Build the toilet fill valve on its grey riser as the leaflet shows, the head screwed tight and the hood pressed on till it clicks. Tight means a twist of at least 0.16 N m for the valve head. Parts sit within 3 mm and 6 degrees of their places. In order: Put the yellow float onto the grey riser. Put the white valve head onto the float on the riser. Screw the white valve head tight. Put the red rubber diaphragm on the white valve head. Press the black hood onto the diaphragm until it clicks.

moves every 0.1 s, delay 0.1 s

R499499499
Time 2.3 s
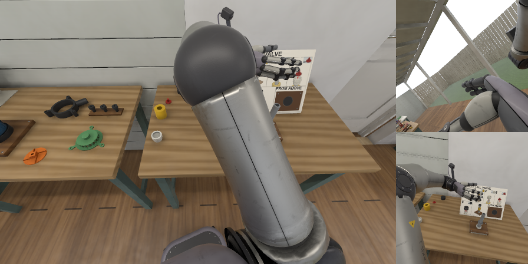C552 R552545345598498518518496402080t513490603i518589604m503590605r489590602e504525292

Rm500499500
Ri498500500m500484499r500491501
Ri496500500m500463488r500464495
Ri496500500m501453468r502447473
Ri497500500m502465463r502457456
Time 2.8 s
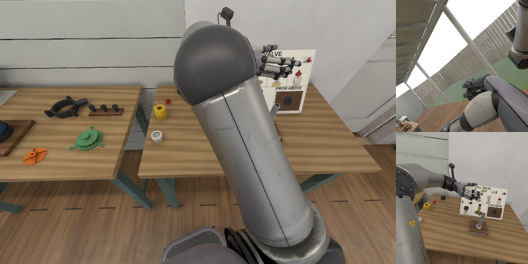C552 R551545345598498518518496402073t513490603i515589604m503561599r489565601e504525292

Rm501485473r502481464
Rr501496482
Rm500499495r500499494
Rm500500496r500500495
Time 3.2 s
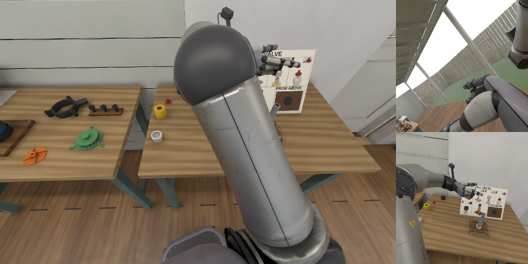C552 R551545345598498518518496402061t513489603i513589604m505537566r492533560e504525292

R500499499
R500499501501498499500r500501498
R500499505501496498500
R500498510502493496500
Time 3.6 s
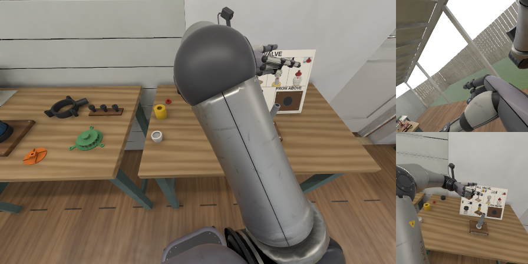C552 R552545345598498519519496402061t513489603i513589604m505537562r491534556e504525292

R500498515502490494500e503501504
R500497521503487492500e504501505
R499497527503483491500e505502506
R497497532504479490500e504503506
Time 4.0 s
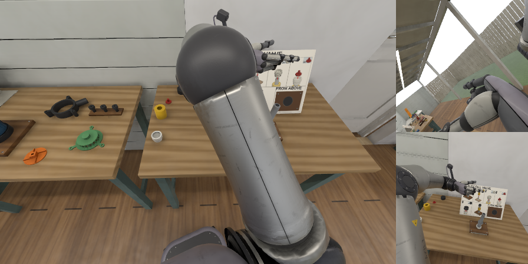C552 R552545352595490531531497405061t513489603i513589604m505537562r491534556e505525293

R494497538504475489500e505503506
R490498543505472489500e505503507
R485500547505468490500e505504508
R478502551504465490500e506504508
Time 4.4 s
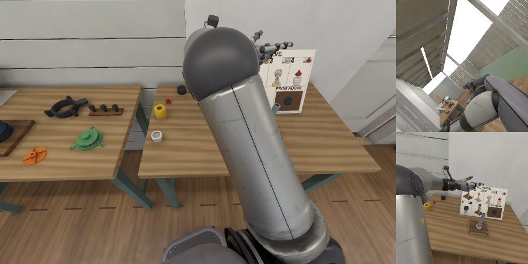C552 R549543366580477555556496417061t513489603i513589604m505537562r491534556e506526295

R470504554503461491500e507505508
R462507556503458492500e507505509
R453511556502455494500e507506510
R444514554500453496500e508506510
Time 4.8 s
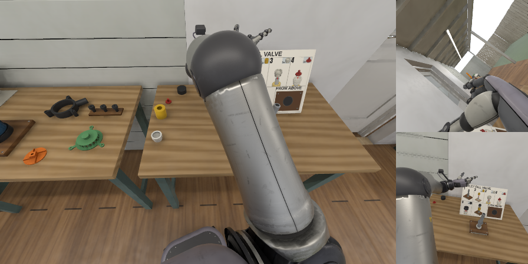C552 R538545386545467583586492450061t513489603i513589604m505537562r491534556e508528298

R435519550498451498500e509506510
R427523545496449499500e510507510
R420527537493448500500e510507511
R415532527490448501500e511508511
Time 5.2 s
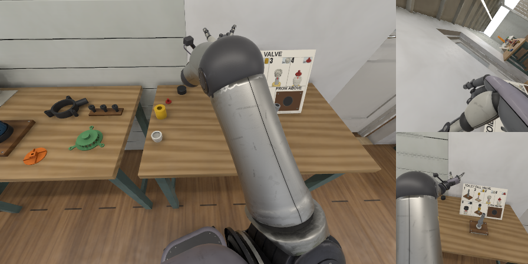C552 R514552404492468595599489504061t513489603i513589604m505537562r491534556e511531302

R412535516487449501500e511507510
R411538505485450500500e512508511
R413540495483452499500e512509511
R417542484481454498500
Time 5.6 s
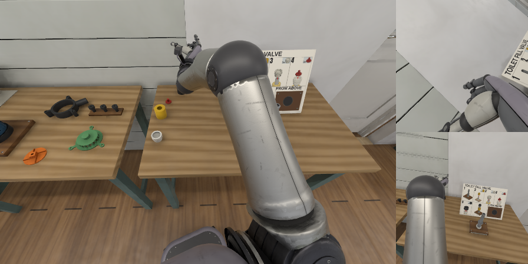C552 R483564409440481578580495560061t513489603i513589604m505537562r491534556e514534306

R423544475480456496500
R432543468480459493500
R441543464480463490500
R452542462481467487500e513510509
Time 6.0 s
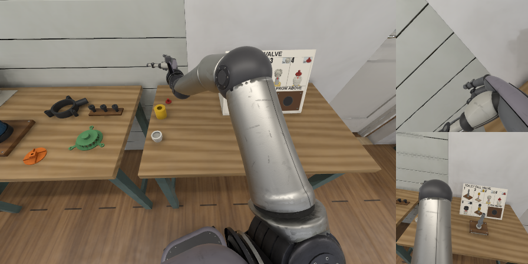C552 R456580400409499542541510591061t513489603i513589604m505537562r491534556e519537310

R462541462483471485500e512510508
R472539464485476483500e512510508
R481536467488480482500e514510508
R490533473490484481500e514510508
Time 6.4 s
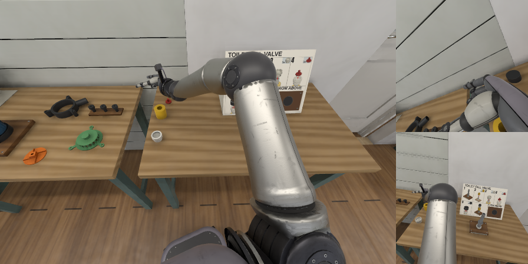C552 R443595387402520509514525596061t513489603i513589604m505537562r491534556e522541312

R497529479494487480500e514510507
R502526486497491480500e513510507
R507521493500494481500e513511506
R510517498502497482500e512510506
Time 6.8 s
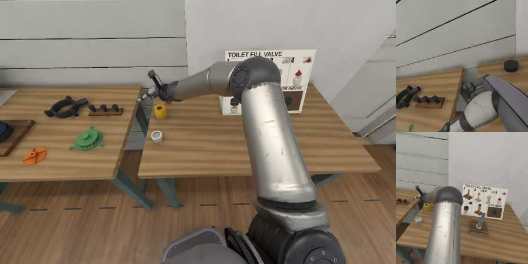C552 R442606380410542493506529595061t513489603i513589604m505537562r491534556e526544315

R513513504504500484500e513509504
R514508508506502485500e510508504
R515505511508503487500e510508504
R514500513509504488500e508506503
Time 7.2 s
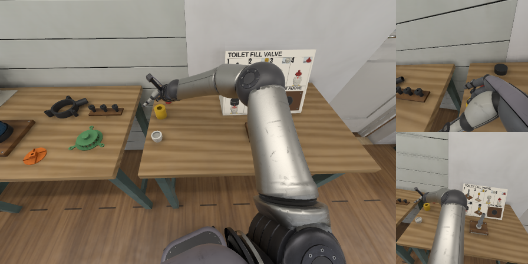C552 R447611382419559495512523597061t513489603i513589604m505537562r491534556e530547317

R514498514509505490500e507506503
R513495515509505492500e506505502
R511494514509505494500e506505502
R510493513509505495500e505505502
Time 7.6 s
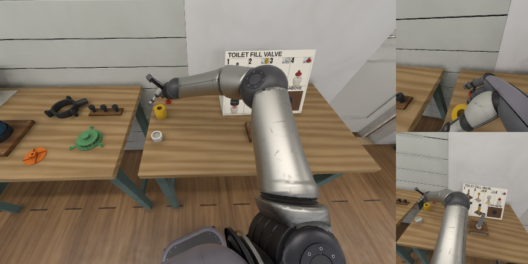C552 R452611387426567506519511598061t513489603i513589604m505537562r491534556e533549317

R508493510507505496500e504503501
R507494508506504497500
R504495506504503498500
R503496504503501499500
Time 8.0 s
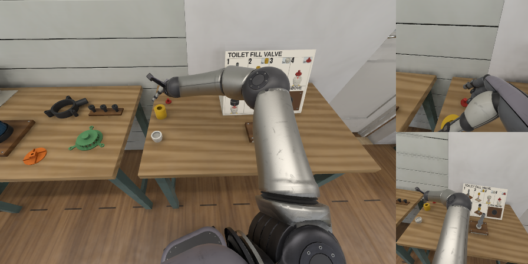C552 R455609391430570516524502597061t513489603i513589604m505537562r491534556e535550318

hold
R500498500501500500500
R500499499
hold
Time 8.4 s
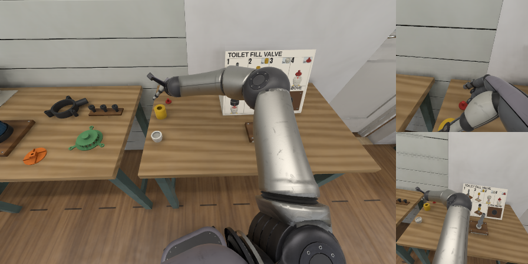C552 R456608393431570517525500597061t513489603i513589604m505537562r491534556e535550318

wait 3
R499498498
R499498497
hold
hold
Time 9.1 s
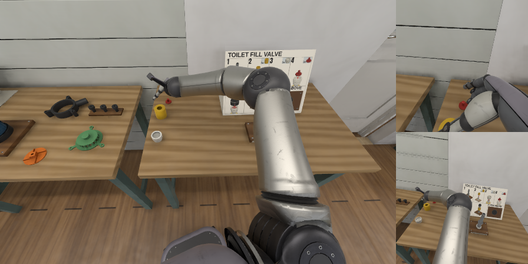C552 R456608392431570518525500597061t513489603i513589604m505537562r491534556e535550318

hold
R500509499t500502501i500498501
R501520499t500505501i500496501
R502533499
R502538499t500505501i500495501
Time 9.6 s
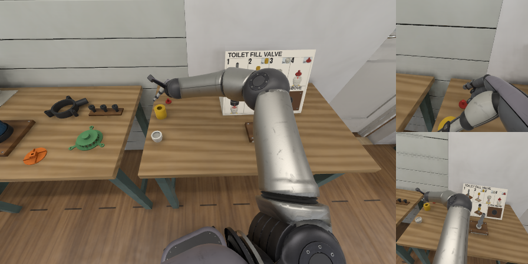C552 R456611392431570518525500597058t513491604i513586605m505537562r491534556e535552319

R502536499i500497500
R502530499i500500499
R501519499i500502499
Rt500501500i500503498
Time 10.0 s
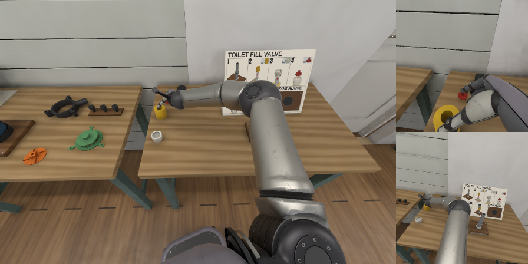C552 R457623392431570518525500597049t513496605i513578607m505537562r491534556e535561321

Rt500501500i500504499
Rt500513502i500492501m501500498r500500498
Rt500501500i500502499m501500500r501500500
Rt500513501i500492501m500500499r500500499
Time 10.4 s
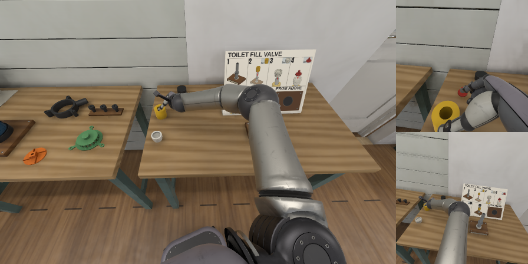C552 R457626392431570518525500597044t513500606i513576607m505537562r491534555e535563321

Rt501525498i501480499m500500497r500500498
Rt500494498i499509497m500500501r500500501
Rt500497499i500507499m500500501r500500501
Rt499491498i499509497m500500503r500500502
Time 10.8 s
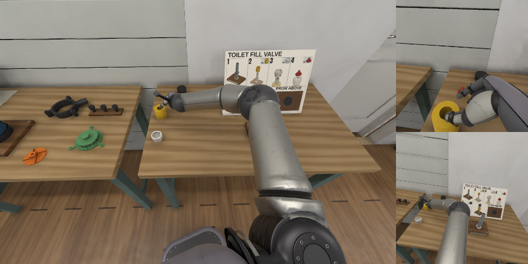C552 R457626392431570518525500597021t513516606i514562608m505537560r492534554e535563321

Rt500491499i500507498
R497503499t500490499i500508498
R494509500i500508500
R490517501t500505500i500495500
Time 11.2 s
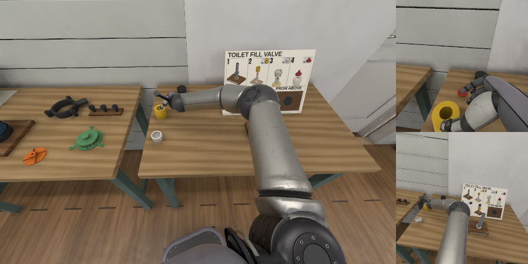C552 R457626392431570518525500597043t513502605i513577605m505537563r492534556e535563321

R489521502t500506500i500494500
R489521502i500496500
R491519502t500504500i500495500
R493513501t500504500
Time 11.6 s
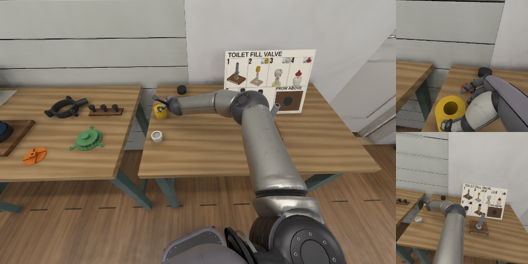C552 R453633393431570517525500597038t513505604i513574605m505537563r492534556e530570322

R496507500500501500500t500498500e498511500
Rt500497500i500499500e502507500
Rt500504500i500496500m500500499r500500499
Rt500511500i500491500m500500497r500500498
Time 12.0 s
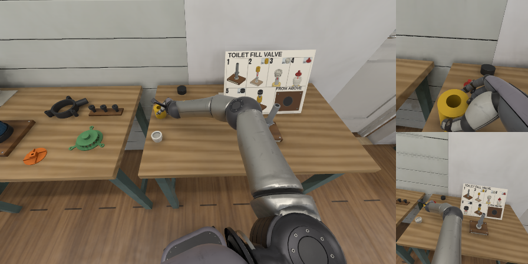C552 R452636394431570518525501597036t513505604i513570605m505537563r492534556e529573322

Rt501515499i501487499r500500497
Rm500500497
Rt501514499i501486498m500500497r500500498
Rr500500498
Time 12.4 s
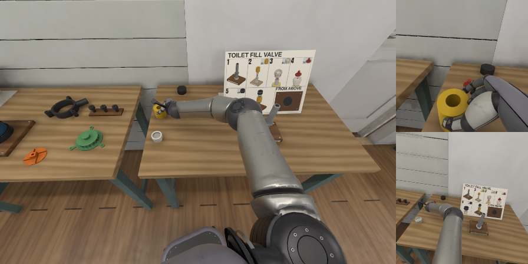C552 R452636394431570518526500597032t513508605i513568606m505537560r492534553e530573322

Rm500500497r500500498
R499492499500501500500r500500498
R499481499500502500500
R508470496500503500500m500500498r500500498
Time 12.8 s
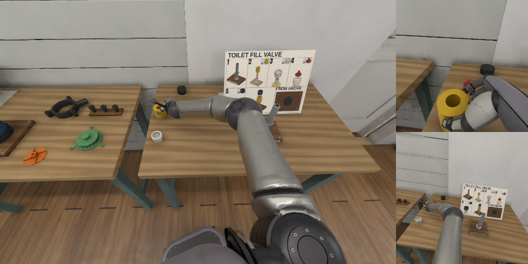C552 R452636394431570518526501597032t513508605i513568605m505537556r492534550e530573322

R525465491500505500500
R543466487500507500500
R555470484500508500500m500501498r500501498
R560474483500508500500
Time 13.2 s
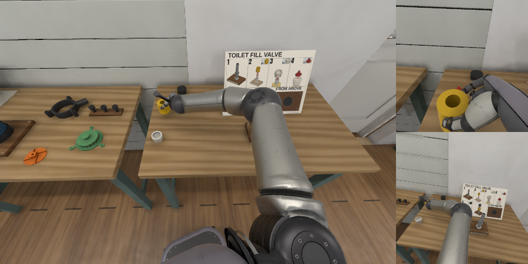C552 R461625391432570523532501595031t513508605i513568605m505537554r492534549e538565321

R562476482500508499500
R563477482499508499500
R562476482499508499500r500501500
R562477482499508500500
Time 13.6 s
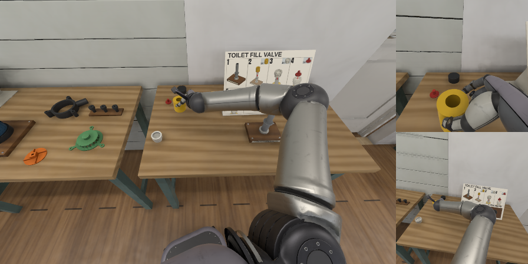C552 R483617386435570529541501591032t513508605i513568605m505538553r492535547e558559316

R562476482500509500500
R563477482500509500500
R563476482500509500500
R562477482500508500500
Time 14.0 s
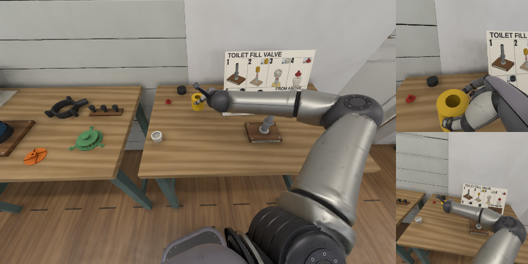C552 R504609381438570536551501586032t513508605i513568605m505538553r492536547e577558306

R562477482500508499500
R562477483500508499500
R562478483499509499500
R561478483499509500500
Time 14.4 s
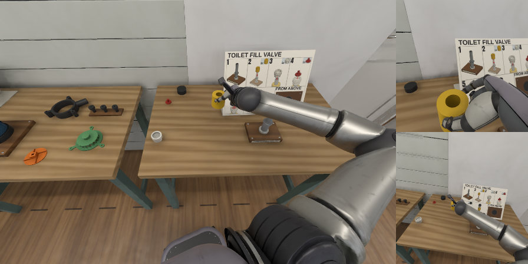C552 R526601375442570542559500581032t513508605i513568605m505538553r492536547e593566291

R562478482499509500500
R562477483500508500500
R563477483500508499500
R563477483500508499500
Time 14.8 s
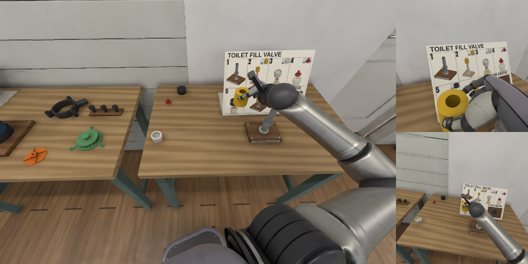C552 R547593370446570547566501575032t513508605i513568605m505538553r492536547e600583276

R563477483499509499500
R561478484499509500500e498525483
R557480485500508500500e498520486
R545490488500507500500
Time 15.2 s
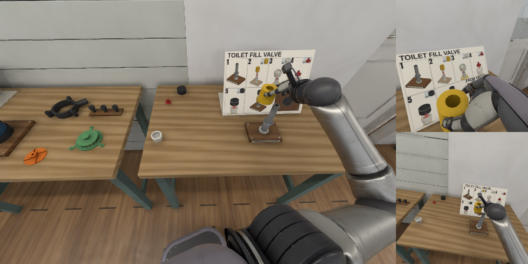C552 R568585365451571551573501568032t513508605i513568605m505538553r492536547e600593268

R529505492500505499500
R513513496t500514498
R504512498
R500505499500501500500
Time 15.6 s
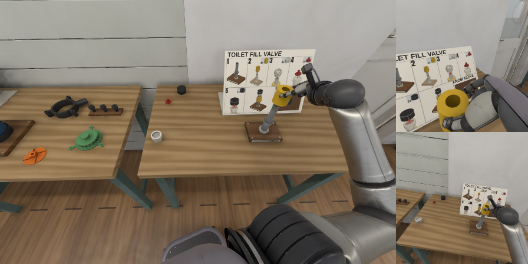C552 R578586362454571554577501564032t512508605i513568605m505538553r492536547e599598264

hold
hold
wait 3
R498500501
R498500502
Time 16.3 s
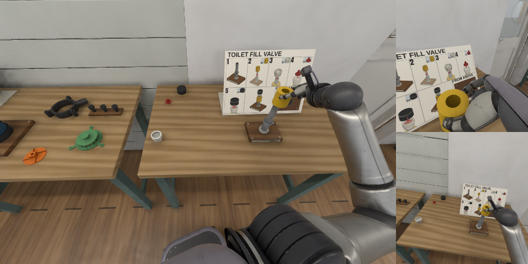C552 R578587362455571554577501563032t512508604i513568605m505538553r492536547e599598263

hold
hold
hold
hold
R499505501502500501500
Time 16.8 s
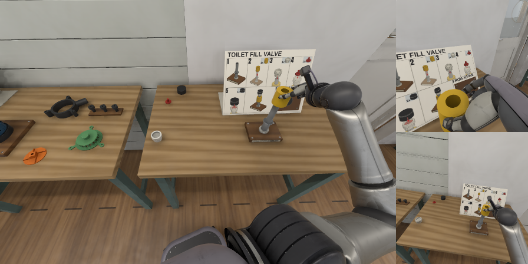C552 R578587362455571554577501563032t512508604i513568605m505538553r492536547e599598263

R500511502503500501500
R500518502503500501500
R500521501502500501500
R499530500
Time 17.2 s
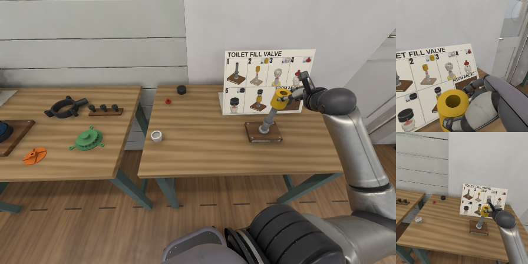C552 R578591363454569556577500563032t512508604i513568605m505538553r492536547e599600261

R499538500
R499544500e492518484
R499544500
R499539499
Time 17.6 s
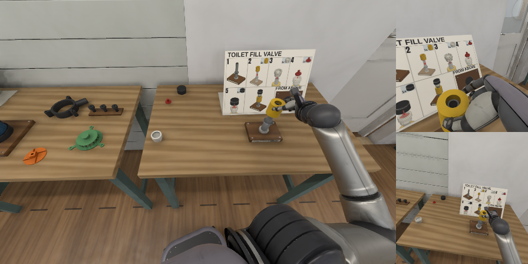C552 R578604363453568556577500563032t512508604i513568605m505538553r492536547e597605257

R499531499t501510499i501490499
R499518499t500503500i500497500
R499508500t500499500i500501500
Rt500498500i500502500
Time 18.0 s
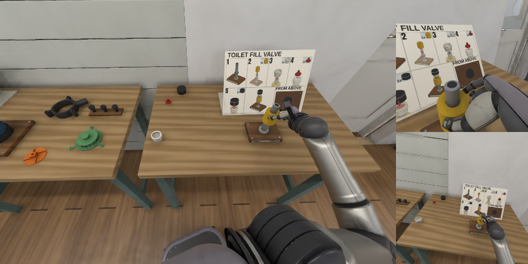C552 R578614363453568556577500563033t512508604i513569605m505538553r492536547e595609253

Rt500497500i500503500
Rt500496500i500504500
Rt500493500i500509500m500499504r500499504
Rm500498506r500498505
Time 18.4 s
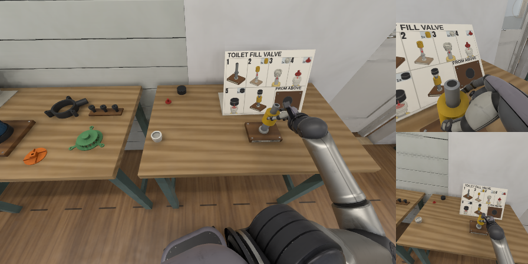C552 R578614363453568556577500563039t512504604i512573605m505538553r492536547e595609253

Rt501496500m500498506r500498505
R500498499t501499500m500500505r500499504
R505493493500498499500m500501504r500500503
R510485486500495497500
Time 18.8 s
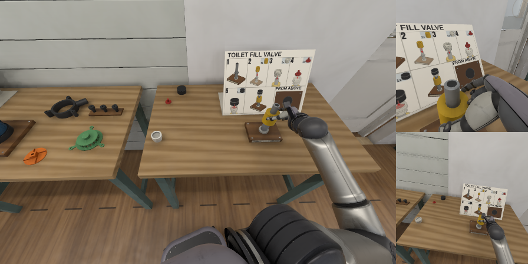C552 R578614363453568556577501563046t513499604i512579605m505536560r492533554e595609253

R511475478501491495500
R506466474501488493500m500500501r500500501
R487463477501485492500
R467463484501483491500
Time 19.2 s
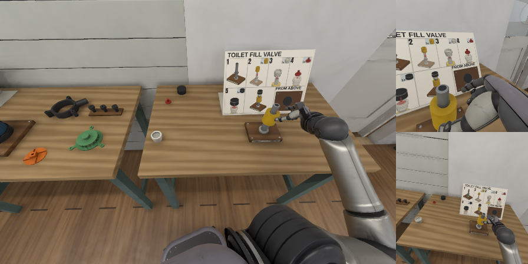C552 R582606356452570552570496571046t513499604i512579605m505537562r492534555e596607248

R450465491501482491500e507487515
R444467495500482491500e508485523
R442468496500483491500
R442468496501483491500
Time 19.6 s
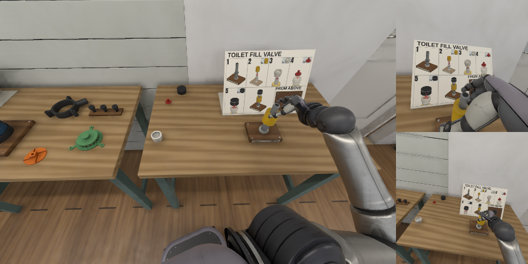C552 R566594352450575542553488584046t513499604i512579605m505537562r492534555e598603251

R442468495501483491500
R442468495501483491500
R441471495501482491500
R439476495501482491500
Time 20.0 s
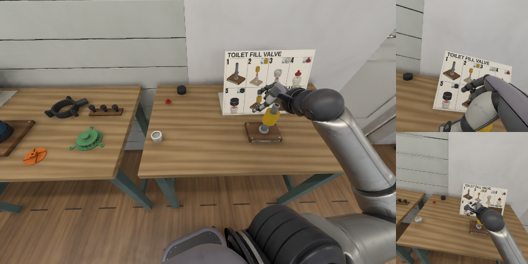C552 R547584350451580533534483592046t513499604i512579605m505537562r492534555e601594262

R437484495501483491500
R435492495501483491500
R434498494500484492500
R434501494500484492500
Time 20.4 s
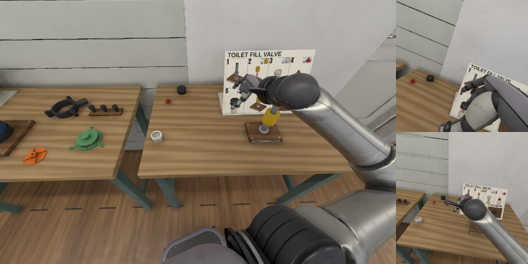C552 R525579348454585524512479597046t513499604i512579605m505537562r492534555e601581275

R435502494501484492500
R436502494501484492500
R439502494501485493500
R445502494501487494500
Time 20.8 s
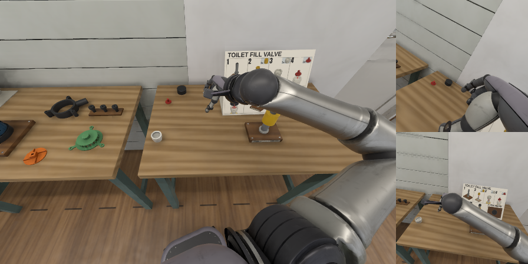C552 R504579345459590516492478597046t513499604i512579605m505537562r492534555e594565288

R454502495501489495500
R464501496500491496500
R478500497500494497500
R489500499
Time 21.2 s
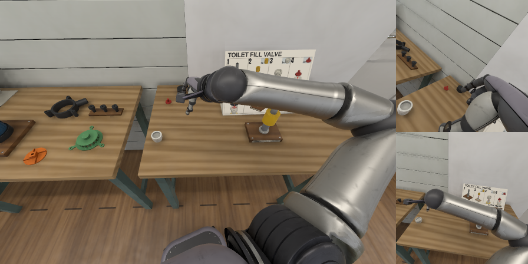C552 R489580344463592512478479595046t513499604i512579605m505537562r492534555e585554297

hold
hold
hold
R499499499 B501498495
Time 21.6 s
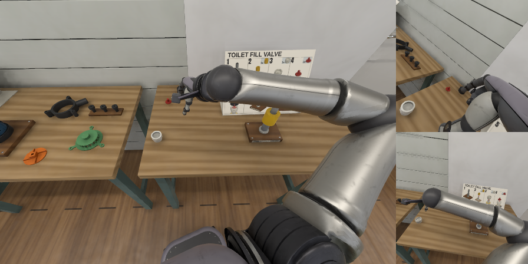C552 R487580344463592511477479595046t513499604i512579605m505537562r492534555e583552298

B503491481
B506483463
B508477450
R503500501 B509476448
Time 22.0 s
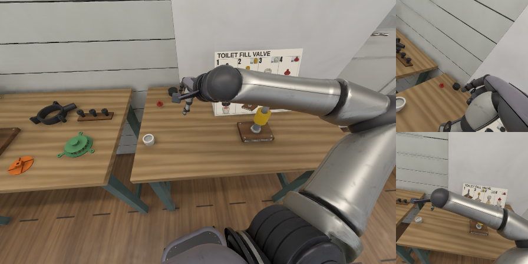C552 R488580344463592512477479595046t513499604i512579605m505537562r492534555e581552299

B507480458
B504489476
hold
hold
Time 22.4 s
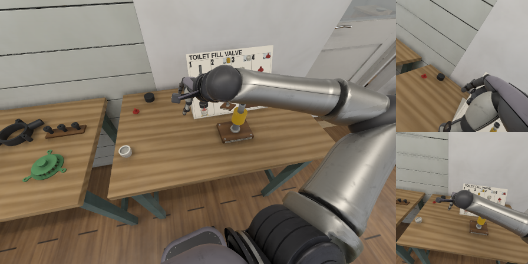C552 R487580343463592511477479595046t513499604i512579605m505537562r492534555e581552298

hold
hold
hold
hold
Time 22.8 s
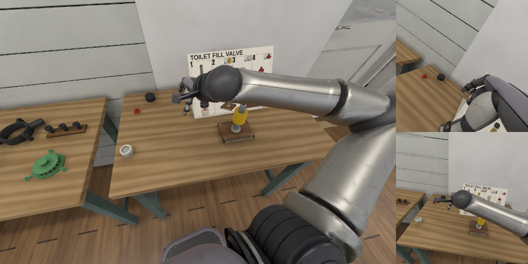C552 R488580344463592511477479595046t513499604i512579605m505537562r492534555e583552298

hold
hold
hold
R490506498500497498500
R479512497500494497500t500503500i500497500
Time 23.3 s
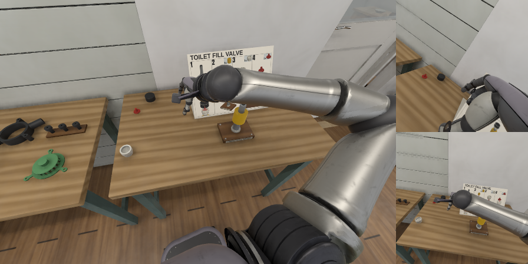C552 R488580344463592511477479595046t513499604i512579605m505537562r492534555e583552298

R464521496501490495500t500505501i500496501m500500499
R455527496501487493500t500502500i500498500m500499500
R448532495501485492500t500504500i500497500
R446534494501484492500t500508500i500493500m500500498r500500498
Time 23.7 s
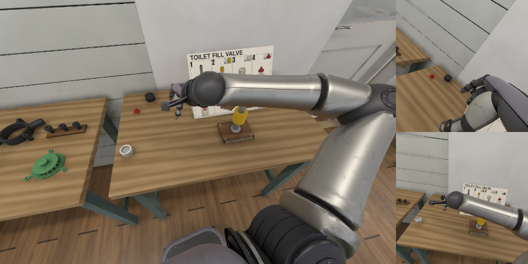C552 R478586343467594509466480592041t513503605i512576606m505537562r492534555e575548303

R444535494501484492500t500501500i500499500m500501500r499500500e447496526
R444535494501483491500t500496500i500503500r500500501e444501524
R444534494501482491500m500500501r500500501
R444534494501482491500
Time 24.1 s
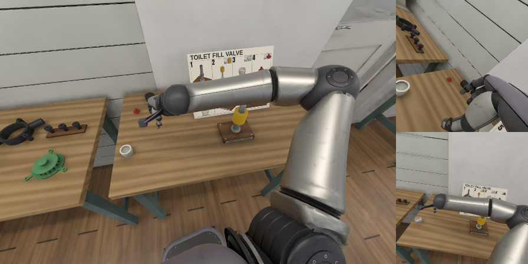C552 R460598341476597504448484584037t513505605i512574606m505537562r491534555e557546312

R444534493501482491500
R444534493501482491500
R444534493501481491500e439517506
R446534494501482491500e440523503
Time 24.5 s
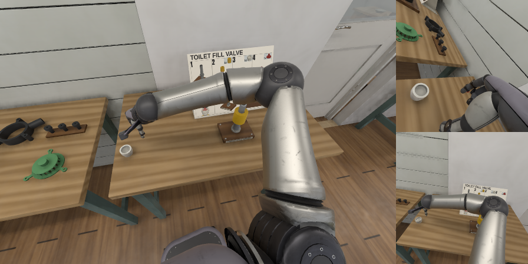C552 R441610338487599500429490570042t513502605i512576606m505537562r492534556e536548317

R453535495501483492500e447525500
R462535496501486493500e456526498
R477534497501489495500e471525499
R489530498501493497500
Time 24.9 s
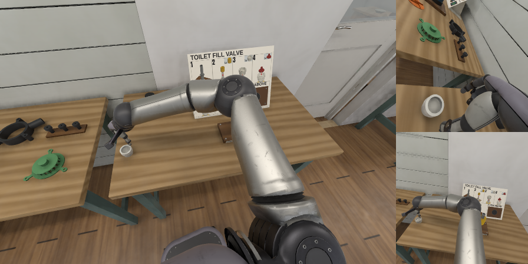C552 R425623337497600499416498554042t513502605i512576606m505537562r492534556e518556317

R497519499
R500509500
hold
hold
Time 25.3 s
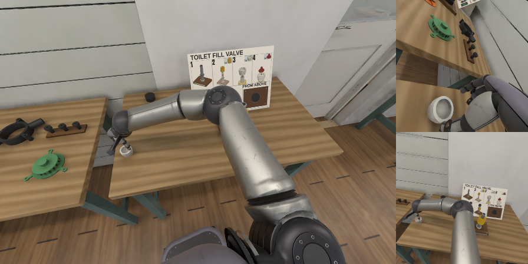C552 R423631336500600500413500549042t513502605i512576606m505537562r492534556e513561317

hold
hold
hold
R501499498
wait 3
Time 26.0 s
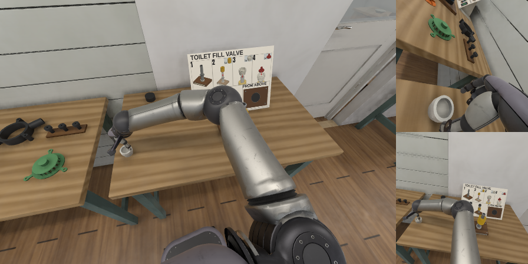C552 R423631336500600500413500549042t513502605i512576606m505537562r492534556e514561317

R498506499
R497514500
R497522500
R498523500t500504500i500498500
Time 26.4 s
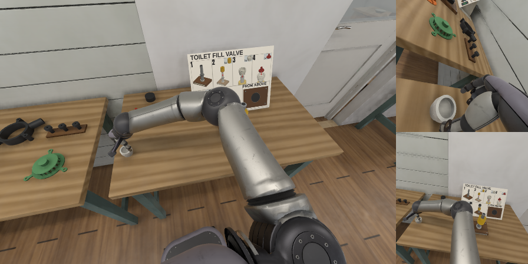C552 R422634336500600500413500549042t513502605i512576606m505537562r492534556e513562317

R499521499
R499517499t500504500i500497500
R500510499t500504500
R500505499i500497500
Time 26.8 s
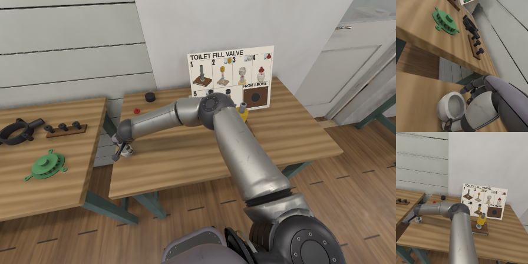C552 R422641337500600500413500549037t513506605i513574606m505537562r492534556e511566317

Rt500503500
R500500499500501499500t500503500i500497500
Rt500503500
Rt500504500i500497500
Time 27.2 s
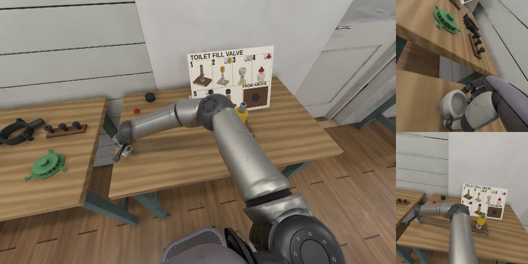C552 R422642336500600500413500549032t513509605i513571606m505537562r492534556e510566317

Rt500504500i500497500
Rt500504500i500496500
Rt500502500i500498500
Rt500506499i500494499m500500499r500500498
Rt500511499i501490499m500500497
Ri501490499r500500497
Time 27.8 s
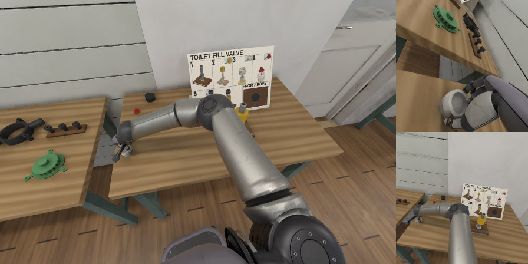C552 R422642336501600500413501550028t513512605i512568605m505537562r492534555e510566317

Rt500513498i501488498m500500497
Rt501512498m500500497r500500498
Rr500500498
Ri501488499m500500497r500500498
hold
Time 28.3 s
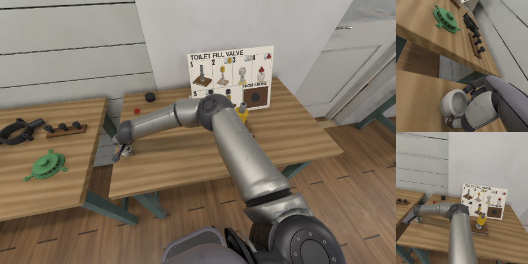C552 R422642336501600500413501550027t512513604i512568605m505537557r492534551e510566317

R500497500m500500498r500500498
R500487499m500500498r500501498e504496501
R502475500500499500500e509490502
R516468503500498500500
R533466507500496500500m500501499r500501499
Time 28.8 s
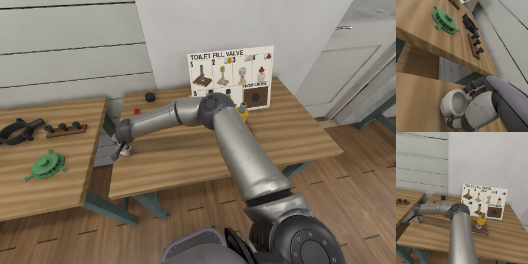C552 R423637336501600500413501549027t513513604i512568605m505537554r492535549e513564318

R549469511500495500500
R557472513500495500500e559483506
R561475513500495500500e565487502
R562477513500495500500e565491498
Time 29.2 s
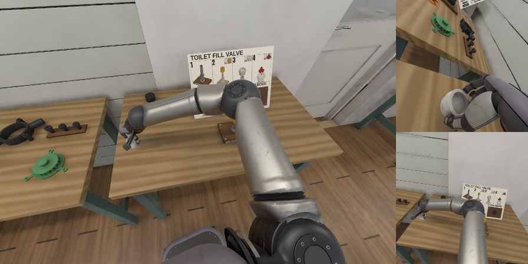C552 R436628340501600500411500545027t513513604i512568605m505538553r492535548e526558320

R562477513500495500500e564495494
R562477514500495500500e562498490
R562477514500495500500e559502487
R562477514500494499500e558505483
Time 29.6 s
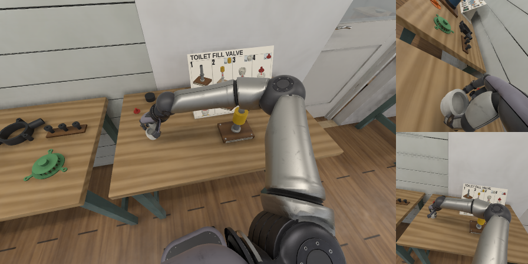C552 R457620345500600500408500540027t513513604i512568605m505538553r492536548e548555318

R562477514500494499500
R562477514500494499500
R562476514500495500500
R562477514499495499500
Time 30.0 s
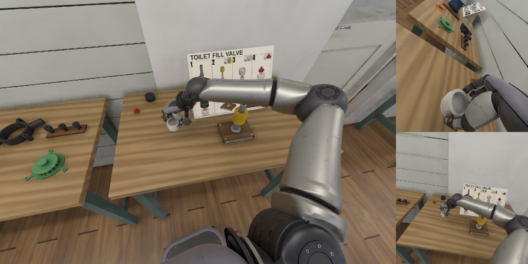C552 R481612351500600501406500533027t513513604i512568605m505538553r492536548e570558310

R562477514499495499500
R561477514499495499500
R561477514500495500500
R561477514500495500500
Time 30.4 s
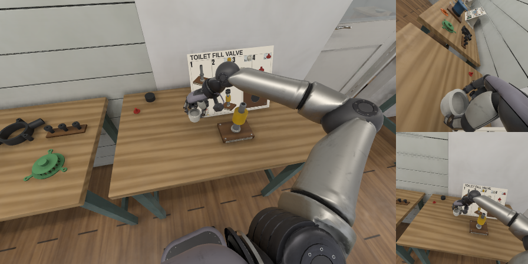C552 R499605355500600500404500528027t513513604i512568605m505538553r492536548e579560304

R562477514500494500500
R562477514500494499500
R561477514500495499500e509506492
R560477514500495499500
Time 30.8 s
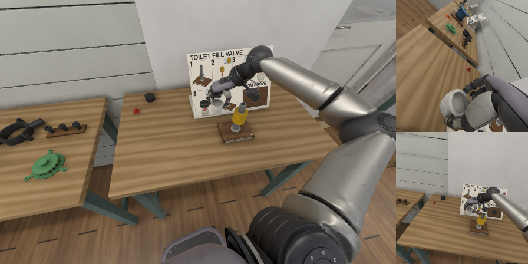C552 R520597360500600500402500522027t513513604i512568605m505538553r492536548e586562298

R557479513500496499500
R551483512500496499500
R535497508500497499500
R519510504
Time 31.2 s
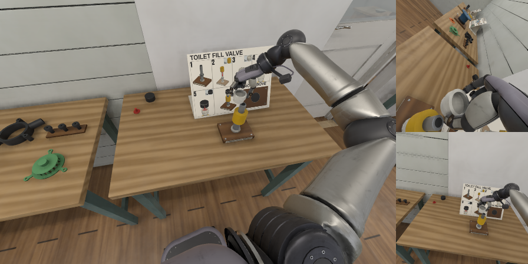C552 R542590366500600500401500516027t513513604i512568605m505538553r492536548e588563296

R507514501
hold
hold
hold
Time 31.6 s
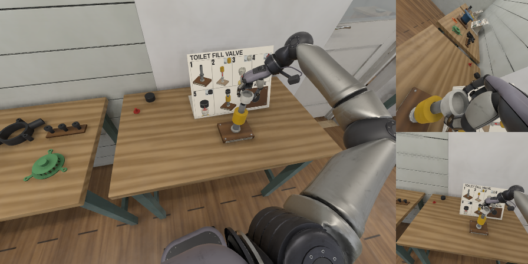C552 R545593366500600500401500515027t513513604i512568605m505538553r492536548e588564296

hold
hold
hold
R498499500500499500500
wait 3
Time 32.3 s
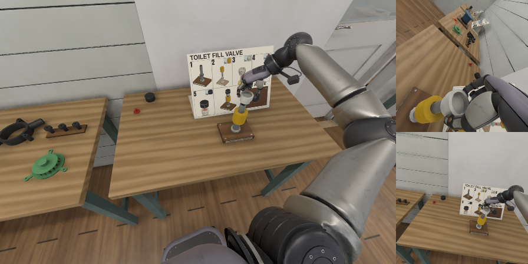C552 R545593367501600500401501514027t513513604i512568605m505538553r492536548e588564296

hold
R499501498
R498503498
R497505498
R497505498
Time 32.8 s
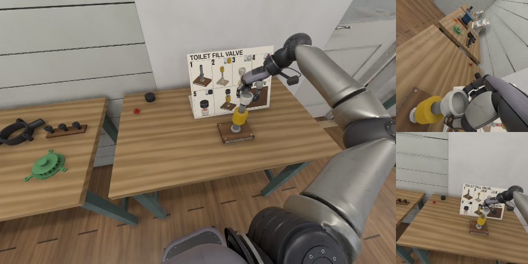C552 R545594366501600500401501514027t513513604i512568605m505538553r492536548e588564296

R497505498
R498505498
R498505498
R499506499
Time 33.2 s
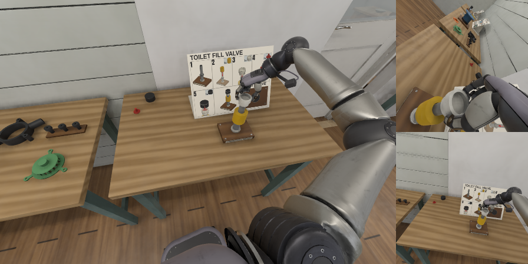C552 R544596366501600500401501514027t513513604i512568605m505538553r492536548e588565296

R499506499
R499506499
R499504499
hold
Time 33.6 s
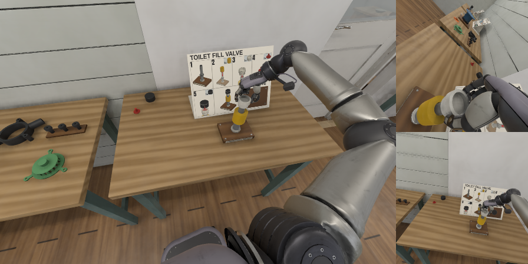C552 R544599366500600500401500514027t512513604i512568605m505538553r492536548e589565296

hold
R499501499500510500500
R500502499500522500500
R500502498500540500500
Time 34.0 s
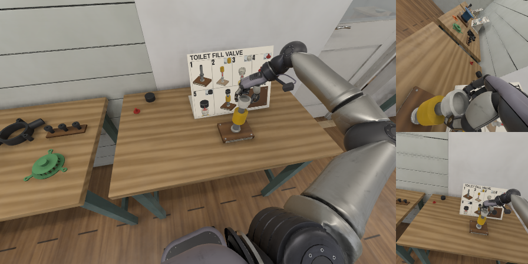C552 R544599366500600500402500519028t512513604i512568605m505538553r492536548e589565295

R500502498500554500500
R500501497500563500500
R499501497500566501500
R499501498501567501500
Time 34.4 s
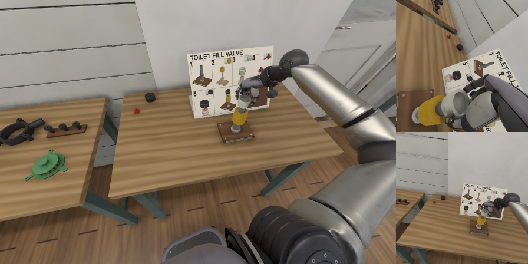C552 R544599366501600500431501572027t511514604i512569605m505538553r492536548e595569287

R499502498501568501500
R498501498501568500500
R498501498500568500500
R498501498500568500500e476479532
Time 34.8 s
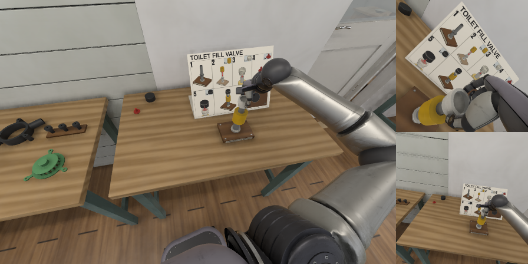C552 R544599365500600500503500600026t512515604i512570605m505538553r492536548e595569287

R498502498500568499500
R498502499500568499500
R498502499500568499500
R498502499500568499500e455473533
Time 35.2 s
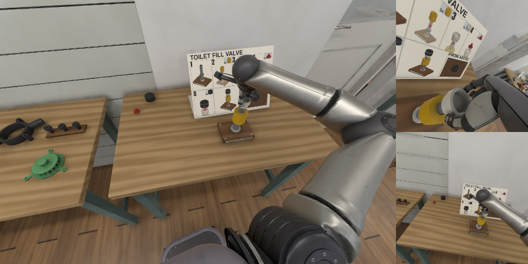C552 R544599365499600500573501568026t513515604i513570605m505538553r492536548e586562298

R498502499500567499500e452468528
R498502499499567499500e448464523
R499501499499566499500e448468518
R499501499500556499500e455476513
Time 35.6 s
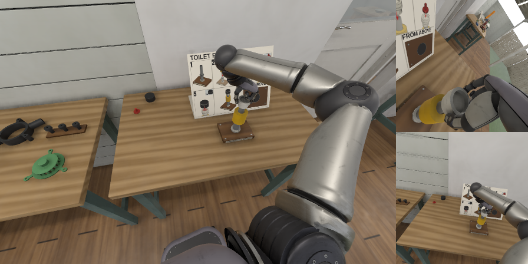C552 R543599366499600500599500487026t514514604i513570605m505538553r492536548e566549310

R499500499500543499500t500507499i501490499r500501499e465485509
R499500499501526499500t500503500i500497500r500500499
Rt499500500i500501500r500499500e488493501
R500499499500505500500t500499500i499503500r500499501
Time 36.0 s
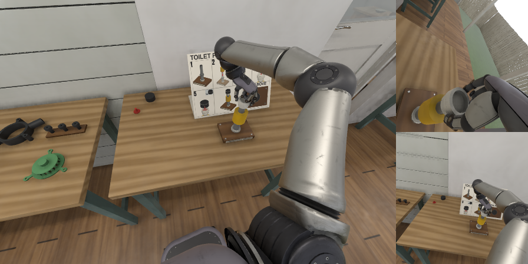C552 R543599366500600500587500451028t513513604i513570605m505538553r492536547e558545312

R501496499t500498500i499504500r500500501
Rt500496500i500505500e497495499
Rt500492500i500503500m500499504r500499503
Rt500492500i500501500m500498506r500499505
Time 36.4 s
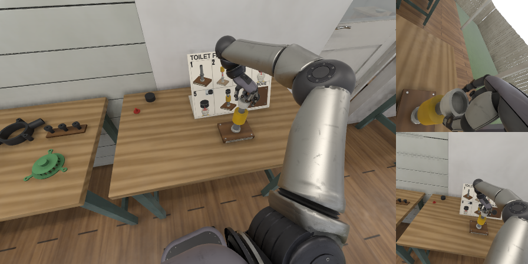C552 R544599366500600500586500449034t513510604i513575605m505538553r492535548e556543311

Rt500495500m500499506r500499505
Rm500500505r500500504
R500499499500498500500r500500503
R499499499500485500500m500500502e501489493
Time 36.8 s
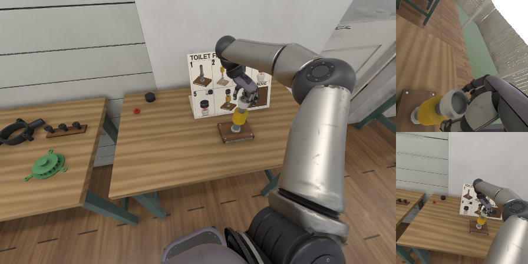C552 R544599366500600500586500449039t513503604i512575605m505536560r492534554e556543311

R499499499501469500500e504478486
R499498498501451500500m500500501
R500498498500440500500
R501499498500433500500e544493471
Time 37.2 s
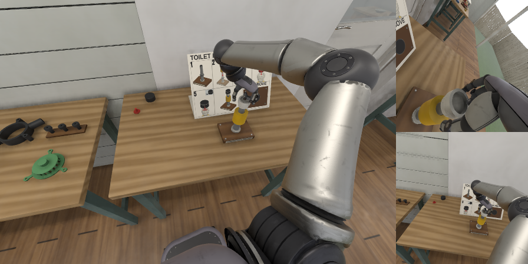C552 R544599366500600500599500485040t513503604i512575605m505536562r492534555e557537307

R500499499500430499500e554506470
R499499499500430500500
R498499498500430500500e560529467
R497499498500430500500e561552469
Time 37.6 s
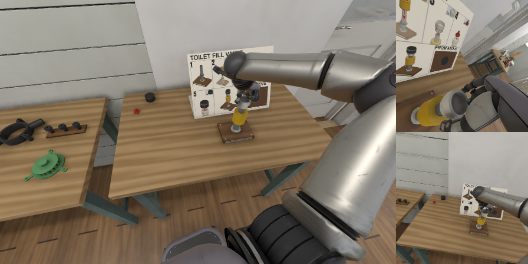C552 R544599366500600500578500562040t513503604i512575605m505536562r492534555e573537298

R497500499500429500500e558577473
R498499500501429500500e546586477
R501500500501430500500
R502500499501430499500
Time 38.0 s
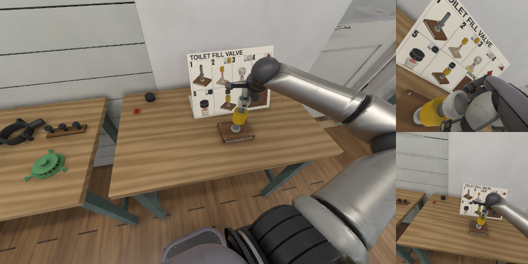C552 R543598366500600499506501600040t513503604i512575605m505536562r492534555e592558288

R501499499501430499500
R500499500501430500500e498498504
R500499501501430500500t499505500i500496500
R500499501500429500500t499506500i500495500
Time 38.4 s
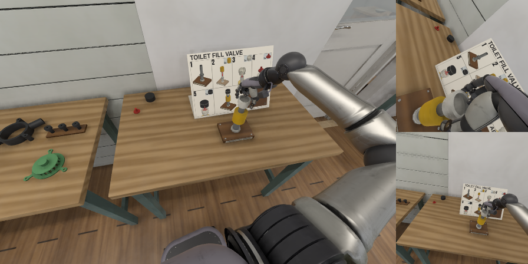C552 R544599365501600499424501565038t513504604i512574605m505536562r492534555e595566287

R499498500500429500500i500495500
R498498500500429501500t500504500i500495500
R497498500501430502500t500504500i501500500
R497499500501437502500t500504500i500501500
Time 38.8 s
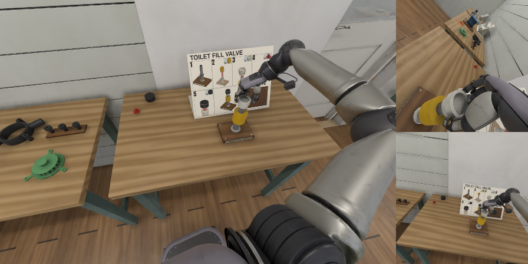C552 R544599366501600499401501487030t512510604i512570605m505536562r492534555e583556300

R497499499500447501500t500504500
R498499499500466500500t500502500i500496500
Rt500507500i501491500m500500498r500500499
Rt500512499i501487499m500500497r500500497
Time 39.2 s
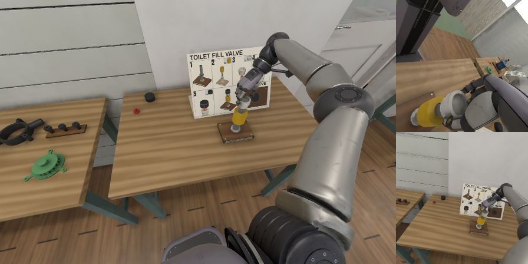C552 R544599366500600500417500444030t514510604i513569605m505536562r492534555e572554308

R499499499501503499500
R499499499500516499500t499514498i501490498m500500497e515503491
R499499499500531500500r500500498
R500499499500548500500m500500497r500500498
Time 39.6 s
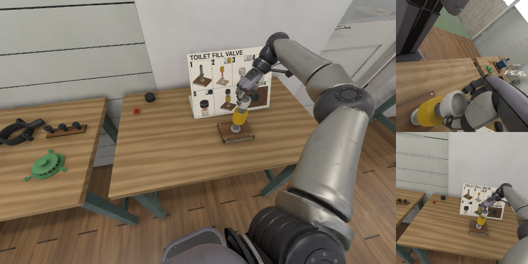C552 R544599366501600500413501450028t513510605i513566605m505536558r492534552e572555308

R500499499501560500500i500490499r500500498
R499499498501567500500
R499499498501570500500t502512499m500500498r500500498
R498499499501571501500
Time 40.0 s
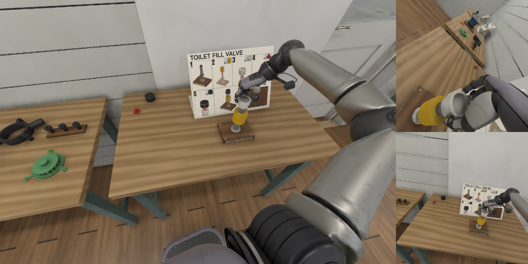C552 R544599366502600500401502517027t512512604i513568605m505536556r492534550e587557296

R498499499501571501500
R498499499501570501500m500501498r500501498
R499499500501570501500
R499499500501571500500
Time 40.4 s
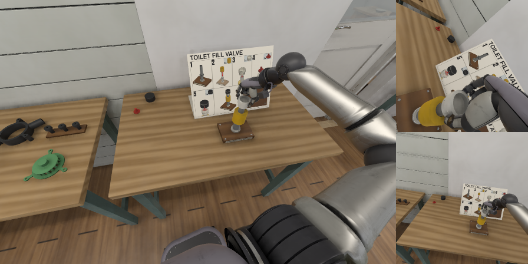C552 R544599365500600499455501589027t512513604i512568605m505537553r492535547e596568285

R499499499501572500500e489474513
R500499499501572499500
R500500499500572499500
R500500499500571499500t503510499r500501500e458452534
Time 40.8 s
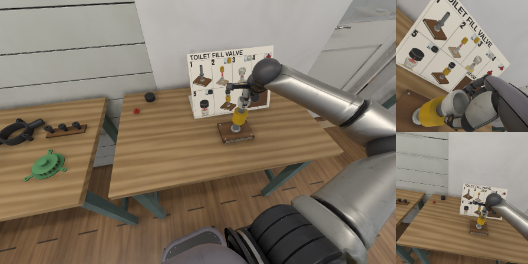C552 R543599366499600500526500597027t513514605i512569605m506537553r492535547e593561288

R500500499500571499500
R500499499500571499500
R500500498499572499500
R499500498499571499500e440476529
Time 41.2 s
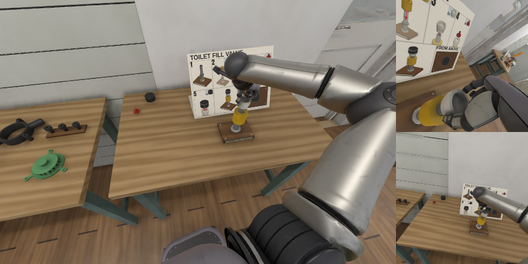C552 R544599366499600500589501546027t515513605i513568605m505537553r492536547e579546299

R499500498499570499500e437477523
R499499498500562499500t498511498i501487498e441480517
R499499498500551499500t498508499i500490499e451489513
R499499498501533499500t499503500i500497500
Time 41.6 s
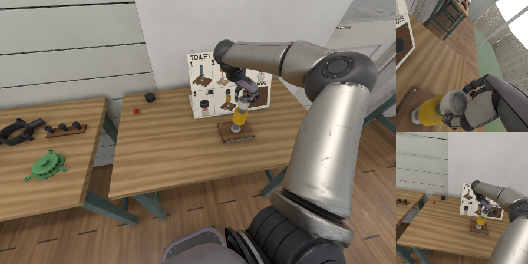C552 R544599366500600500595500469027t516512605i513567605m505537553r492536547e558539308

Rt501500500i500501500e482496503
Rt500498500i500503500
R500499498500501500500t500497500i500503500
R500499499t500496500i500504500
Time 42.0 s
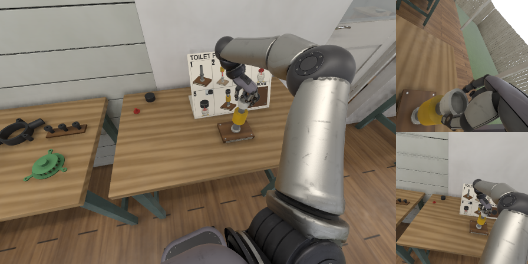C552 R544599366501600500586500449031t516510605i513570605m505537553r492536547e550537310

Rt499494500i500504500m500499504r500499504
Rt498495500m500500505r500498505
R499499499500497500500t497497500m500500505r500498506
R499499499500485500500m500500505r500499504e499489493
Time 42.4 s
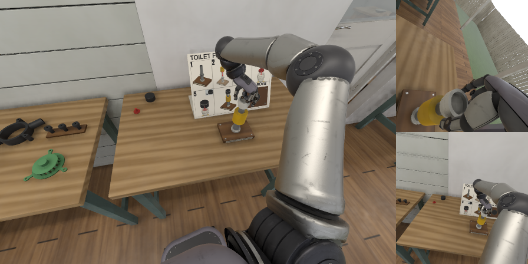C552 R544599366501600500586500449038t515505605i513574605m506537557r492534551e550537310

R499499499500469500500m500500504r500500503
R500498499500451500500m500500503r500500502
R500498498500439500500e530479473
R500499498500433500500e545488470
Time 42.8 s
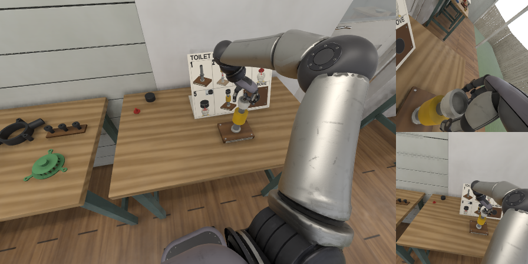C552 R544599366500600500599500485039t513504605i513574605m505537562r492534555e551532306

R499499498500430500500
R499499499500430500500e559507467
R498499499500432500500
R498499499501442500500
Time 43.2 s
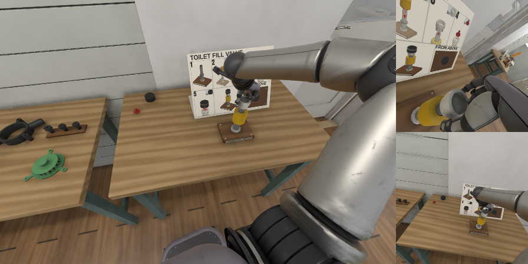C552 R544599366500600500578500562039t513504605i513574605m505537562r492534555e567529296

R498499499501452500500e542524477
R498499499500461500500e541537484
R498499499500462500500e545564491
R499499500500455500500
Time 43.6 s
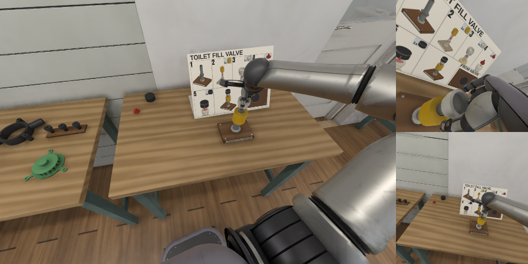C552 R544599366500600500531500595039t513504605i513574605m505537562r492534555e583537287

R500500500500445500500e535594495
R502500500500436499500
R502501499500432499500e508538499
R501499499501430500500
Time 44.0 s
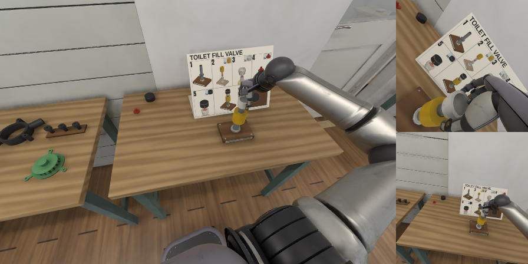C552 R543599365500600499468501595039t513504605i513574605m505537562r492534555e595565285

R500500500501430500500t500501500i500497500
R500498501501429500500t500503500i500495500e480472525
R499498501501429500500i500495500
R497498500500429501500t500503500i500499500
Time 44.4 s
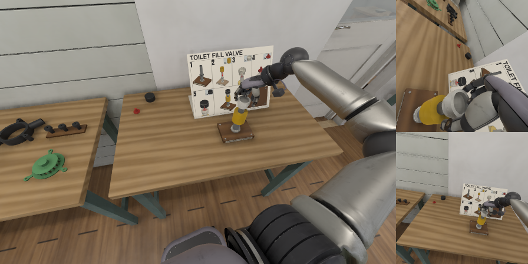C552 R544599366502600499409502540036t513505605i513572605m505537562r492534555e593563289

R497499500500430501500t500503500
R497498499500436502500i500501500
R497499499500446501500t500503500
R498499499500464501500t500503500
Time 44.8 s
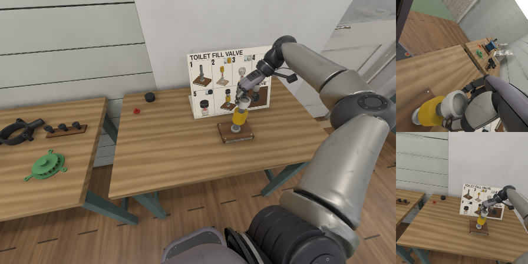C552 R544599366501600500407501463033t513509605i513571605m505537562r492534555e579555303

Rt500499500
Rt499503500i500495500
R500499499501502499500t500508499i501491500m500500498r500500498
R500499499500514499500t500512499i501488499m500500497
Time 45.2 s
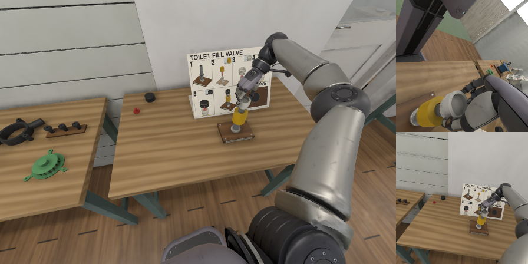C552 R544599366500600500418500442032t513509605i513569605m505537562r492534555e571555309

R499499499500529500500r500500497
R499499498500547500500t500513498i500489498m500500497e541506469
R500499498501560500500r500500498
R500499498501567500500m500500497r500500498
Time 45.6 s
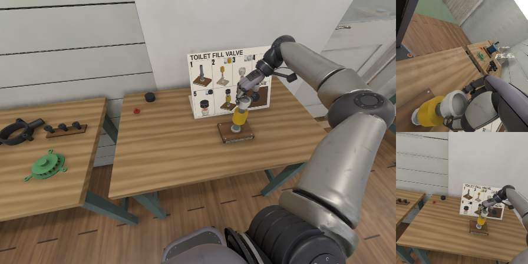C552 R544599366501600500403501475028t512511604i513566605m506537558r492534552e578555304

R499499499501569500500t502512499r500500498
R498499499501570501500
R498499499501570501500t503510499m500500498r500500498
R498499499501571501500
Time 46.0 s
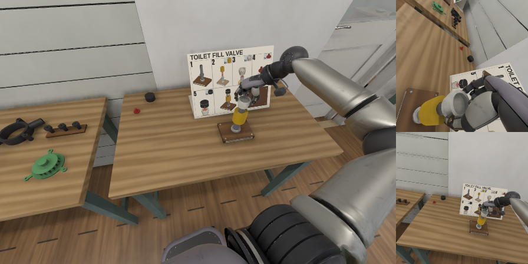C552 R544599365502600499416502554027t512513604i512568605m506537556r492534550e593562290

R499499499501571501500
R499499499501571500500m500501498r500501499e498498504
R499498499501571500500
R499499499501571499500
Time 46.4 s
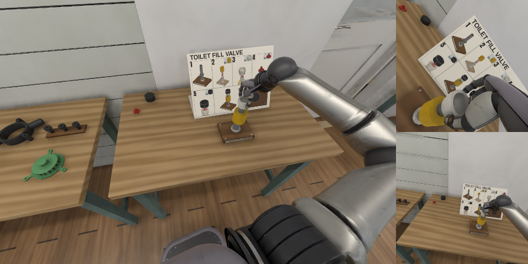C552 R544599365500600499482501598027t512513604i512569605m506538553r492534548e596568285

R499499499501572499500r500501499
R500499499500572499500
R500499499500572499500
R500499498500571498500
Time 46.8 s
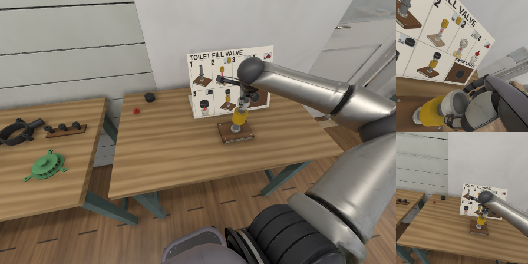C552 R544600366499600500561501579027t513513604i512568605m506538553r492536547e588554294

R499499498499571498500
R499500498499571498500e440474528
R499500498500570499500t499510499i501486499r500501499e437475523
R499499498500563499500e441479517
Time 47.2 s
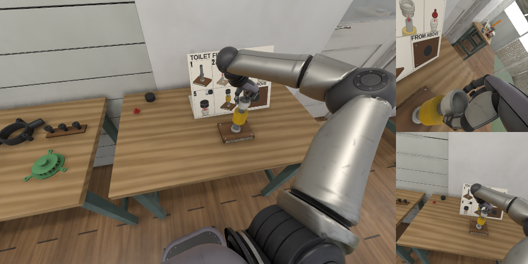C552 R544600366500600499600500507028t515513605i513568605m506538553r492536547e569543305

R499498498501553499500t499508499i501490499e451488513
R499498498500535500500t500504500i500497500r500499500e467494508
Rt501500500i499501500r500499501
R499499498500506500500t500499500i499503500
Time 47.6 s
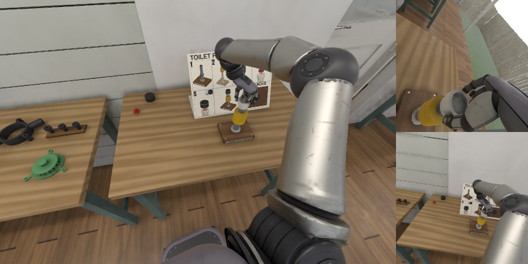C552 R544600366500600500587500451029t514511605i513568605m506538553r492536547e552538309

Rt500497500i500503500
Rt500496500i500504500
Rt499493500i500505500m500499504r500499503
Rt498495500m500500505r500498505
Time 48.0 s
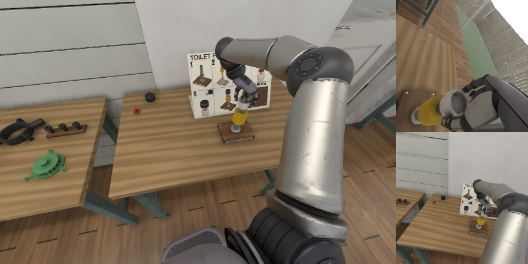C552 R544600366501600500586499449034t515508605i512572605m506538553r492536547e550538310

R499499499500498500500i500502500m500500505r500498505
R499499499500486500500m500500505r500499505e497488493
R499499499500471500500m500499504
R500498498500453500500m500499503
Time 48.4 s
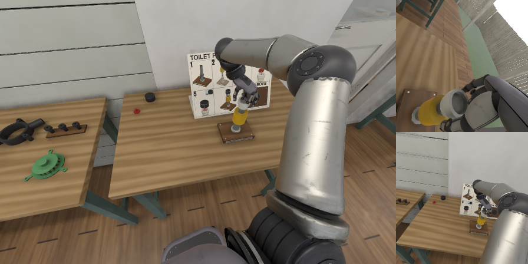C552 R544600366501600500592499461040t513504605i512575605m506537560r492533554e550535308

R500498498500440500500m500500502
R500499498500433500500e544486469
R499499499500430500500
R498499499500430500500e560507467
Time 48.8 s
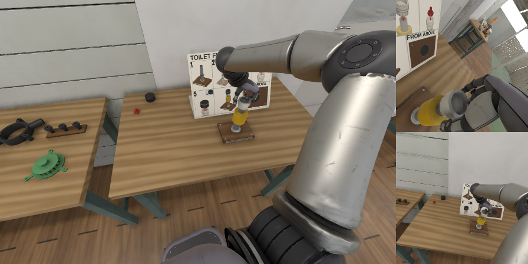C552 R544600366501600500597499523040t513504605i512575605m506537562r492533555e557529302

R498498499500431500500r500500501
R498499498501442500500
R498499499501455500500
R498500499500465500500e532523484
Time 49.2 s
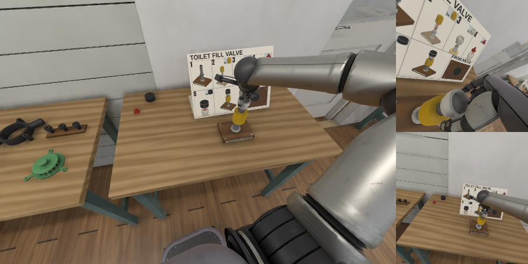C552 R544599366500600500554500584040t513504605i512575605m506537562r492533556e576532291

R498499500500469500500e537544491
R499499500500467500500e542566494
R500499500500459500500e540584495
R501500500500450500500e529584495
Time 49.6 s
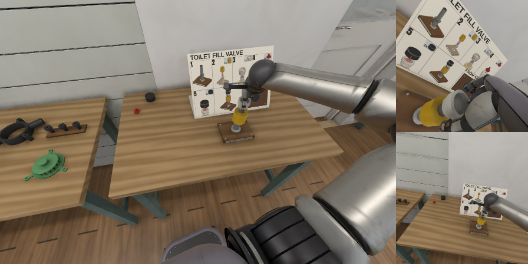C552 R543599366500600500511500599040t513504605i512575605m506537562r492533556e592552286

R501500499500441500500
R501500499500436499500e507536498
R501499499501432499500
R500499500501430500500t500501500i500498500e490486515
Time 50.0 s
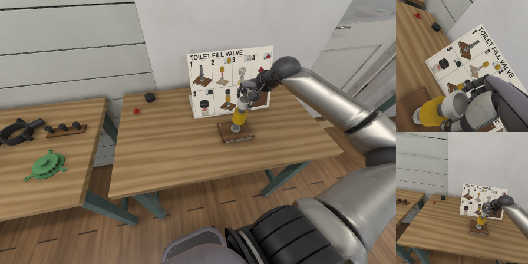C552 R544599365501600499451501587040t513504605i512575605m506537562r492533556e596568285

R500498501501429500500t500503500i500495500
R498499501500429501500
R497499500501429501500t500503500i500495500
R497498500500429501500t500503500i501500500e453481545
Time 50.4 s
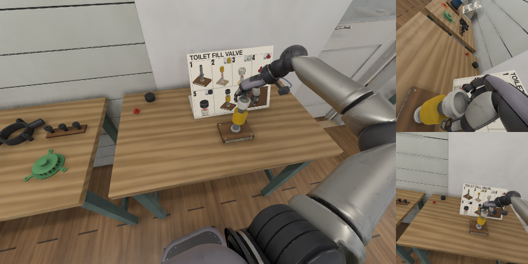C552 R544600366502600499403502523036t513506605i512571605m506537562r492533556e591561292

R497498500501435501500t500503500
R497499499500444501500t500503500i500502500
R498500499500463501500t500503500
R499499499500481500500t500504500
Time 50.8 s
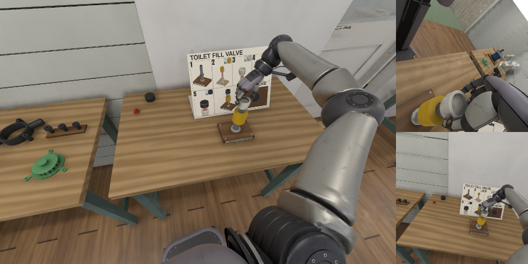C552 R544600366500600500413500451033t513509605i513572605m506537562r492533556e576556306

Rt500503500i500496500r500500499
R500499499500500499500t500507500i501491500m500500498r500500498
R499499499500512499500t500511499i501488499m500500497r500500497
R499499499500527500500
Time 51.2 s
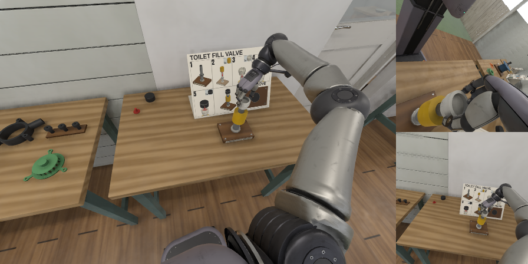C552 R544600366500600500418500443029t514510605i513567605m506537561r492533554e571556309

R499499499501546500500t500513498i501490499m500500497r500500498
R500499498501559500500t500513498i500490499r500500498
R499499498500567500500i500489499m500500497r500500498
R499499498500569501500r500500498
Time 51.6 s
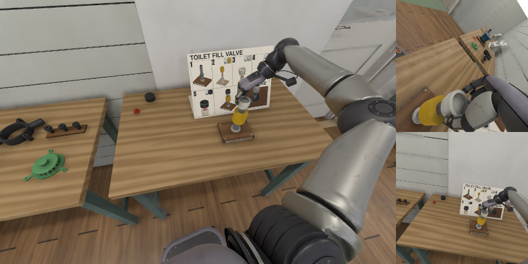C552 R544600366502600500400502493027t513512604i513567605m506537558r492533552e582556301

R498499499501570501500
R498499499501570501500t502510499m500500498r500500498
R498499500501571501500
R499499500501571501500
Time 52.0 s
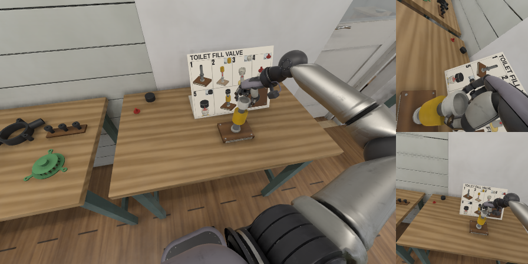C552 R544600365501600499427501568027t512513604i513568605m506537555r492533549e595565287

R499499499501571500500m500500498r500501499
R499499499501571499500e491480512
R500499499500571499500
R500499499500571499500
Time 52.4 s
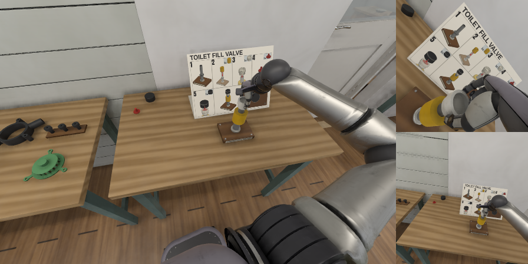C552 R544600365500600499501501600027t513513605i513569606m506537553r492534548e595566286

R500499499500572499500t502509499m500501500r500501499
R500499499500572498500
R500499498500572498500
R500500498500571498500
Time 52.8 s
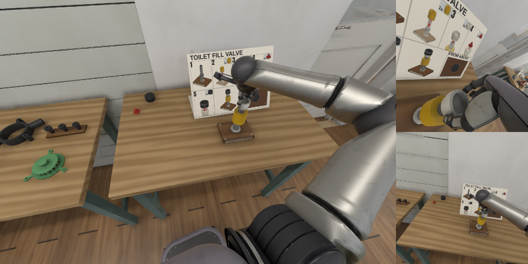C552 R544600366499600500582501558028t514513605i513568606m506538553r492535547e579548299

R499500498499571499500e441475529
R499500498499570499500e437476524
R499499498500564499500e440479518
R499499498501555499500t498509499i500489499r500501500e449488513
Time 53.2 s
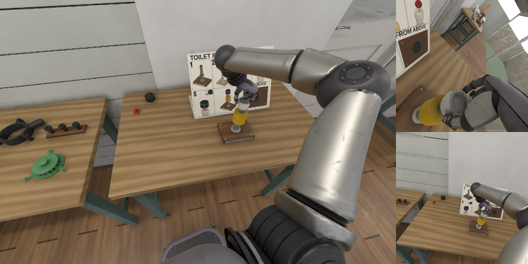C552 R544600366500600499599500489028t515512605i513568606m506538553r492535547e564541306

R499499498501537499500t499504500i500496500e465494508
R499499498500519500500t500499500i500501500r500499500
Rt500498500i500502500r500499500
R500499498500501500500t500497500i500503500
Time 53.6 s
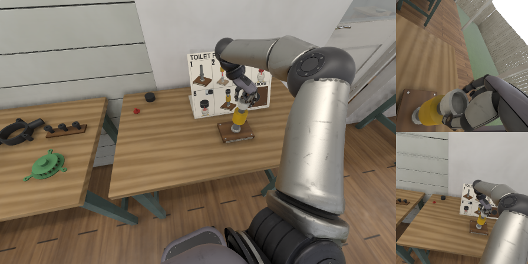C552 R544600366501600500586500450030t515511605i513569606m506538553r492535547e551538310

Rt500496500i500504500
Rt499494500i500505500m500499503r500499503
Rt498495500i500503500m500500505r500499505
Rm500500505r500500505e497497499
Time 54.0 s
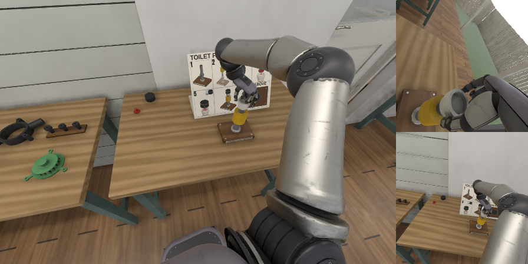C552 R544600366501600500586499449037t515506605i513574606m506537555r492534549e550538310

R499499499500492500500m500500505r500500505e496491496
R499499499500481500500m500499504
R499498499500462500500t499500500m500499503
R500498499500447500500
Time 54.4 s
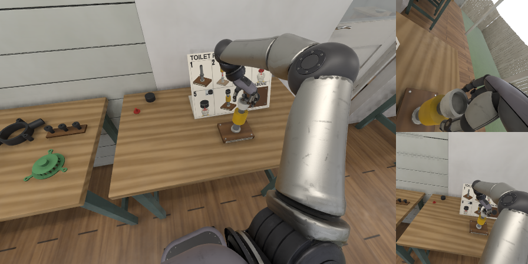C552 R544600366501600500592499461039t513504605i513574606m506537561r492534555e550536309

R500499498500435500500m500500501
R499499498500431500500r500500501e547490469
R499499498500430500500
R498499499500430500500e561512467
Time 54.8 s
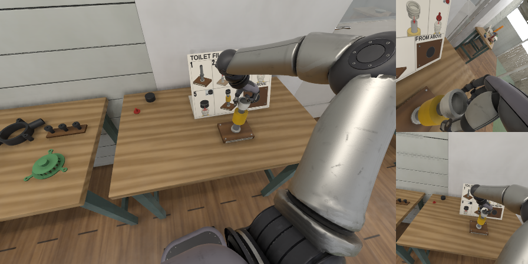C552 R544600366500600500594500533039t513504605i513574606m506537562r492534555e559529300

R498499499500437500500
R498499499501446500500
R498499499501454500500e543530479
R498499499500457500500e549558486
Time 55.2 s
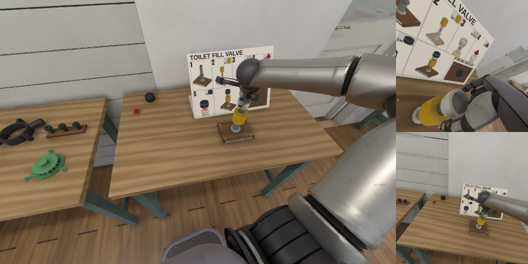C552 R544600366500600500548500588039t513504605i513574606m506537562r492534556e578533290

R499499500500457500500e548580491
R501499500500458500500
R501500500500455500500e525573493
R499500499500447499500
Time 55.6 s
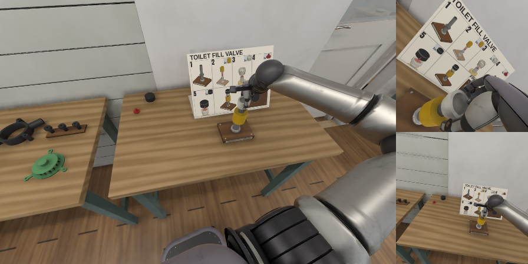C552 R544600366500600500500500600039t513504605i513574606m506537562r492534556e593555286

R500500499500438499500e506531499
R501500500501432499500
R501500500500430500500e490488515
R500499501501429500500
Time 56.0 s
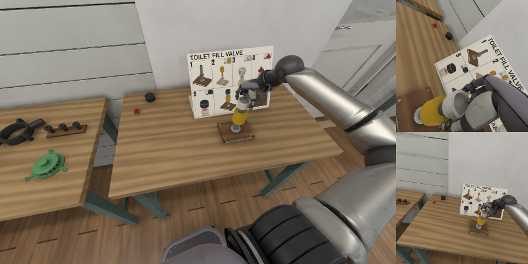C552 R544601365501600499434502575039t513504605i513574606m506537562r492534556e596568285

R498499500500429501500t500503500i500497500
R497498500501429501500
R497497500501429501500i500496500
R497498500501429501500t500503500i500496500
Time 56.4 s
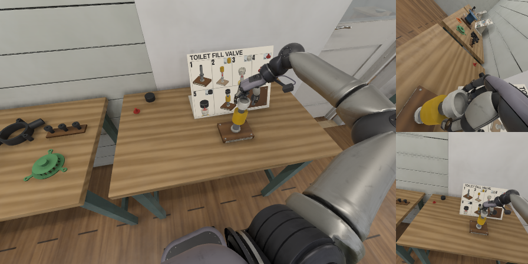C552 R544600365502600499400502502035t513506605i513572606m506537562r492534556e588558295

R497499500500433501500i500496500
R497499500499444501500t500503500i500496500
R498499499499459500500t500503500i500495500
Rt500499500i500495500
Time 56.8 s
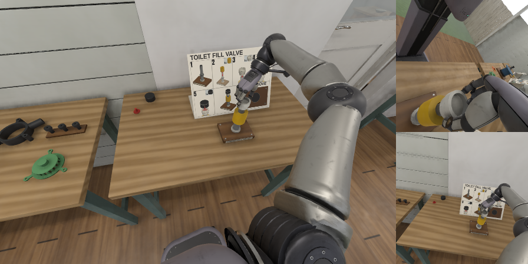C552 R544600366500600500426500433031t513508605i513567606m506537562r492534556e570555310

R501499498501491499500i500499500
Rt500505499i501495499r500500499
R501499499500503500500t500510499i501491498m500500497r500500497
R500499499500512500500t500511499i501488498
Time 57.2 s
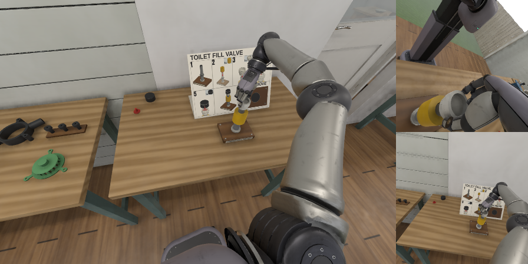C552 R544600366500600500435500424030t513509605i513566605m506537562r492534555e565555313

R500499499500525500500
R500499499501542499500t502512499i501487498m500500497r500500498
R501499499500556500500r500500498
R500499498500564500500m500500497r500500498
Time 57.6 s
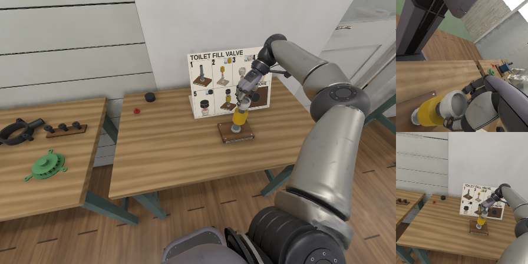C552 R544600366501600500414501449029t512510604i513565605m506537558r492534552e571555309

R501499498500567501500m500500497r500500498e553515455
R500499498501567501500
R500499498501567501500t503510499m500500498r500500498
R499499498501566501500
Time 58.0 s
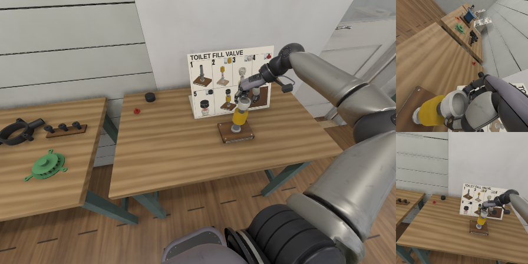C552 R544601366502600499403502524028t511511604i512567605m506537555r492534550e588558295

R498499498501566501500
R498499498501567501500t503508499m500501499r500501498
R498499498501567500500e505515495
R499499498501568500500
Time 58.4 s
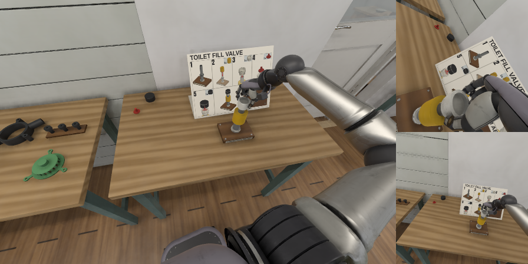C552 R544601366501600499447501585028t512512604i512567605m506537553r492535548e596568285

R499499498501566500500
R499498498501561500500e485470518
R499498498501555499500
R499499498501549499500
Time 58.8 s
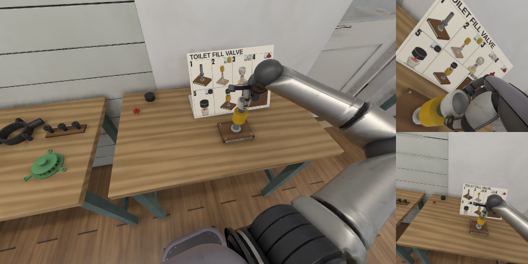C552 R544600366500600499519501598028t512512604i513567605m506538553r492535547e594563288

R499499498501545499500
R499499497501540499500t506508500r499501500
R500499497500535499500
R500499497500528500500
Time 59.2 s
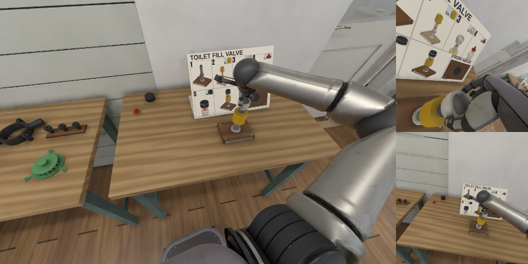C552 R544601366500600501565500576028t512512604i514567605m506538553r491536547e586553295

R500499497500521500500
R499499496500513500500
hold
hold
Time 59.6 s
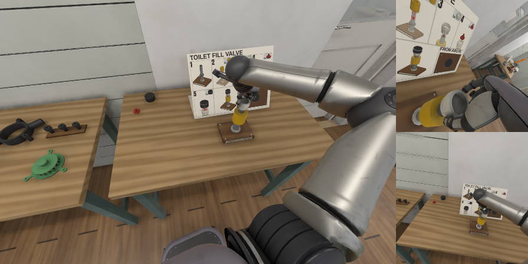C552 R544601366500600501580500560028t513512605i514567605m506538553r491536547e580548299

R499499497
hold
R499498498500500500500
hold
hold
hold
R499499498
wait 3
Rt503508499i499488498
R499499496t501503500i499495500
Rt500499500i500501500
Rt500498500i501502500
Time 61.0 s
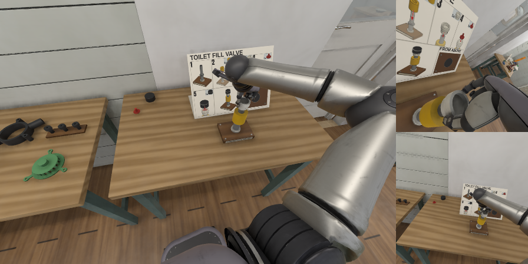C552 R544601366500600501581500559028t513511605i513567605m506538553r491536547e580548299

Rt500497500i500502500
Rt500495500i500502500
R499499499t500493500i499506500m500499503r500499503
Ri499506500m500499506r500499504
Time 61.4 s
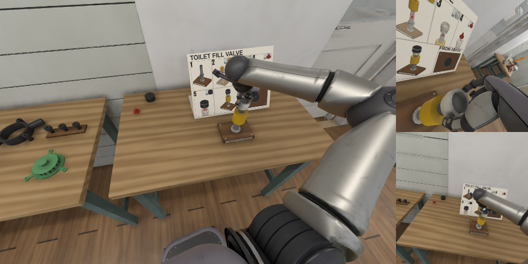C552 R544601366500600500581500559033t513508605i514571606m506538553r491536547e580548299

Rt499497500i499503500m500499506r501499504
R499499500500499499500t499500500i499499500m500500505r501499505
R499499499500493499500m500500504
R499499499500484499500t500503500i500497500r500499504
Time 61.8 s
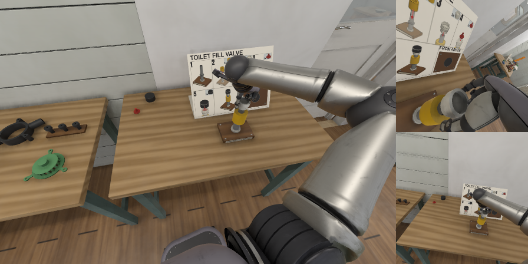C552 R544600366500600500580500559040t512504605i513575606m506537560r492534553e580548299

R500499499500471500500t500504500i500496500
R500499499500462500500r500500501
R500499499500463500500t500503500i500496500
R499499499500470500500t500503500i500496500
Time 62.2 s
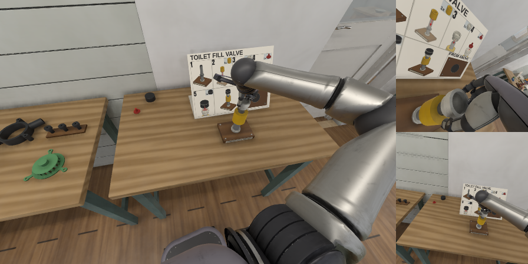C552 R544600366501600500561500579035t513507605i513572606m506537562r492534556e586552295

R498499500500482500500t500503500i500496500
Rt500503500i500501500
R498499499t500504500
R499499499500501500500t500504500
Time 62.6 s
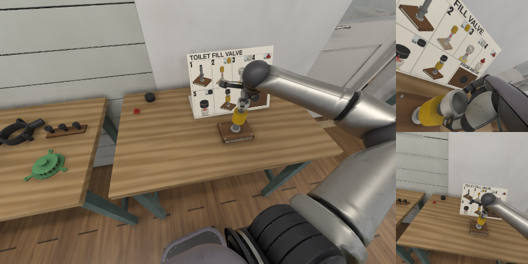C552 R544600366501600500537500593030t512511605i512571606m506537562r492534556e590557291

Rt500504500i500501500
R500499499500503500500t500504500
R499499499500510500500i500497500
R499500500500518500500t501507499i501492500m500500498r500500498
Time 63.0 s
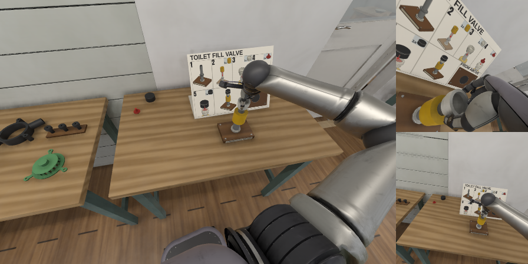C552 R544600366500600500539500592029t513513605i512572606m506537562r492534556e590557292

R499500500500528500500t501511498i501488499m500500497e482483515
R499500500500535500500r500500497
R499499500500535500500t503512498i500489499m500500497
R499499499500530500500t506512498r500500498
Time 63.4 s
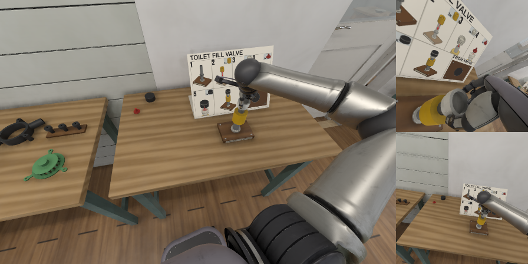C552 R544601366500600500562500578026t509514604i514569605m506537560r492534553e585552296

R499499500500520500500m500500497r500500498
R498499500t510512499r500500498
R498499501
Rt511511499m500500498r500500498
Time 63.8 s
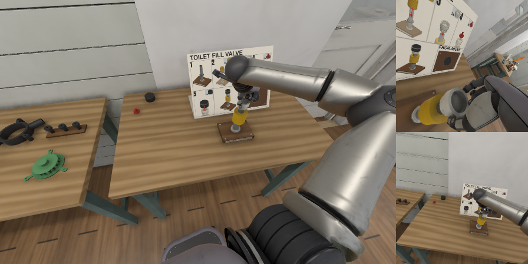C552 R544601366500600500581500558025t507515604i513569605m506537556r492534551e579548300

hold
R498500500
Rt511512498i499490499m500501498r500501498
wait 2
R498499502t509510499i500491499r500501499
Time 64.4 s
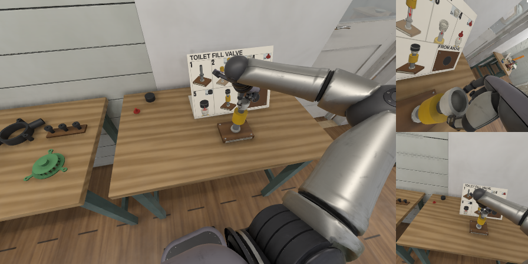C552 R544601365500600500582500558025t509516604i512569605m506538553r492535547e579548300

Rt504504500i500496500r500501500
Rt500499500i500501500r500500501
R497499502t500498500i500502500r500499501
Rt501497500i500503500
Rt501497500i500504500
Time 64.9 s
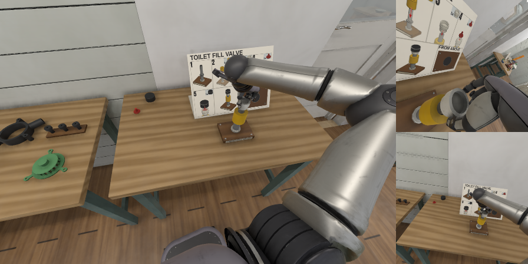C552 R544600366500600500582500558029t507513604i512571605m506538553r492535548e579547300

Rt502490500i500507500m500499504r500499503
Rt503491500i500504500m500500505r500499505
Rt503494500i500501500m500500505
R500499499t503498500m500500505r500500504
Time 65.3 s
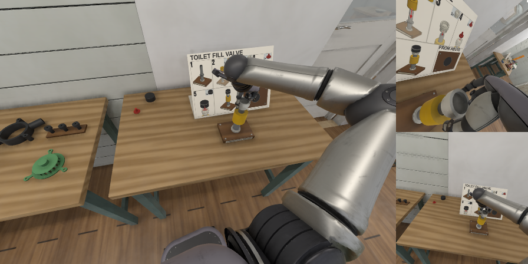C552 R544600366500600500582500558040t510504604i512577605m506537557r492534552e579547300

R501499499m500499504r500500503
hold
Rm500500502
hold
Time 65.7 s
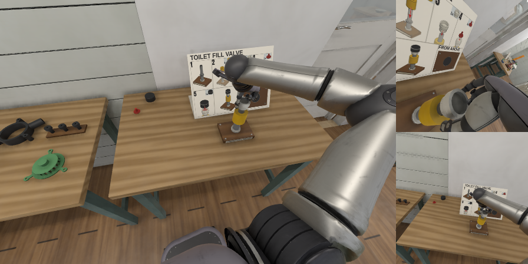C552 R544600366500600500582500558040t512503604i512576605m506536562r492534555e579547299

hold
R499499499500490500500t500503500i500498500
R499499499501480500500t500508500i501493500m500500498r500500499
R499499498501472500500t500505500i500495500m499500500r500500501
R499499498501472500500t500504500i500495500
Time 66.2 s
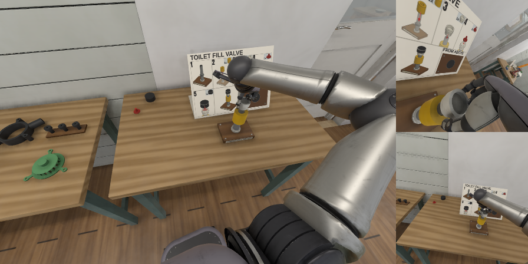C552 R544600366500600500573500568034t513508604i513572605m506537561r492534555e581548298

R499499499500481499500t500503500i500495500m500500501r500500501
Rt500503500i501500500
Rt500504500
Rt500504500i500501500
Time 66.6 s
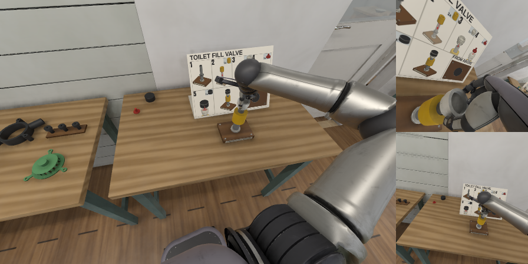C552 R544600366501600500557499582030t512511604i513570605m505537562r492534556e586552294

Rt500504500
R500500499500501501500t501502500i500496500
Rt501507499i501490499m500500498r500500498
R500500500500502500500t501513498i501485499m500500497
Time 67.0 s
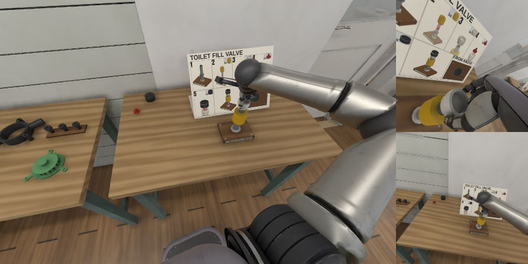C552 R544600366500600500558500582028t512513604i513570605m505537562r492534556e586552294

R499499500500504500500t501515498i501485499r500500497
R499499499500507499500t501516497i501484498m500500497
R499499499500512500500i501485498r500500498
R499500499500516500500m500500497r500500498
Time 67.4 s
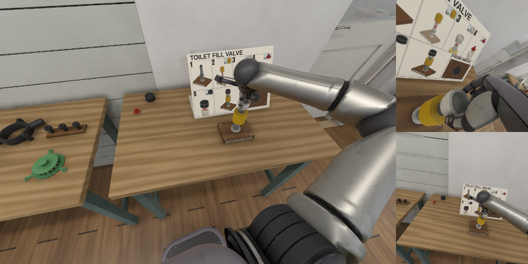C552 R544600366500600500562500579026t511514604i513569605m505537559r492534553e586552295

R499499499500519500500t503516497r500500498
R499499499500520500500e486493511
R499499499500517500500t506516498m500500498r500500498
R499499499500513500500t508515498m500500498r500500498
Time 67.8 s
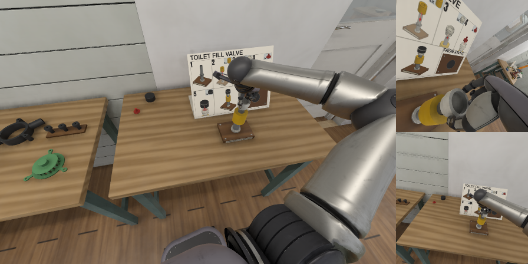C552 R544601366500600500577500564025t508514604i514568605m505537556r492534551e581548298

R499499499500508500500
Rt510515498m500501498r500501498
hold
hold
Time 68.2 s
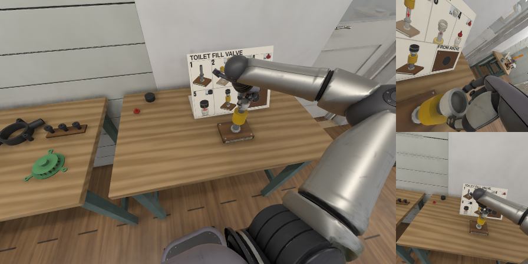C552 R544601365500600500583500557026t508515604i514568605m505537554r492534548e579548300

Rt510515497r500501499
Rt508512499i500489499
Rt503504500i500496500
Rt500499500i500501500r500499501
Rt500498500i500502500
Rt501497500i500503500
R499500500t501496500i500504500
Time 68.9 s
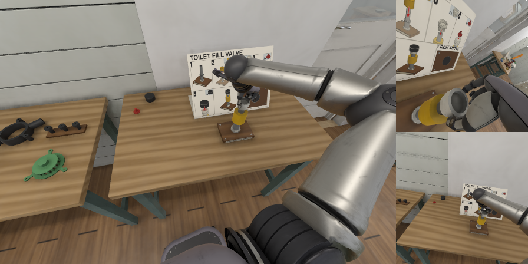C552 R544601365500600500583500556029t508513604i514570605m505538553r492535548e579547300

R500500500500499500500t502490500i500507500m500499504r500500503
Rt503492500i500504500m500500505r500499505
Ri499501500m500500505r500499505
R499497499t502498500m500500505r500500504
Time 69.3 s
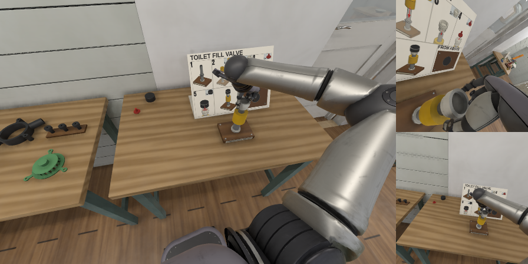C552 R544601366500600500582500557039t510505604i513577606m505537556r492534551e579548300

R499489499501498501500m500499504r500500503
R498480499502495503500t501500500m500499503
R491479500503492506500
R483485502504488509500
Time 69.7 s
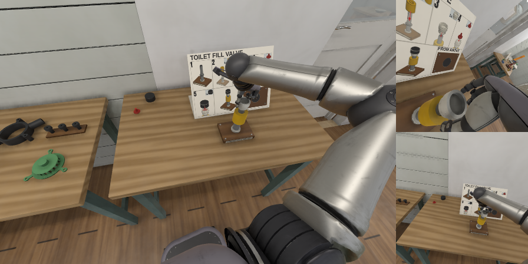C552 R544598366499600501581500559041t512503604i513576606m505536561r492533555e580547298

R472497505505486510500
R466506507506485511500
R463511508506486510500
R463512508505487510500
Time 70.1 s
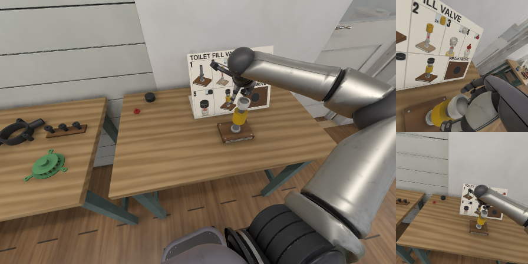C552 R536595367487599505571505570040t512503604i512576606m505536562r492533555e581548297

R467511507504490508500
R473509505503492507500
R482505503
hold
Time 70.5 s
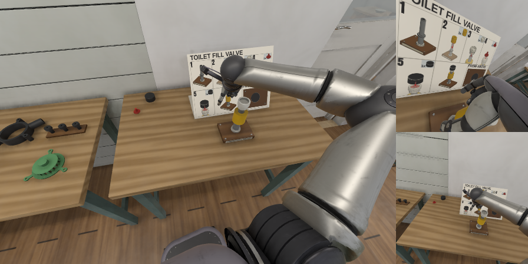C552 R525600370477597508560508579040t512503604i512576606m505536562r492533555e579548300

R497500500501499501500
hold
hold
hold
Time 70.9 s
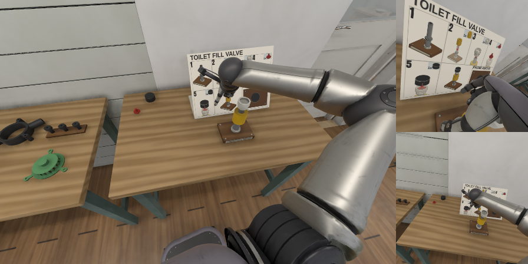C552 R522600371474596508558509581040t512503604i512576606m505536562r492533555e579548300

B505506500
B513515499
B524527499
B532536499
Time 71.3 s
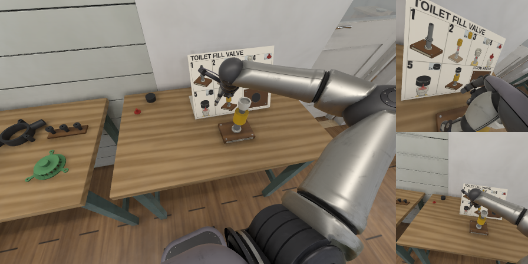C552 R522600371474596508558509581040t512503604i512576606m505536562r492533555e577548301

B538543499
B541547499
B543548499
B541546499
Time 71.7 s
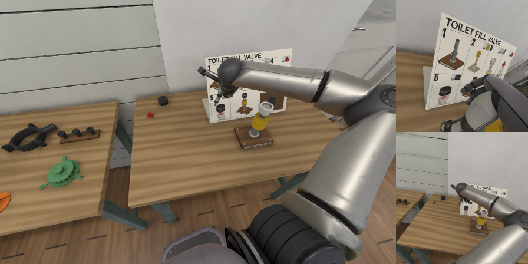C552 R522600370474596508558508581040t512503604i512576606m505536562r492533555e579548300

B536540499
B529533500
B520523500
B510512500
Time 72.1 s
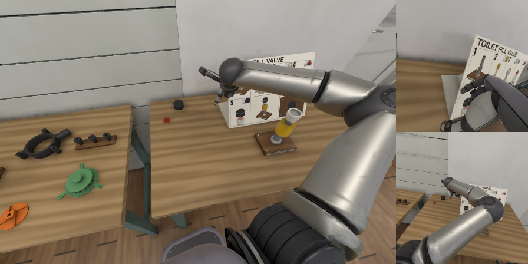C552 R523600370475596508558509581040t512503604i512576606m505536562r492533555e580548300

hold
hold
hold
hold
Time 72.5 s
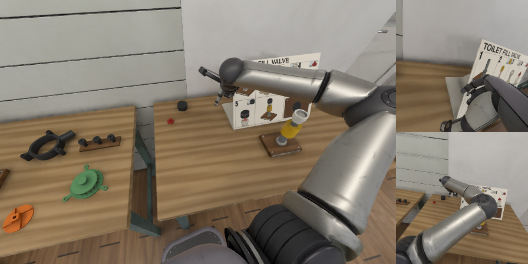C552 R522600371474596508558509581040t512503604i512576606m505536562r492533555e579548300

hold
hold
hold
R490505501501497502500
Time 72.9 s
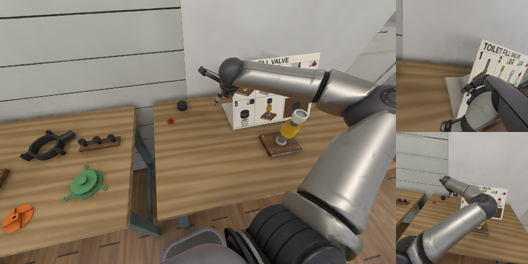C552 R522600371474596508558509581040t512503604i512576606m505536562r492533555e579548300

R479512504503494505500t500504500i500497500
R465521507505490508500t500512500i500489500
R456527510506488511500
R450531511507486512500t500510500i500489500
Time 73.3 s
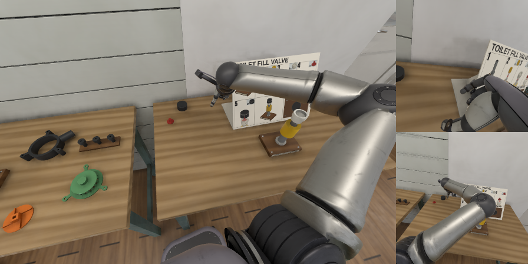C552 R517604372470595509553509584034t512507604i512572606m505536562r492533555e577549302

R447533511508485513500t500499500i500498500
R447533511508484514500t501504500i501493499m500500499r500500499
R447533511508484515500t500502500i500496500m500500501r499500500
R449532511508484515500t500504500m500500501
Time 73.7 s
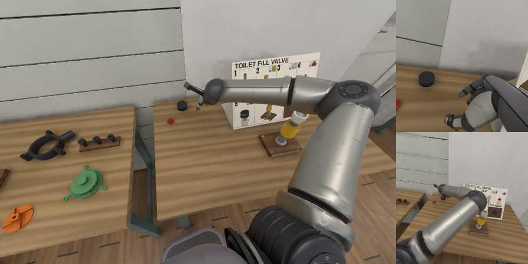C552 R499615376455589510537508593023t512514604i513563605m505536562r492533555e570552309

R450532511509484514500t500501500i500499500r500500501
R454531510508485513500t501507499i501492498m500500499r500500499
R459531508507487512500t500502500i500499500m500501500r501500500
R468529505505490509500t500504499i500497499
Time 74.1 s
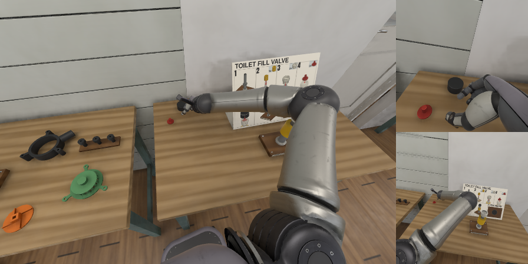C552 R482626380440579508518504598016t513518604i513557605m505536562r491533555e561560315

R477526502504493507500t499499501i499504501r500500501
R487517501t500499500
hold
hold
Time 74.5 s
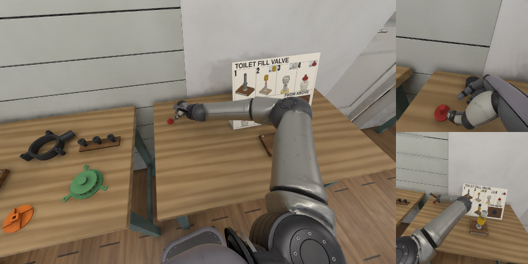C552 R472635381432573505508501600015t513520604i513558605m505537562r492533556e557570318

hold
R500499499
R499500499
R495504499
R489509500
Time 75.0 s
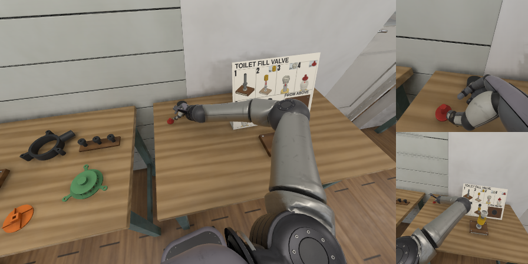C552 R472635381432573505508500600016t513520604i513559606m505537562r492533556e556571318

R485513500
R483515501t500504501i500495500
R485514500i500494500
R488512500t500505500i501493500
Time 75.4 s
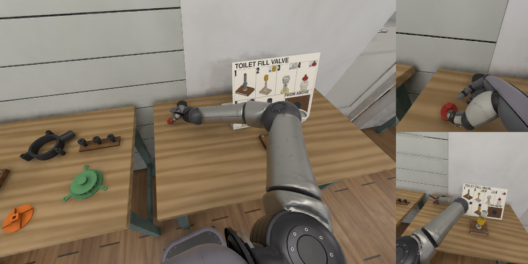C552 R468639382432573505508500600015t513520604i512558606m505537562r492533556e553575320

R493507500t500506500i501493500
Rt500506500i501494500
R499500499500501500500t500505500i501493500
Rt500504500
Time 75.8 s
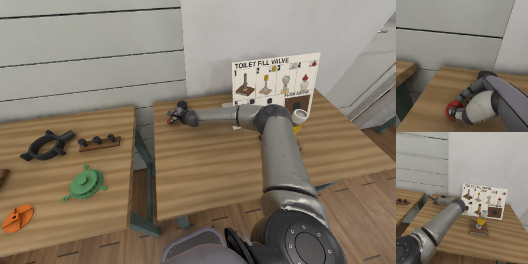C552 R465643382432573505508500600004t513527605i513550606m505537562r492533556e550578320

Rt500505498i500494498r500500499
Rt500509497i501491496m500500497r500500498
Rt501513495i502488494r500500497
Ri502489495
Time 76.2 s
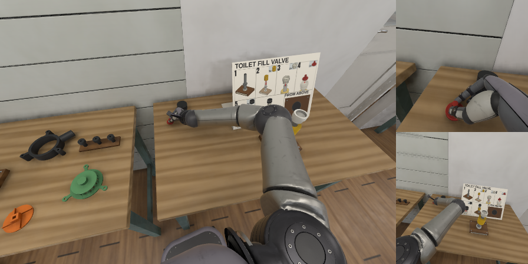C552 R465643382432573506508500600002t513528605i513548606m505537562r492534555e549578320

Ri502488496m500500497r500500498
R499496499r500500498
R499486499500501500500m500500497r500500498
R502474498499503499500
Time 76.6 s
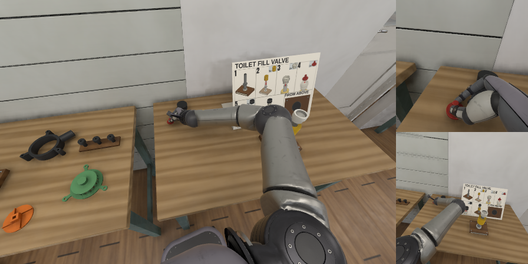C552 R465643382432573506508500600000t513529604i513548606m506537558r492534552e550578320

R517466494499506498500m500500498r500500498
R535464489499508497500
R551468485498510497500m500500498r500501498
R559471482498511497500
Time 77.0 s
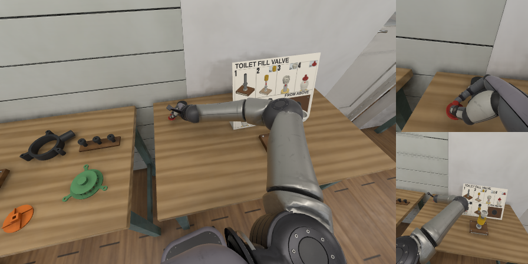C552 R470633381433574509514501599000t512529604i513547606m506537556r492534550e555570319

R561474481498511497500m500500498r500501498
R562475481498511497500
R562475482498511497500
R563475482498511497500
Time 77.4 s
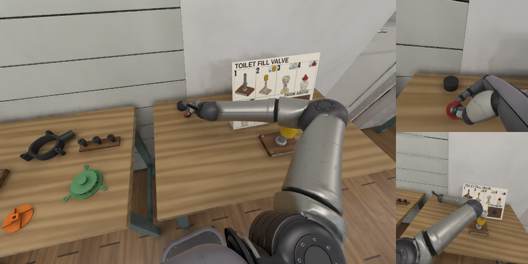C552 R490624375437576516527502596000t512529604i513547606m506537554r492535548e573565310

R562475481498511497500t502511497r500501500
R562475481498511497500
R562475481497511497500
R562476482497511496500
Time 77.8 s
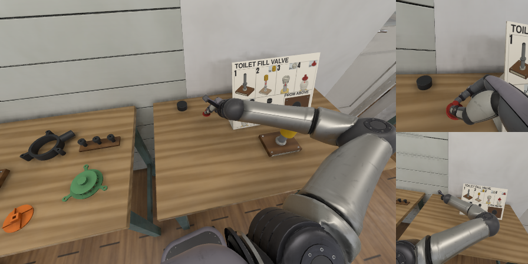C552 R512616370442579522540503592001t513529604i513547606m506537553r492536547e589567296

R562476482497511496500
R562475482498511496500
R563475483498511497500
R563475483498511497500
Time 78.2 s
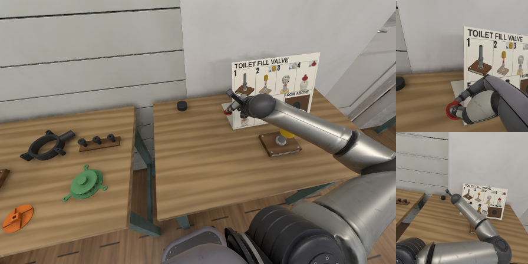C552 R536606363449582528553504585001t513529604i513547606m506537553r492536547e600580276

R563475483498512497500
R563475482498512496500
R563475482498512496500
R563475482498511496500
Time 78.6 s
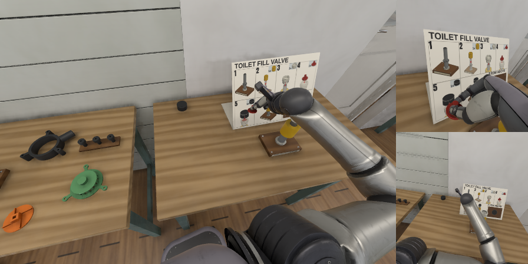C552 R555599359455583532563504578001t513529604i513547606m506537553r492536547e602587267

R563475483498512496500
R562475484498512496500
R559477484498511497500
R553481486498510497500
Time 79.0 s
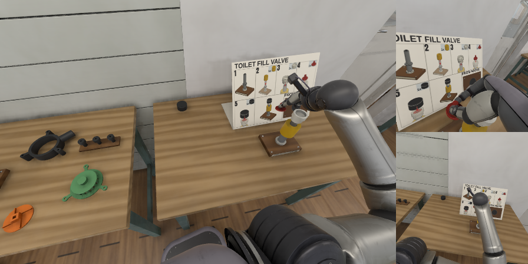C552 R577591353463586536573503569001t513529604i513547606m506537553r492536547e602591261

R538496489498508498500
R521510494
R508514498499503499500
hold
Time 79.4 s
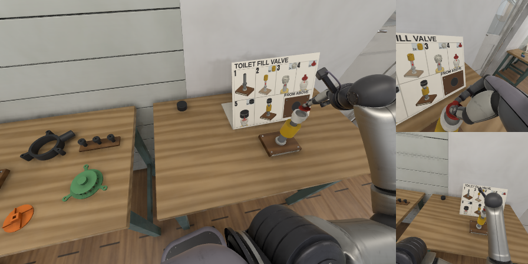C552 R592588349468587537579503561001t513529604i513547606m506537553r492536547e602593257

R499502500500501499500
hold
hold
R499499500
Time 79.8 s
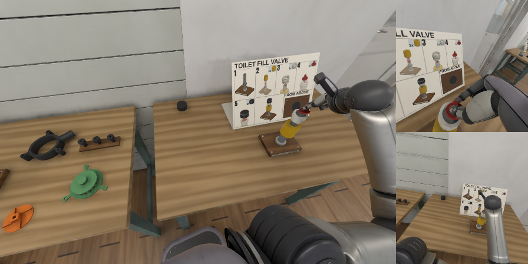C552 R593591349469588537580502560001t513529604i513547606m506537553r492536547e602594256

hold
R499499501
R498499501
R498499501
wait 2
R498503500501500500500
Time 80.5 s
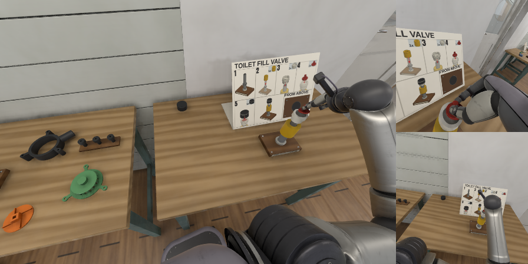C552 R592590349470588537580502560001t513529604i513547606m506537553r492536547e602594257

R498506499
R498508499
R498506500
R498504501
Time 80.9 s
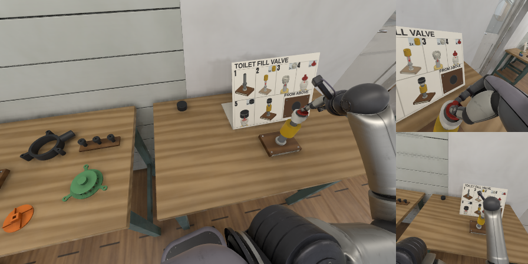C552 R592592349469587538580502560001t513529604i513547606m506537553r492536547e602594255

R498502502
R497501502
R497501502
R497502502
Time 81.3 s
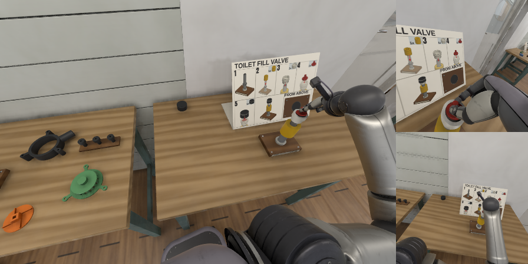C552 R592593350469587538580502560001t513529604i513547606m506537553r492536547e601595255

R498504501501500501500
R500505499506500504500
R502505496511500508500
R503505494515500511500
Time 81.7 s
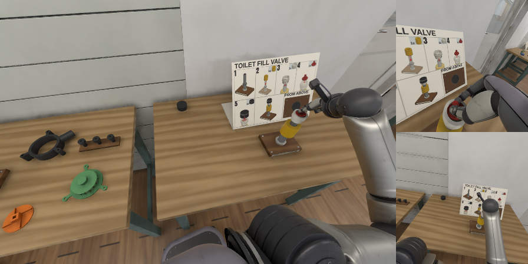C552 R592595350466584543580502560001t513529604i513547606m506537553r492536547e601597252

R503504494515500512500t502509498i502491497
R502503496511500509500t500503499i500497499
Rt500499500i500501500
Rt500498500i499502500
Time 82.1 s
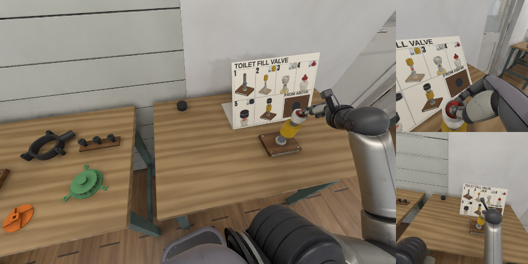C552 R593596349457573553580502561002t513528605i513548606m506537553r492536547e598604247

Rt500497500i500503500
Rt500496500i499504500
Rt500493500i499509500m500500502r500499504
Rt500496500i499507500m500499506r500498505
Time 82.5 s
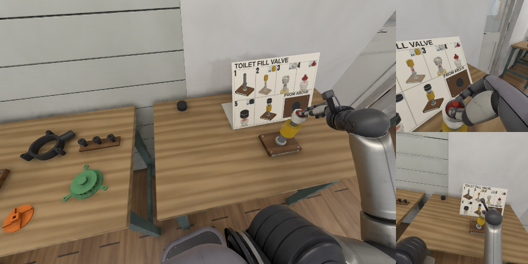C552 R593596349457573554579502561008t513524605i513552606m506537553r492536547e597604246

Rr500498505
Rm500500502r500499504
R499498500t500498500i500501500m500500502r500500503
R501488497t500490500i500509500
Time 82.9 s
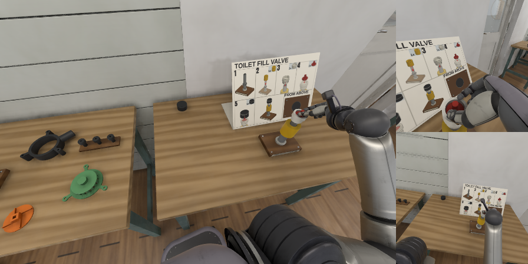C552 R593596349457573554579502561013t512521605i512558606m506537558r492533554e597604246

R500479495500499500500t500482500i500518500
R486477503500497500500t500479500i500520500m500500502r500500501
R466482515500496500500m499500502e506489522
R450490526500495500500
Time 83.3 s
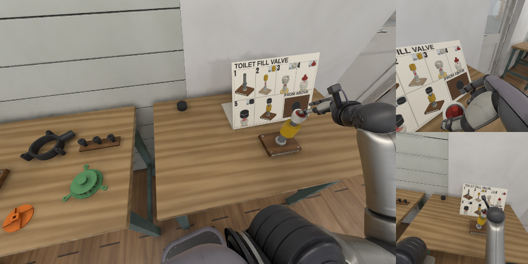C552 R591590348456572553578502562042t512502605i512577606m506536561r492534555e598603248

R442495531501494500500
R440498532501494500500i500501499
R439499532501494500500
R439500531501494501500
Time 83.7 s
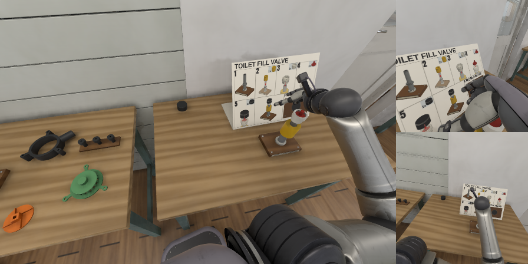C552 R572589358453572550574502567048t512497605i512580606m505536562r492534556e601597258

R439500532501494501500
R439500532501494501500
R440500532501494500500
R439501531501494500500
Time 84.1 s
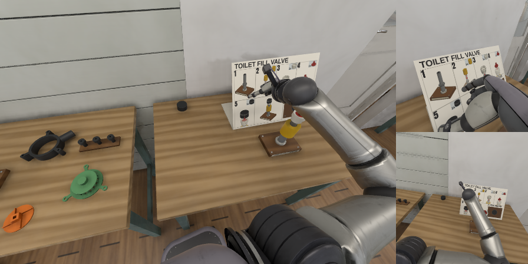C552 R551589369449571548569502572048t512497605i512581605m505536562r492534556e601584272

R440502531501494500500
R441509531501494500500
R443516530501494500500
R446526529501494500500
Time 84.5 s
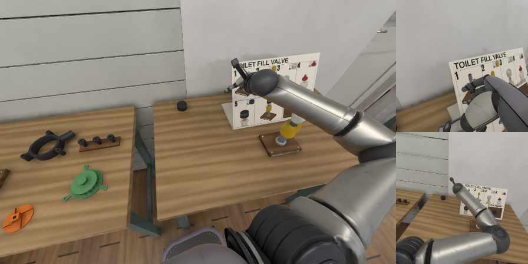C552 R531591380446571544564501577048t512497605i512581605m505536562r492534556e595568288

R448532527501494501500
R450537526501494501500
R451538526501494501500
R451539526501494500500
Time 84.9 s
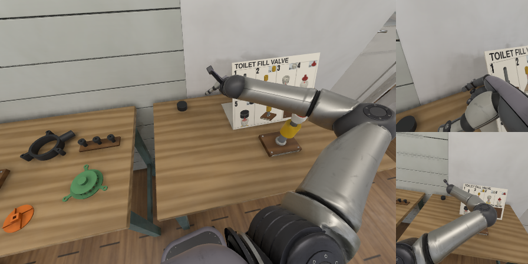C552 R513602389442571541559501581048t512497605i512581605m505536562r492534556e582559301

R451539526501494500500
R451539525501494500500
R452538525501495501500
R457538523501495500500
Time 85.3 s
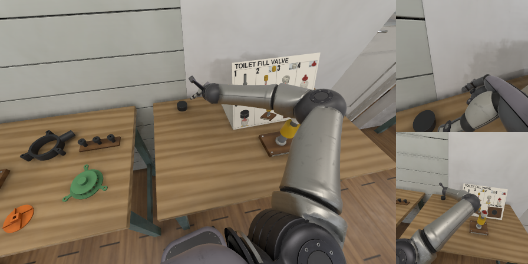C552 R496616398440570537552500585048t512497605i512581605m505536562r492534556e566560313

R464538519501496500500
R474535514501497500500
R483529509
R492519505
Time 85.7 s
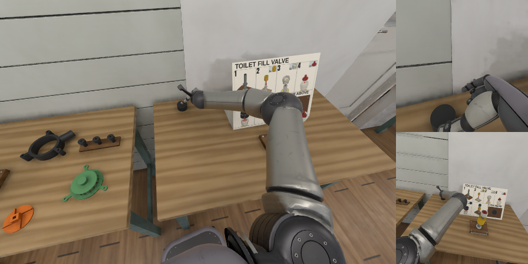C552 R485629404438570534548500588048t512497605i512581605m505536562r492534556e551567320

hold
hold
R500498499500499500500
hold
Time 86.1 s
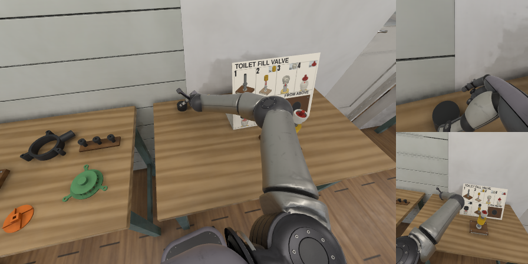C552 R483632405437570535548500588048t512497605i512581605m505536562r492534556e547571321

hold
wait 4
R500498498
hold
hold
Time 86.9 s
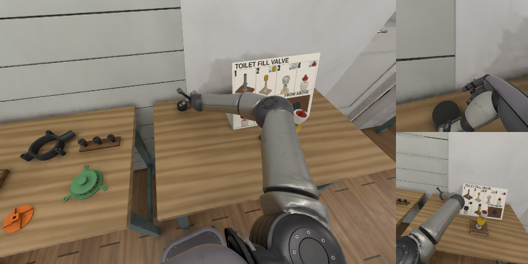C552 R483632405437570534547500588048t512497605i512581605m505536562r492534556e547571321

hold
R496506500
R492513501
R489520503
R487522504t500503500i500495500
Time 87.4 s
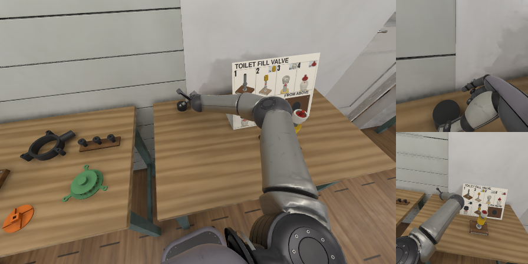C552 R482634405437570534547500588048t512497605i512581605m505536562r492534556e546572321

R489520504i500494500
R491516503t500503499i500494500
R495510501t500503499i500494500
R498504500500501500500t500504500i500494500
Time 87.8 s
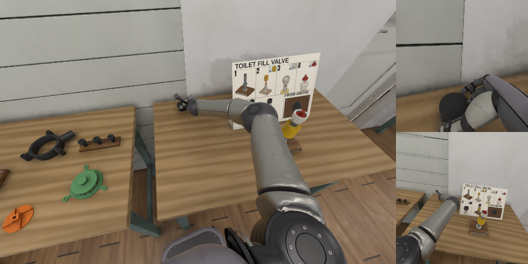C552 R479641407437570534547500588042t513501605i512575605m505536562r492534556e540577321

Rt500505500i500494500
Rt500505500i500494500
R499499499500501500500t500501500i500499500
Rt500506501i501493500r500500499
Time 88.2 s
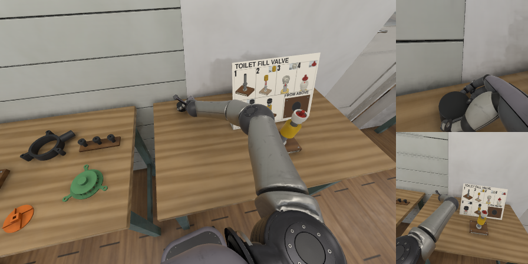C552 R478642407437570534548500588035t512505604i512569605m505536562r492534556e539578322

Rt501515500i502485499m501500498r500500498
Rt501521499i502479497m501500497r500500497
hold
R500496499t502522497i502480496m500500497r500500498
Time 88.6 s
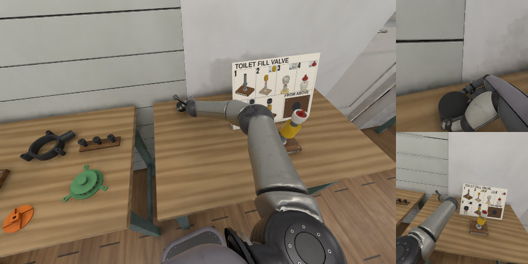C552 R478642407437570534549500587034t512506605i513567605m505536560r492534554e539579322

R500487499r500500498
R502475497500501500500m500500497r500500498
R511464489500502500500
R522460479500504500500t501521498m500500497r500500498
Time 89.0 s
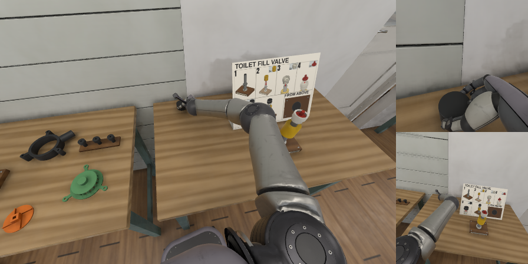C552 R478639407438570535549500587033t513506605i513567605m505536557r492534551e540576321

R534460470500505500500
R540462465500505500500
R543464462500505500500m500501499r500501498
R543465461500505500500
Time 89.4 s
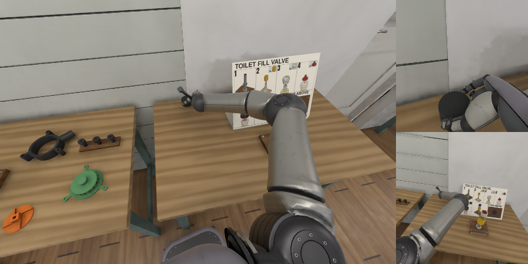C552 R488626399440570538553500585033t513506605i513567605m506536554r492534549e555567318

R543466461500505500500
R543466461500505500500
R544466461500505500500m500501499r500501499
R544466461500505500500
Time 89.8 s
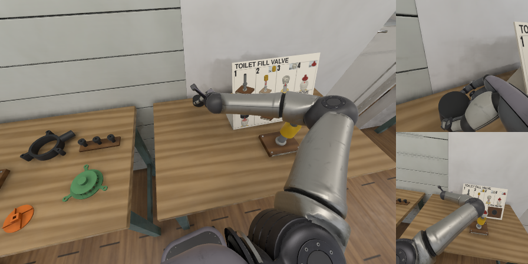C552 R503614387442570542559500581034t513506605i513567605m506537553r492535548e574562309

R544466461499505500500
R543466462499505500500
R543466462500505500500
R544466463500505500500
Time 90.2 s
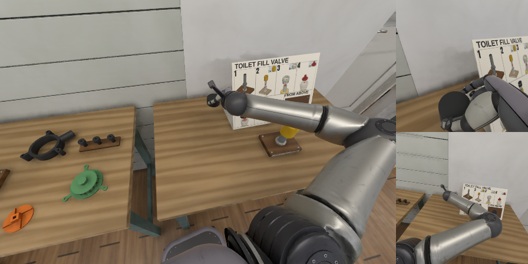C552 R519603374444570545563501577034t513506605i513567605m505538553r492536547e590565294

R547468465500505500500
R551472469500505499500
R556478474500505499500e514542452
R560483479500505499500
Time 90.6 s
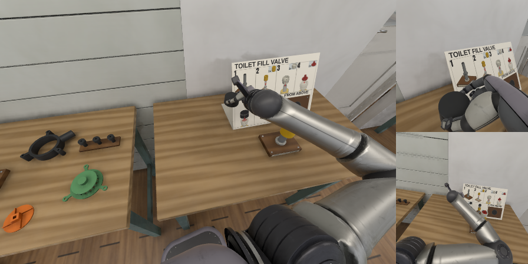C552 R537591361447570549568500573034t513506605i513567605m505538553r492536547e601582274

R563487482499505500500
R564488484500505500500
R564488486500506500500
R564489486500506499500
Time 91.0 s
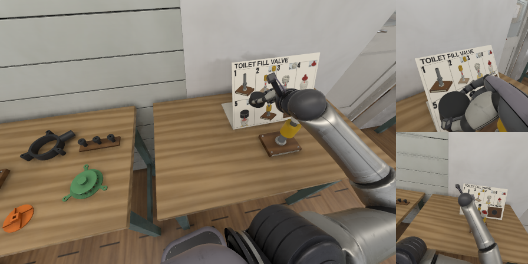C552 R556587356450570551572501569034t513506605i513567605m505538553r492536547e602591263

R564489486500506499500
R562490486500505500500
R559491487500505500500
R552494489500505500500
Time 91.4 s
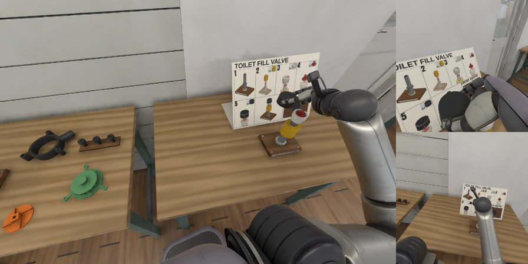C552 R578583352454570555576500565034t513506605i513567605m505538553r492536547e600598254

R536505492
R519515496
R506515498t502521498r500501500
R500508500
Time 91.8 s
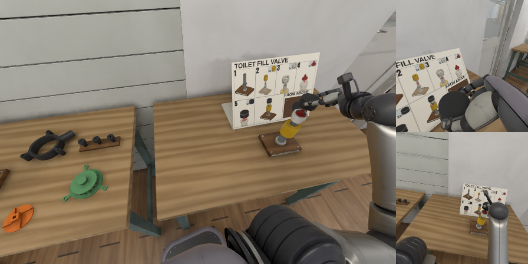C552 R593584349456570556579501561034t513506605i513567605m505538553r492536547e599601250

hold
hold
R498500500500501500500
hold
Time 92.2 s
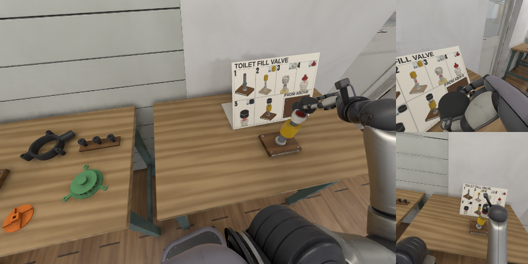C552 R593586349456570557579500561034t514506605i513567605m505538553r492537547e599602248

hold
R499499500
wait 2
R499499501
R498500501
hold
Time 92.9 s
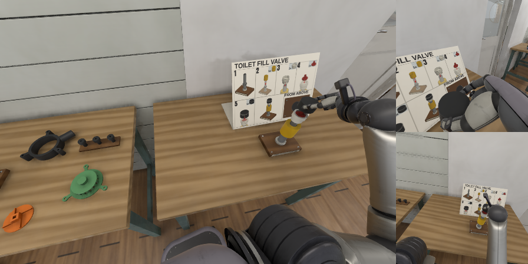C552 R593586349456570557580500561034t514506605i513567605m505538553r492537547e599602248

hold
hold
R499505500
R499511500499500499500
R498516500
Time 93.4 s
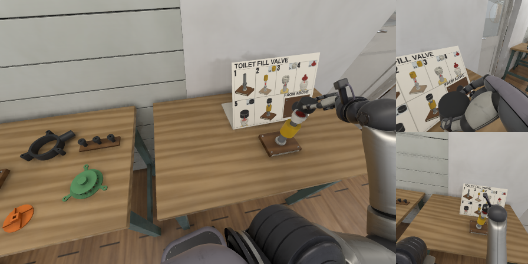C552 R593587349456570557580500561034t514506605i513567605m505538553r492537547e599602248

R498516500
R499515500e496508495
R499512500
R499507500
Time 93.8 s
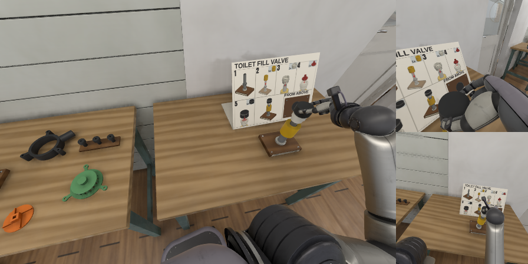C552 R593592349457570556580500561034t514506605i513567605m505538553r492537547e598603246

hold
R499500500
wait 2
R499502500
R499504500
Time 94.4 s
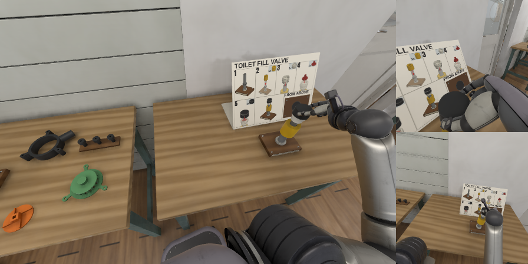C552 R593594349457570556580500561034t514506605i513567605m505538553r492537547e597605245

R499507500
R499508500
R499510500
R498511501
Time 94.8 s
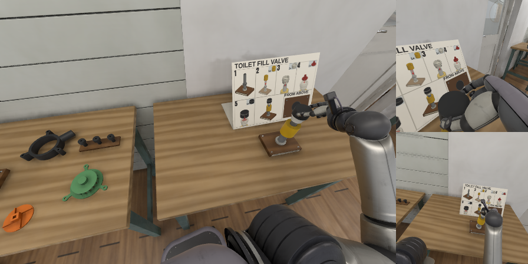C552 R593595349457570557580500561034t515506605i514567605m505538553r492537547e597605245

R498510501t498521497
hold
R498504502
R499500502t496520498
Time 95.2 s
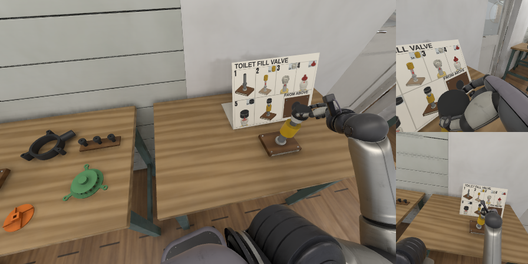C552 R593596349457570558579499561034t517506604i514568605m505538553r492537547e597606245

R499497502
R499495501
R499494501
hold
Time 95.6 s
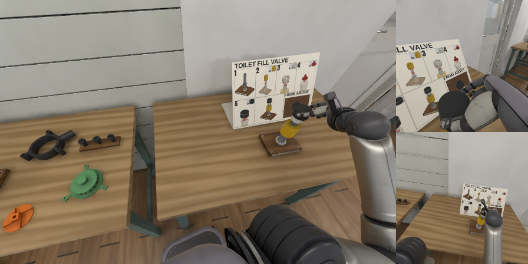C552 R593595349457570557580500561034t514506604i513567605m505538553r492537547e597605245

R499495500
hold
Rt502522498
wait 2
R499498499t501511500i501490499
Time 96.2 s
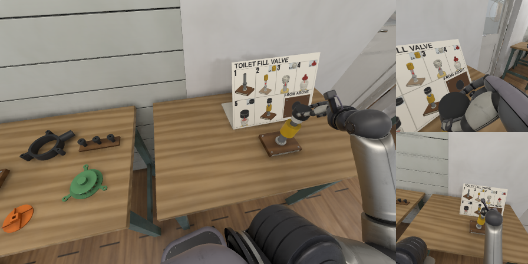C552 R593595349457571556580500560035t512505604i512567605m505538553r492537547e597604245

R499499499t500501500i501500500
Rt500499500i500502500
R500498498t500498500i500503500
R503491494t500497500i500503500
R507482489t500493500i500510500m500499502r500499502
R511472481t501488499i501515500m500499505r500499504
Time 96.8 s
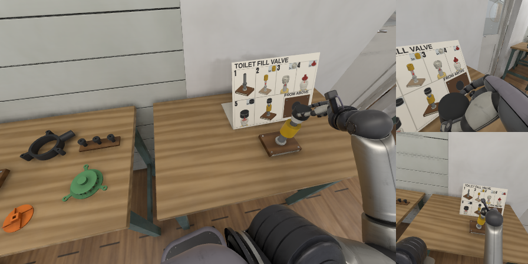C552 R593594348457570557580500560039t511502604i512570605m505538553r492537547e597604245

R513466475t501492500r500499504
R514465470t501497500m500500505r500499505e500499499
R513467468m500500505r500499504
R511472471r500499504
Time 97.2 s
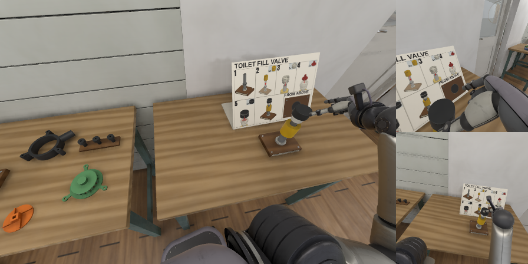C552 R598584341457570556580500561057t512492604i513585605m505537558r492535551e598603244

R508478476
R505486485m500500501
hold
hold
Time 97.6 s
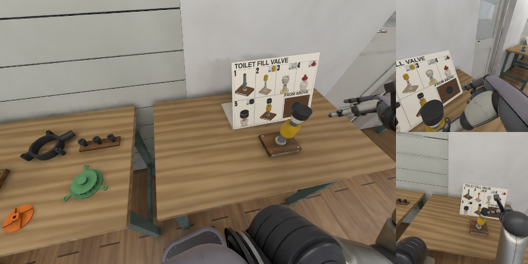C552 R601575332457570557580500561055t513493604i513585605m505537562r492534555e598603244

hold
R498499501
hold
hold
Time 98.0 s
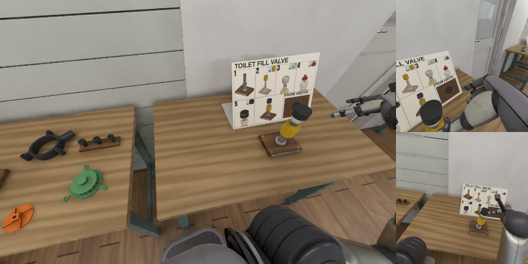C552 R602575331457570556580500561055t513493604i513585605m505537562r492534555e598603244

hold
hold
hold
hold
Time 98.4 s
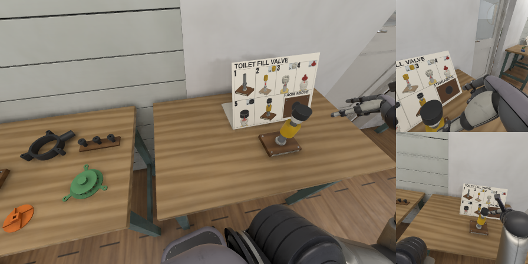C552 R602575332457570556580500561055t513493604i513585605m505537562r492534555e598603244

done
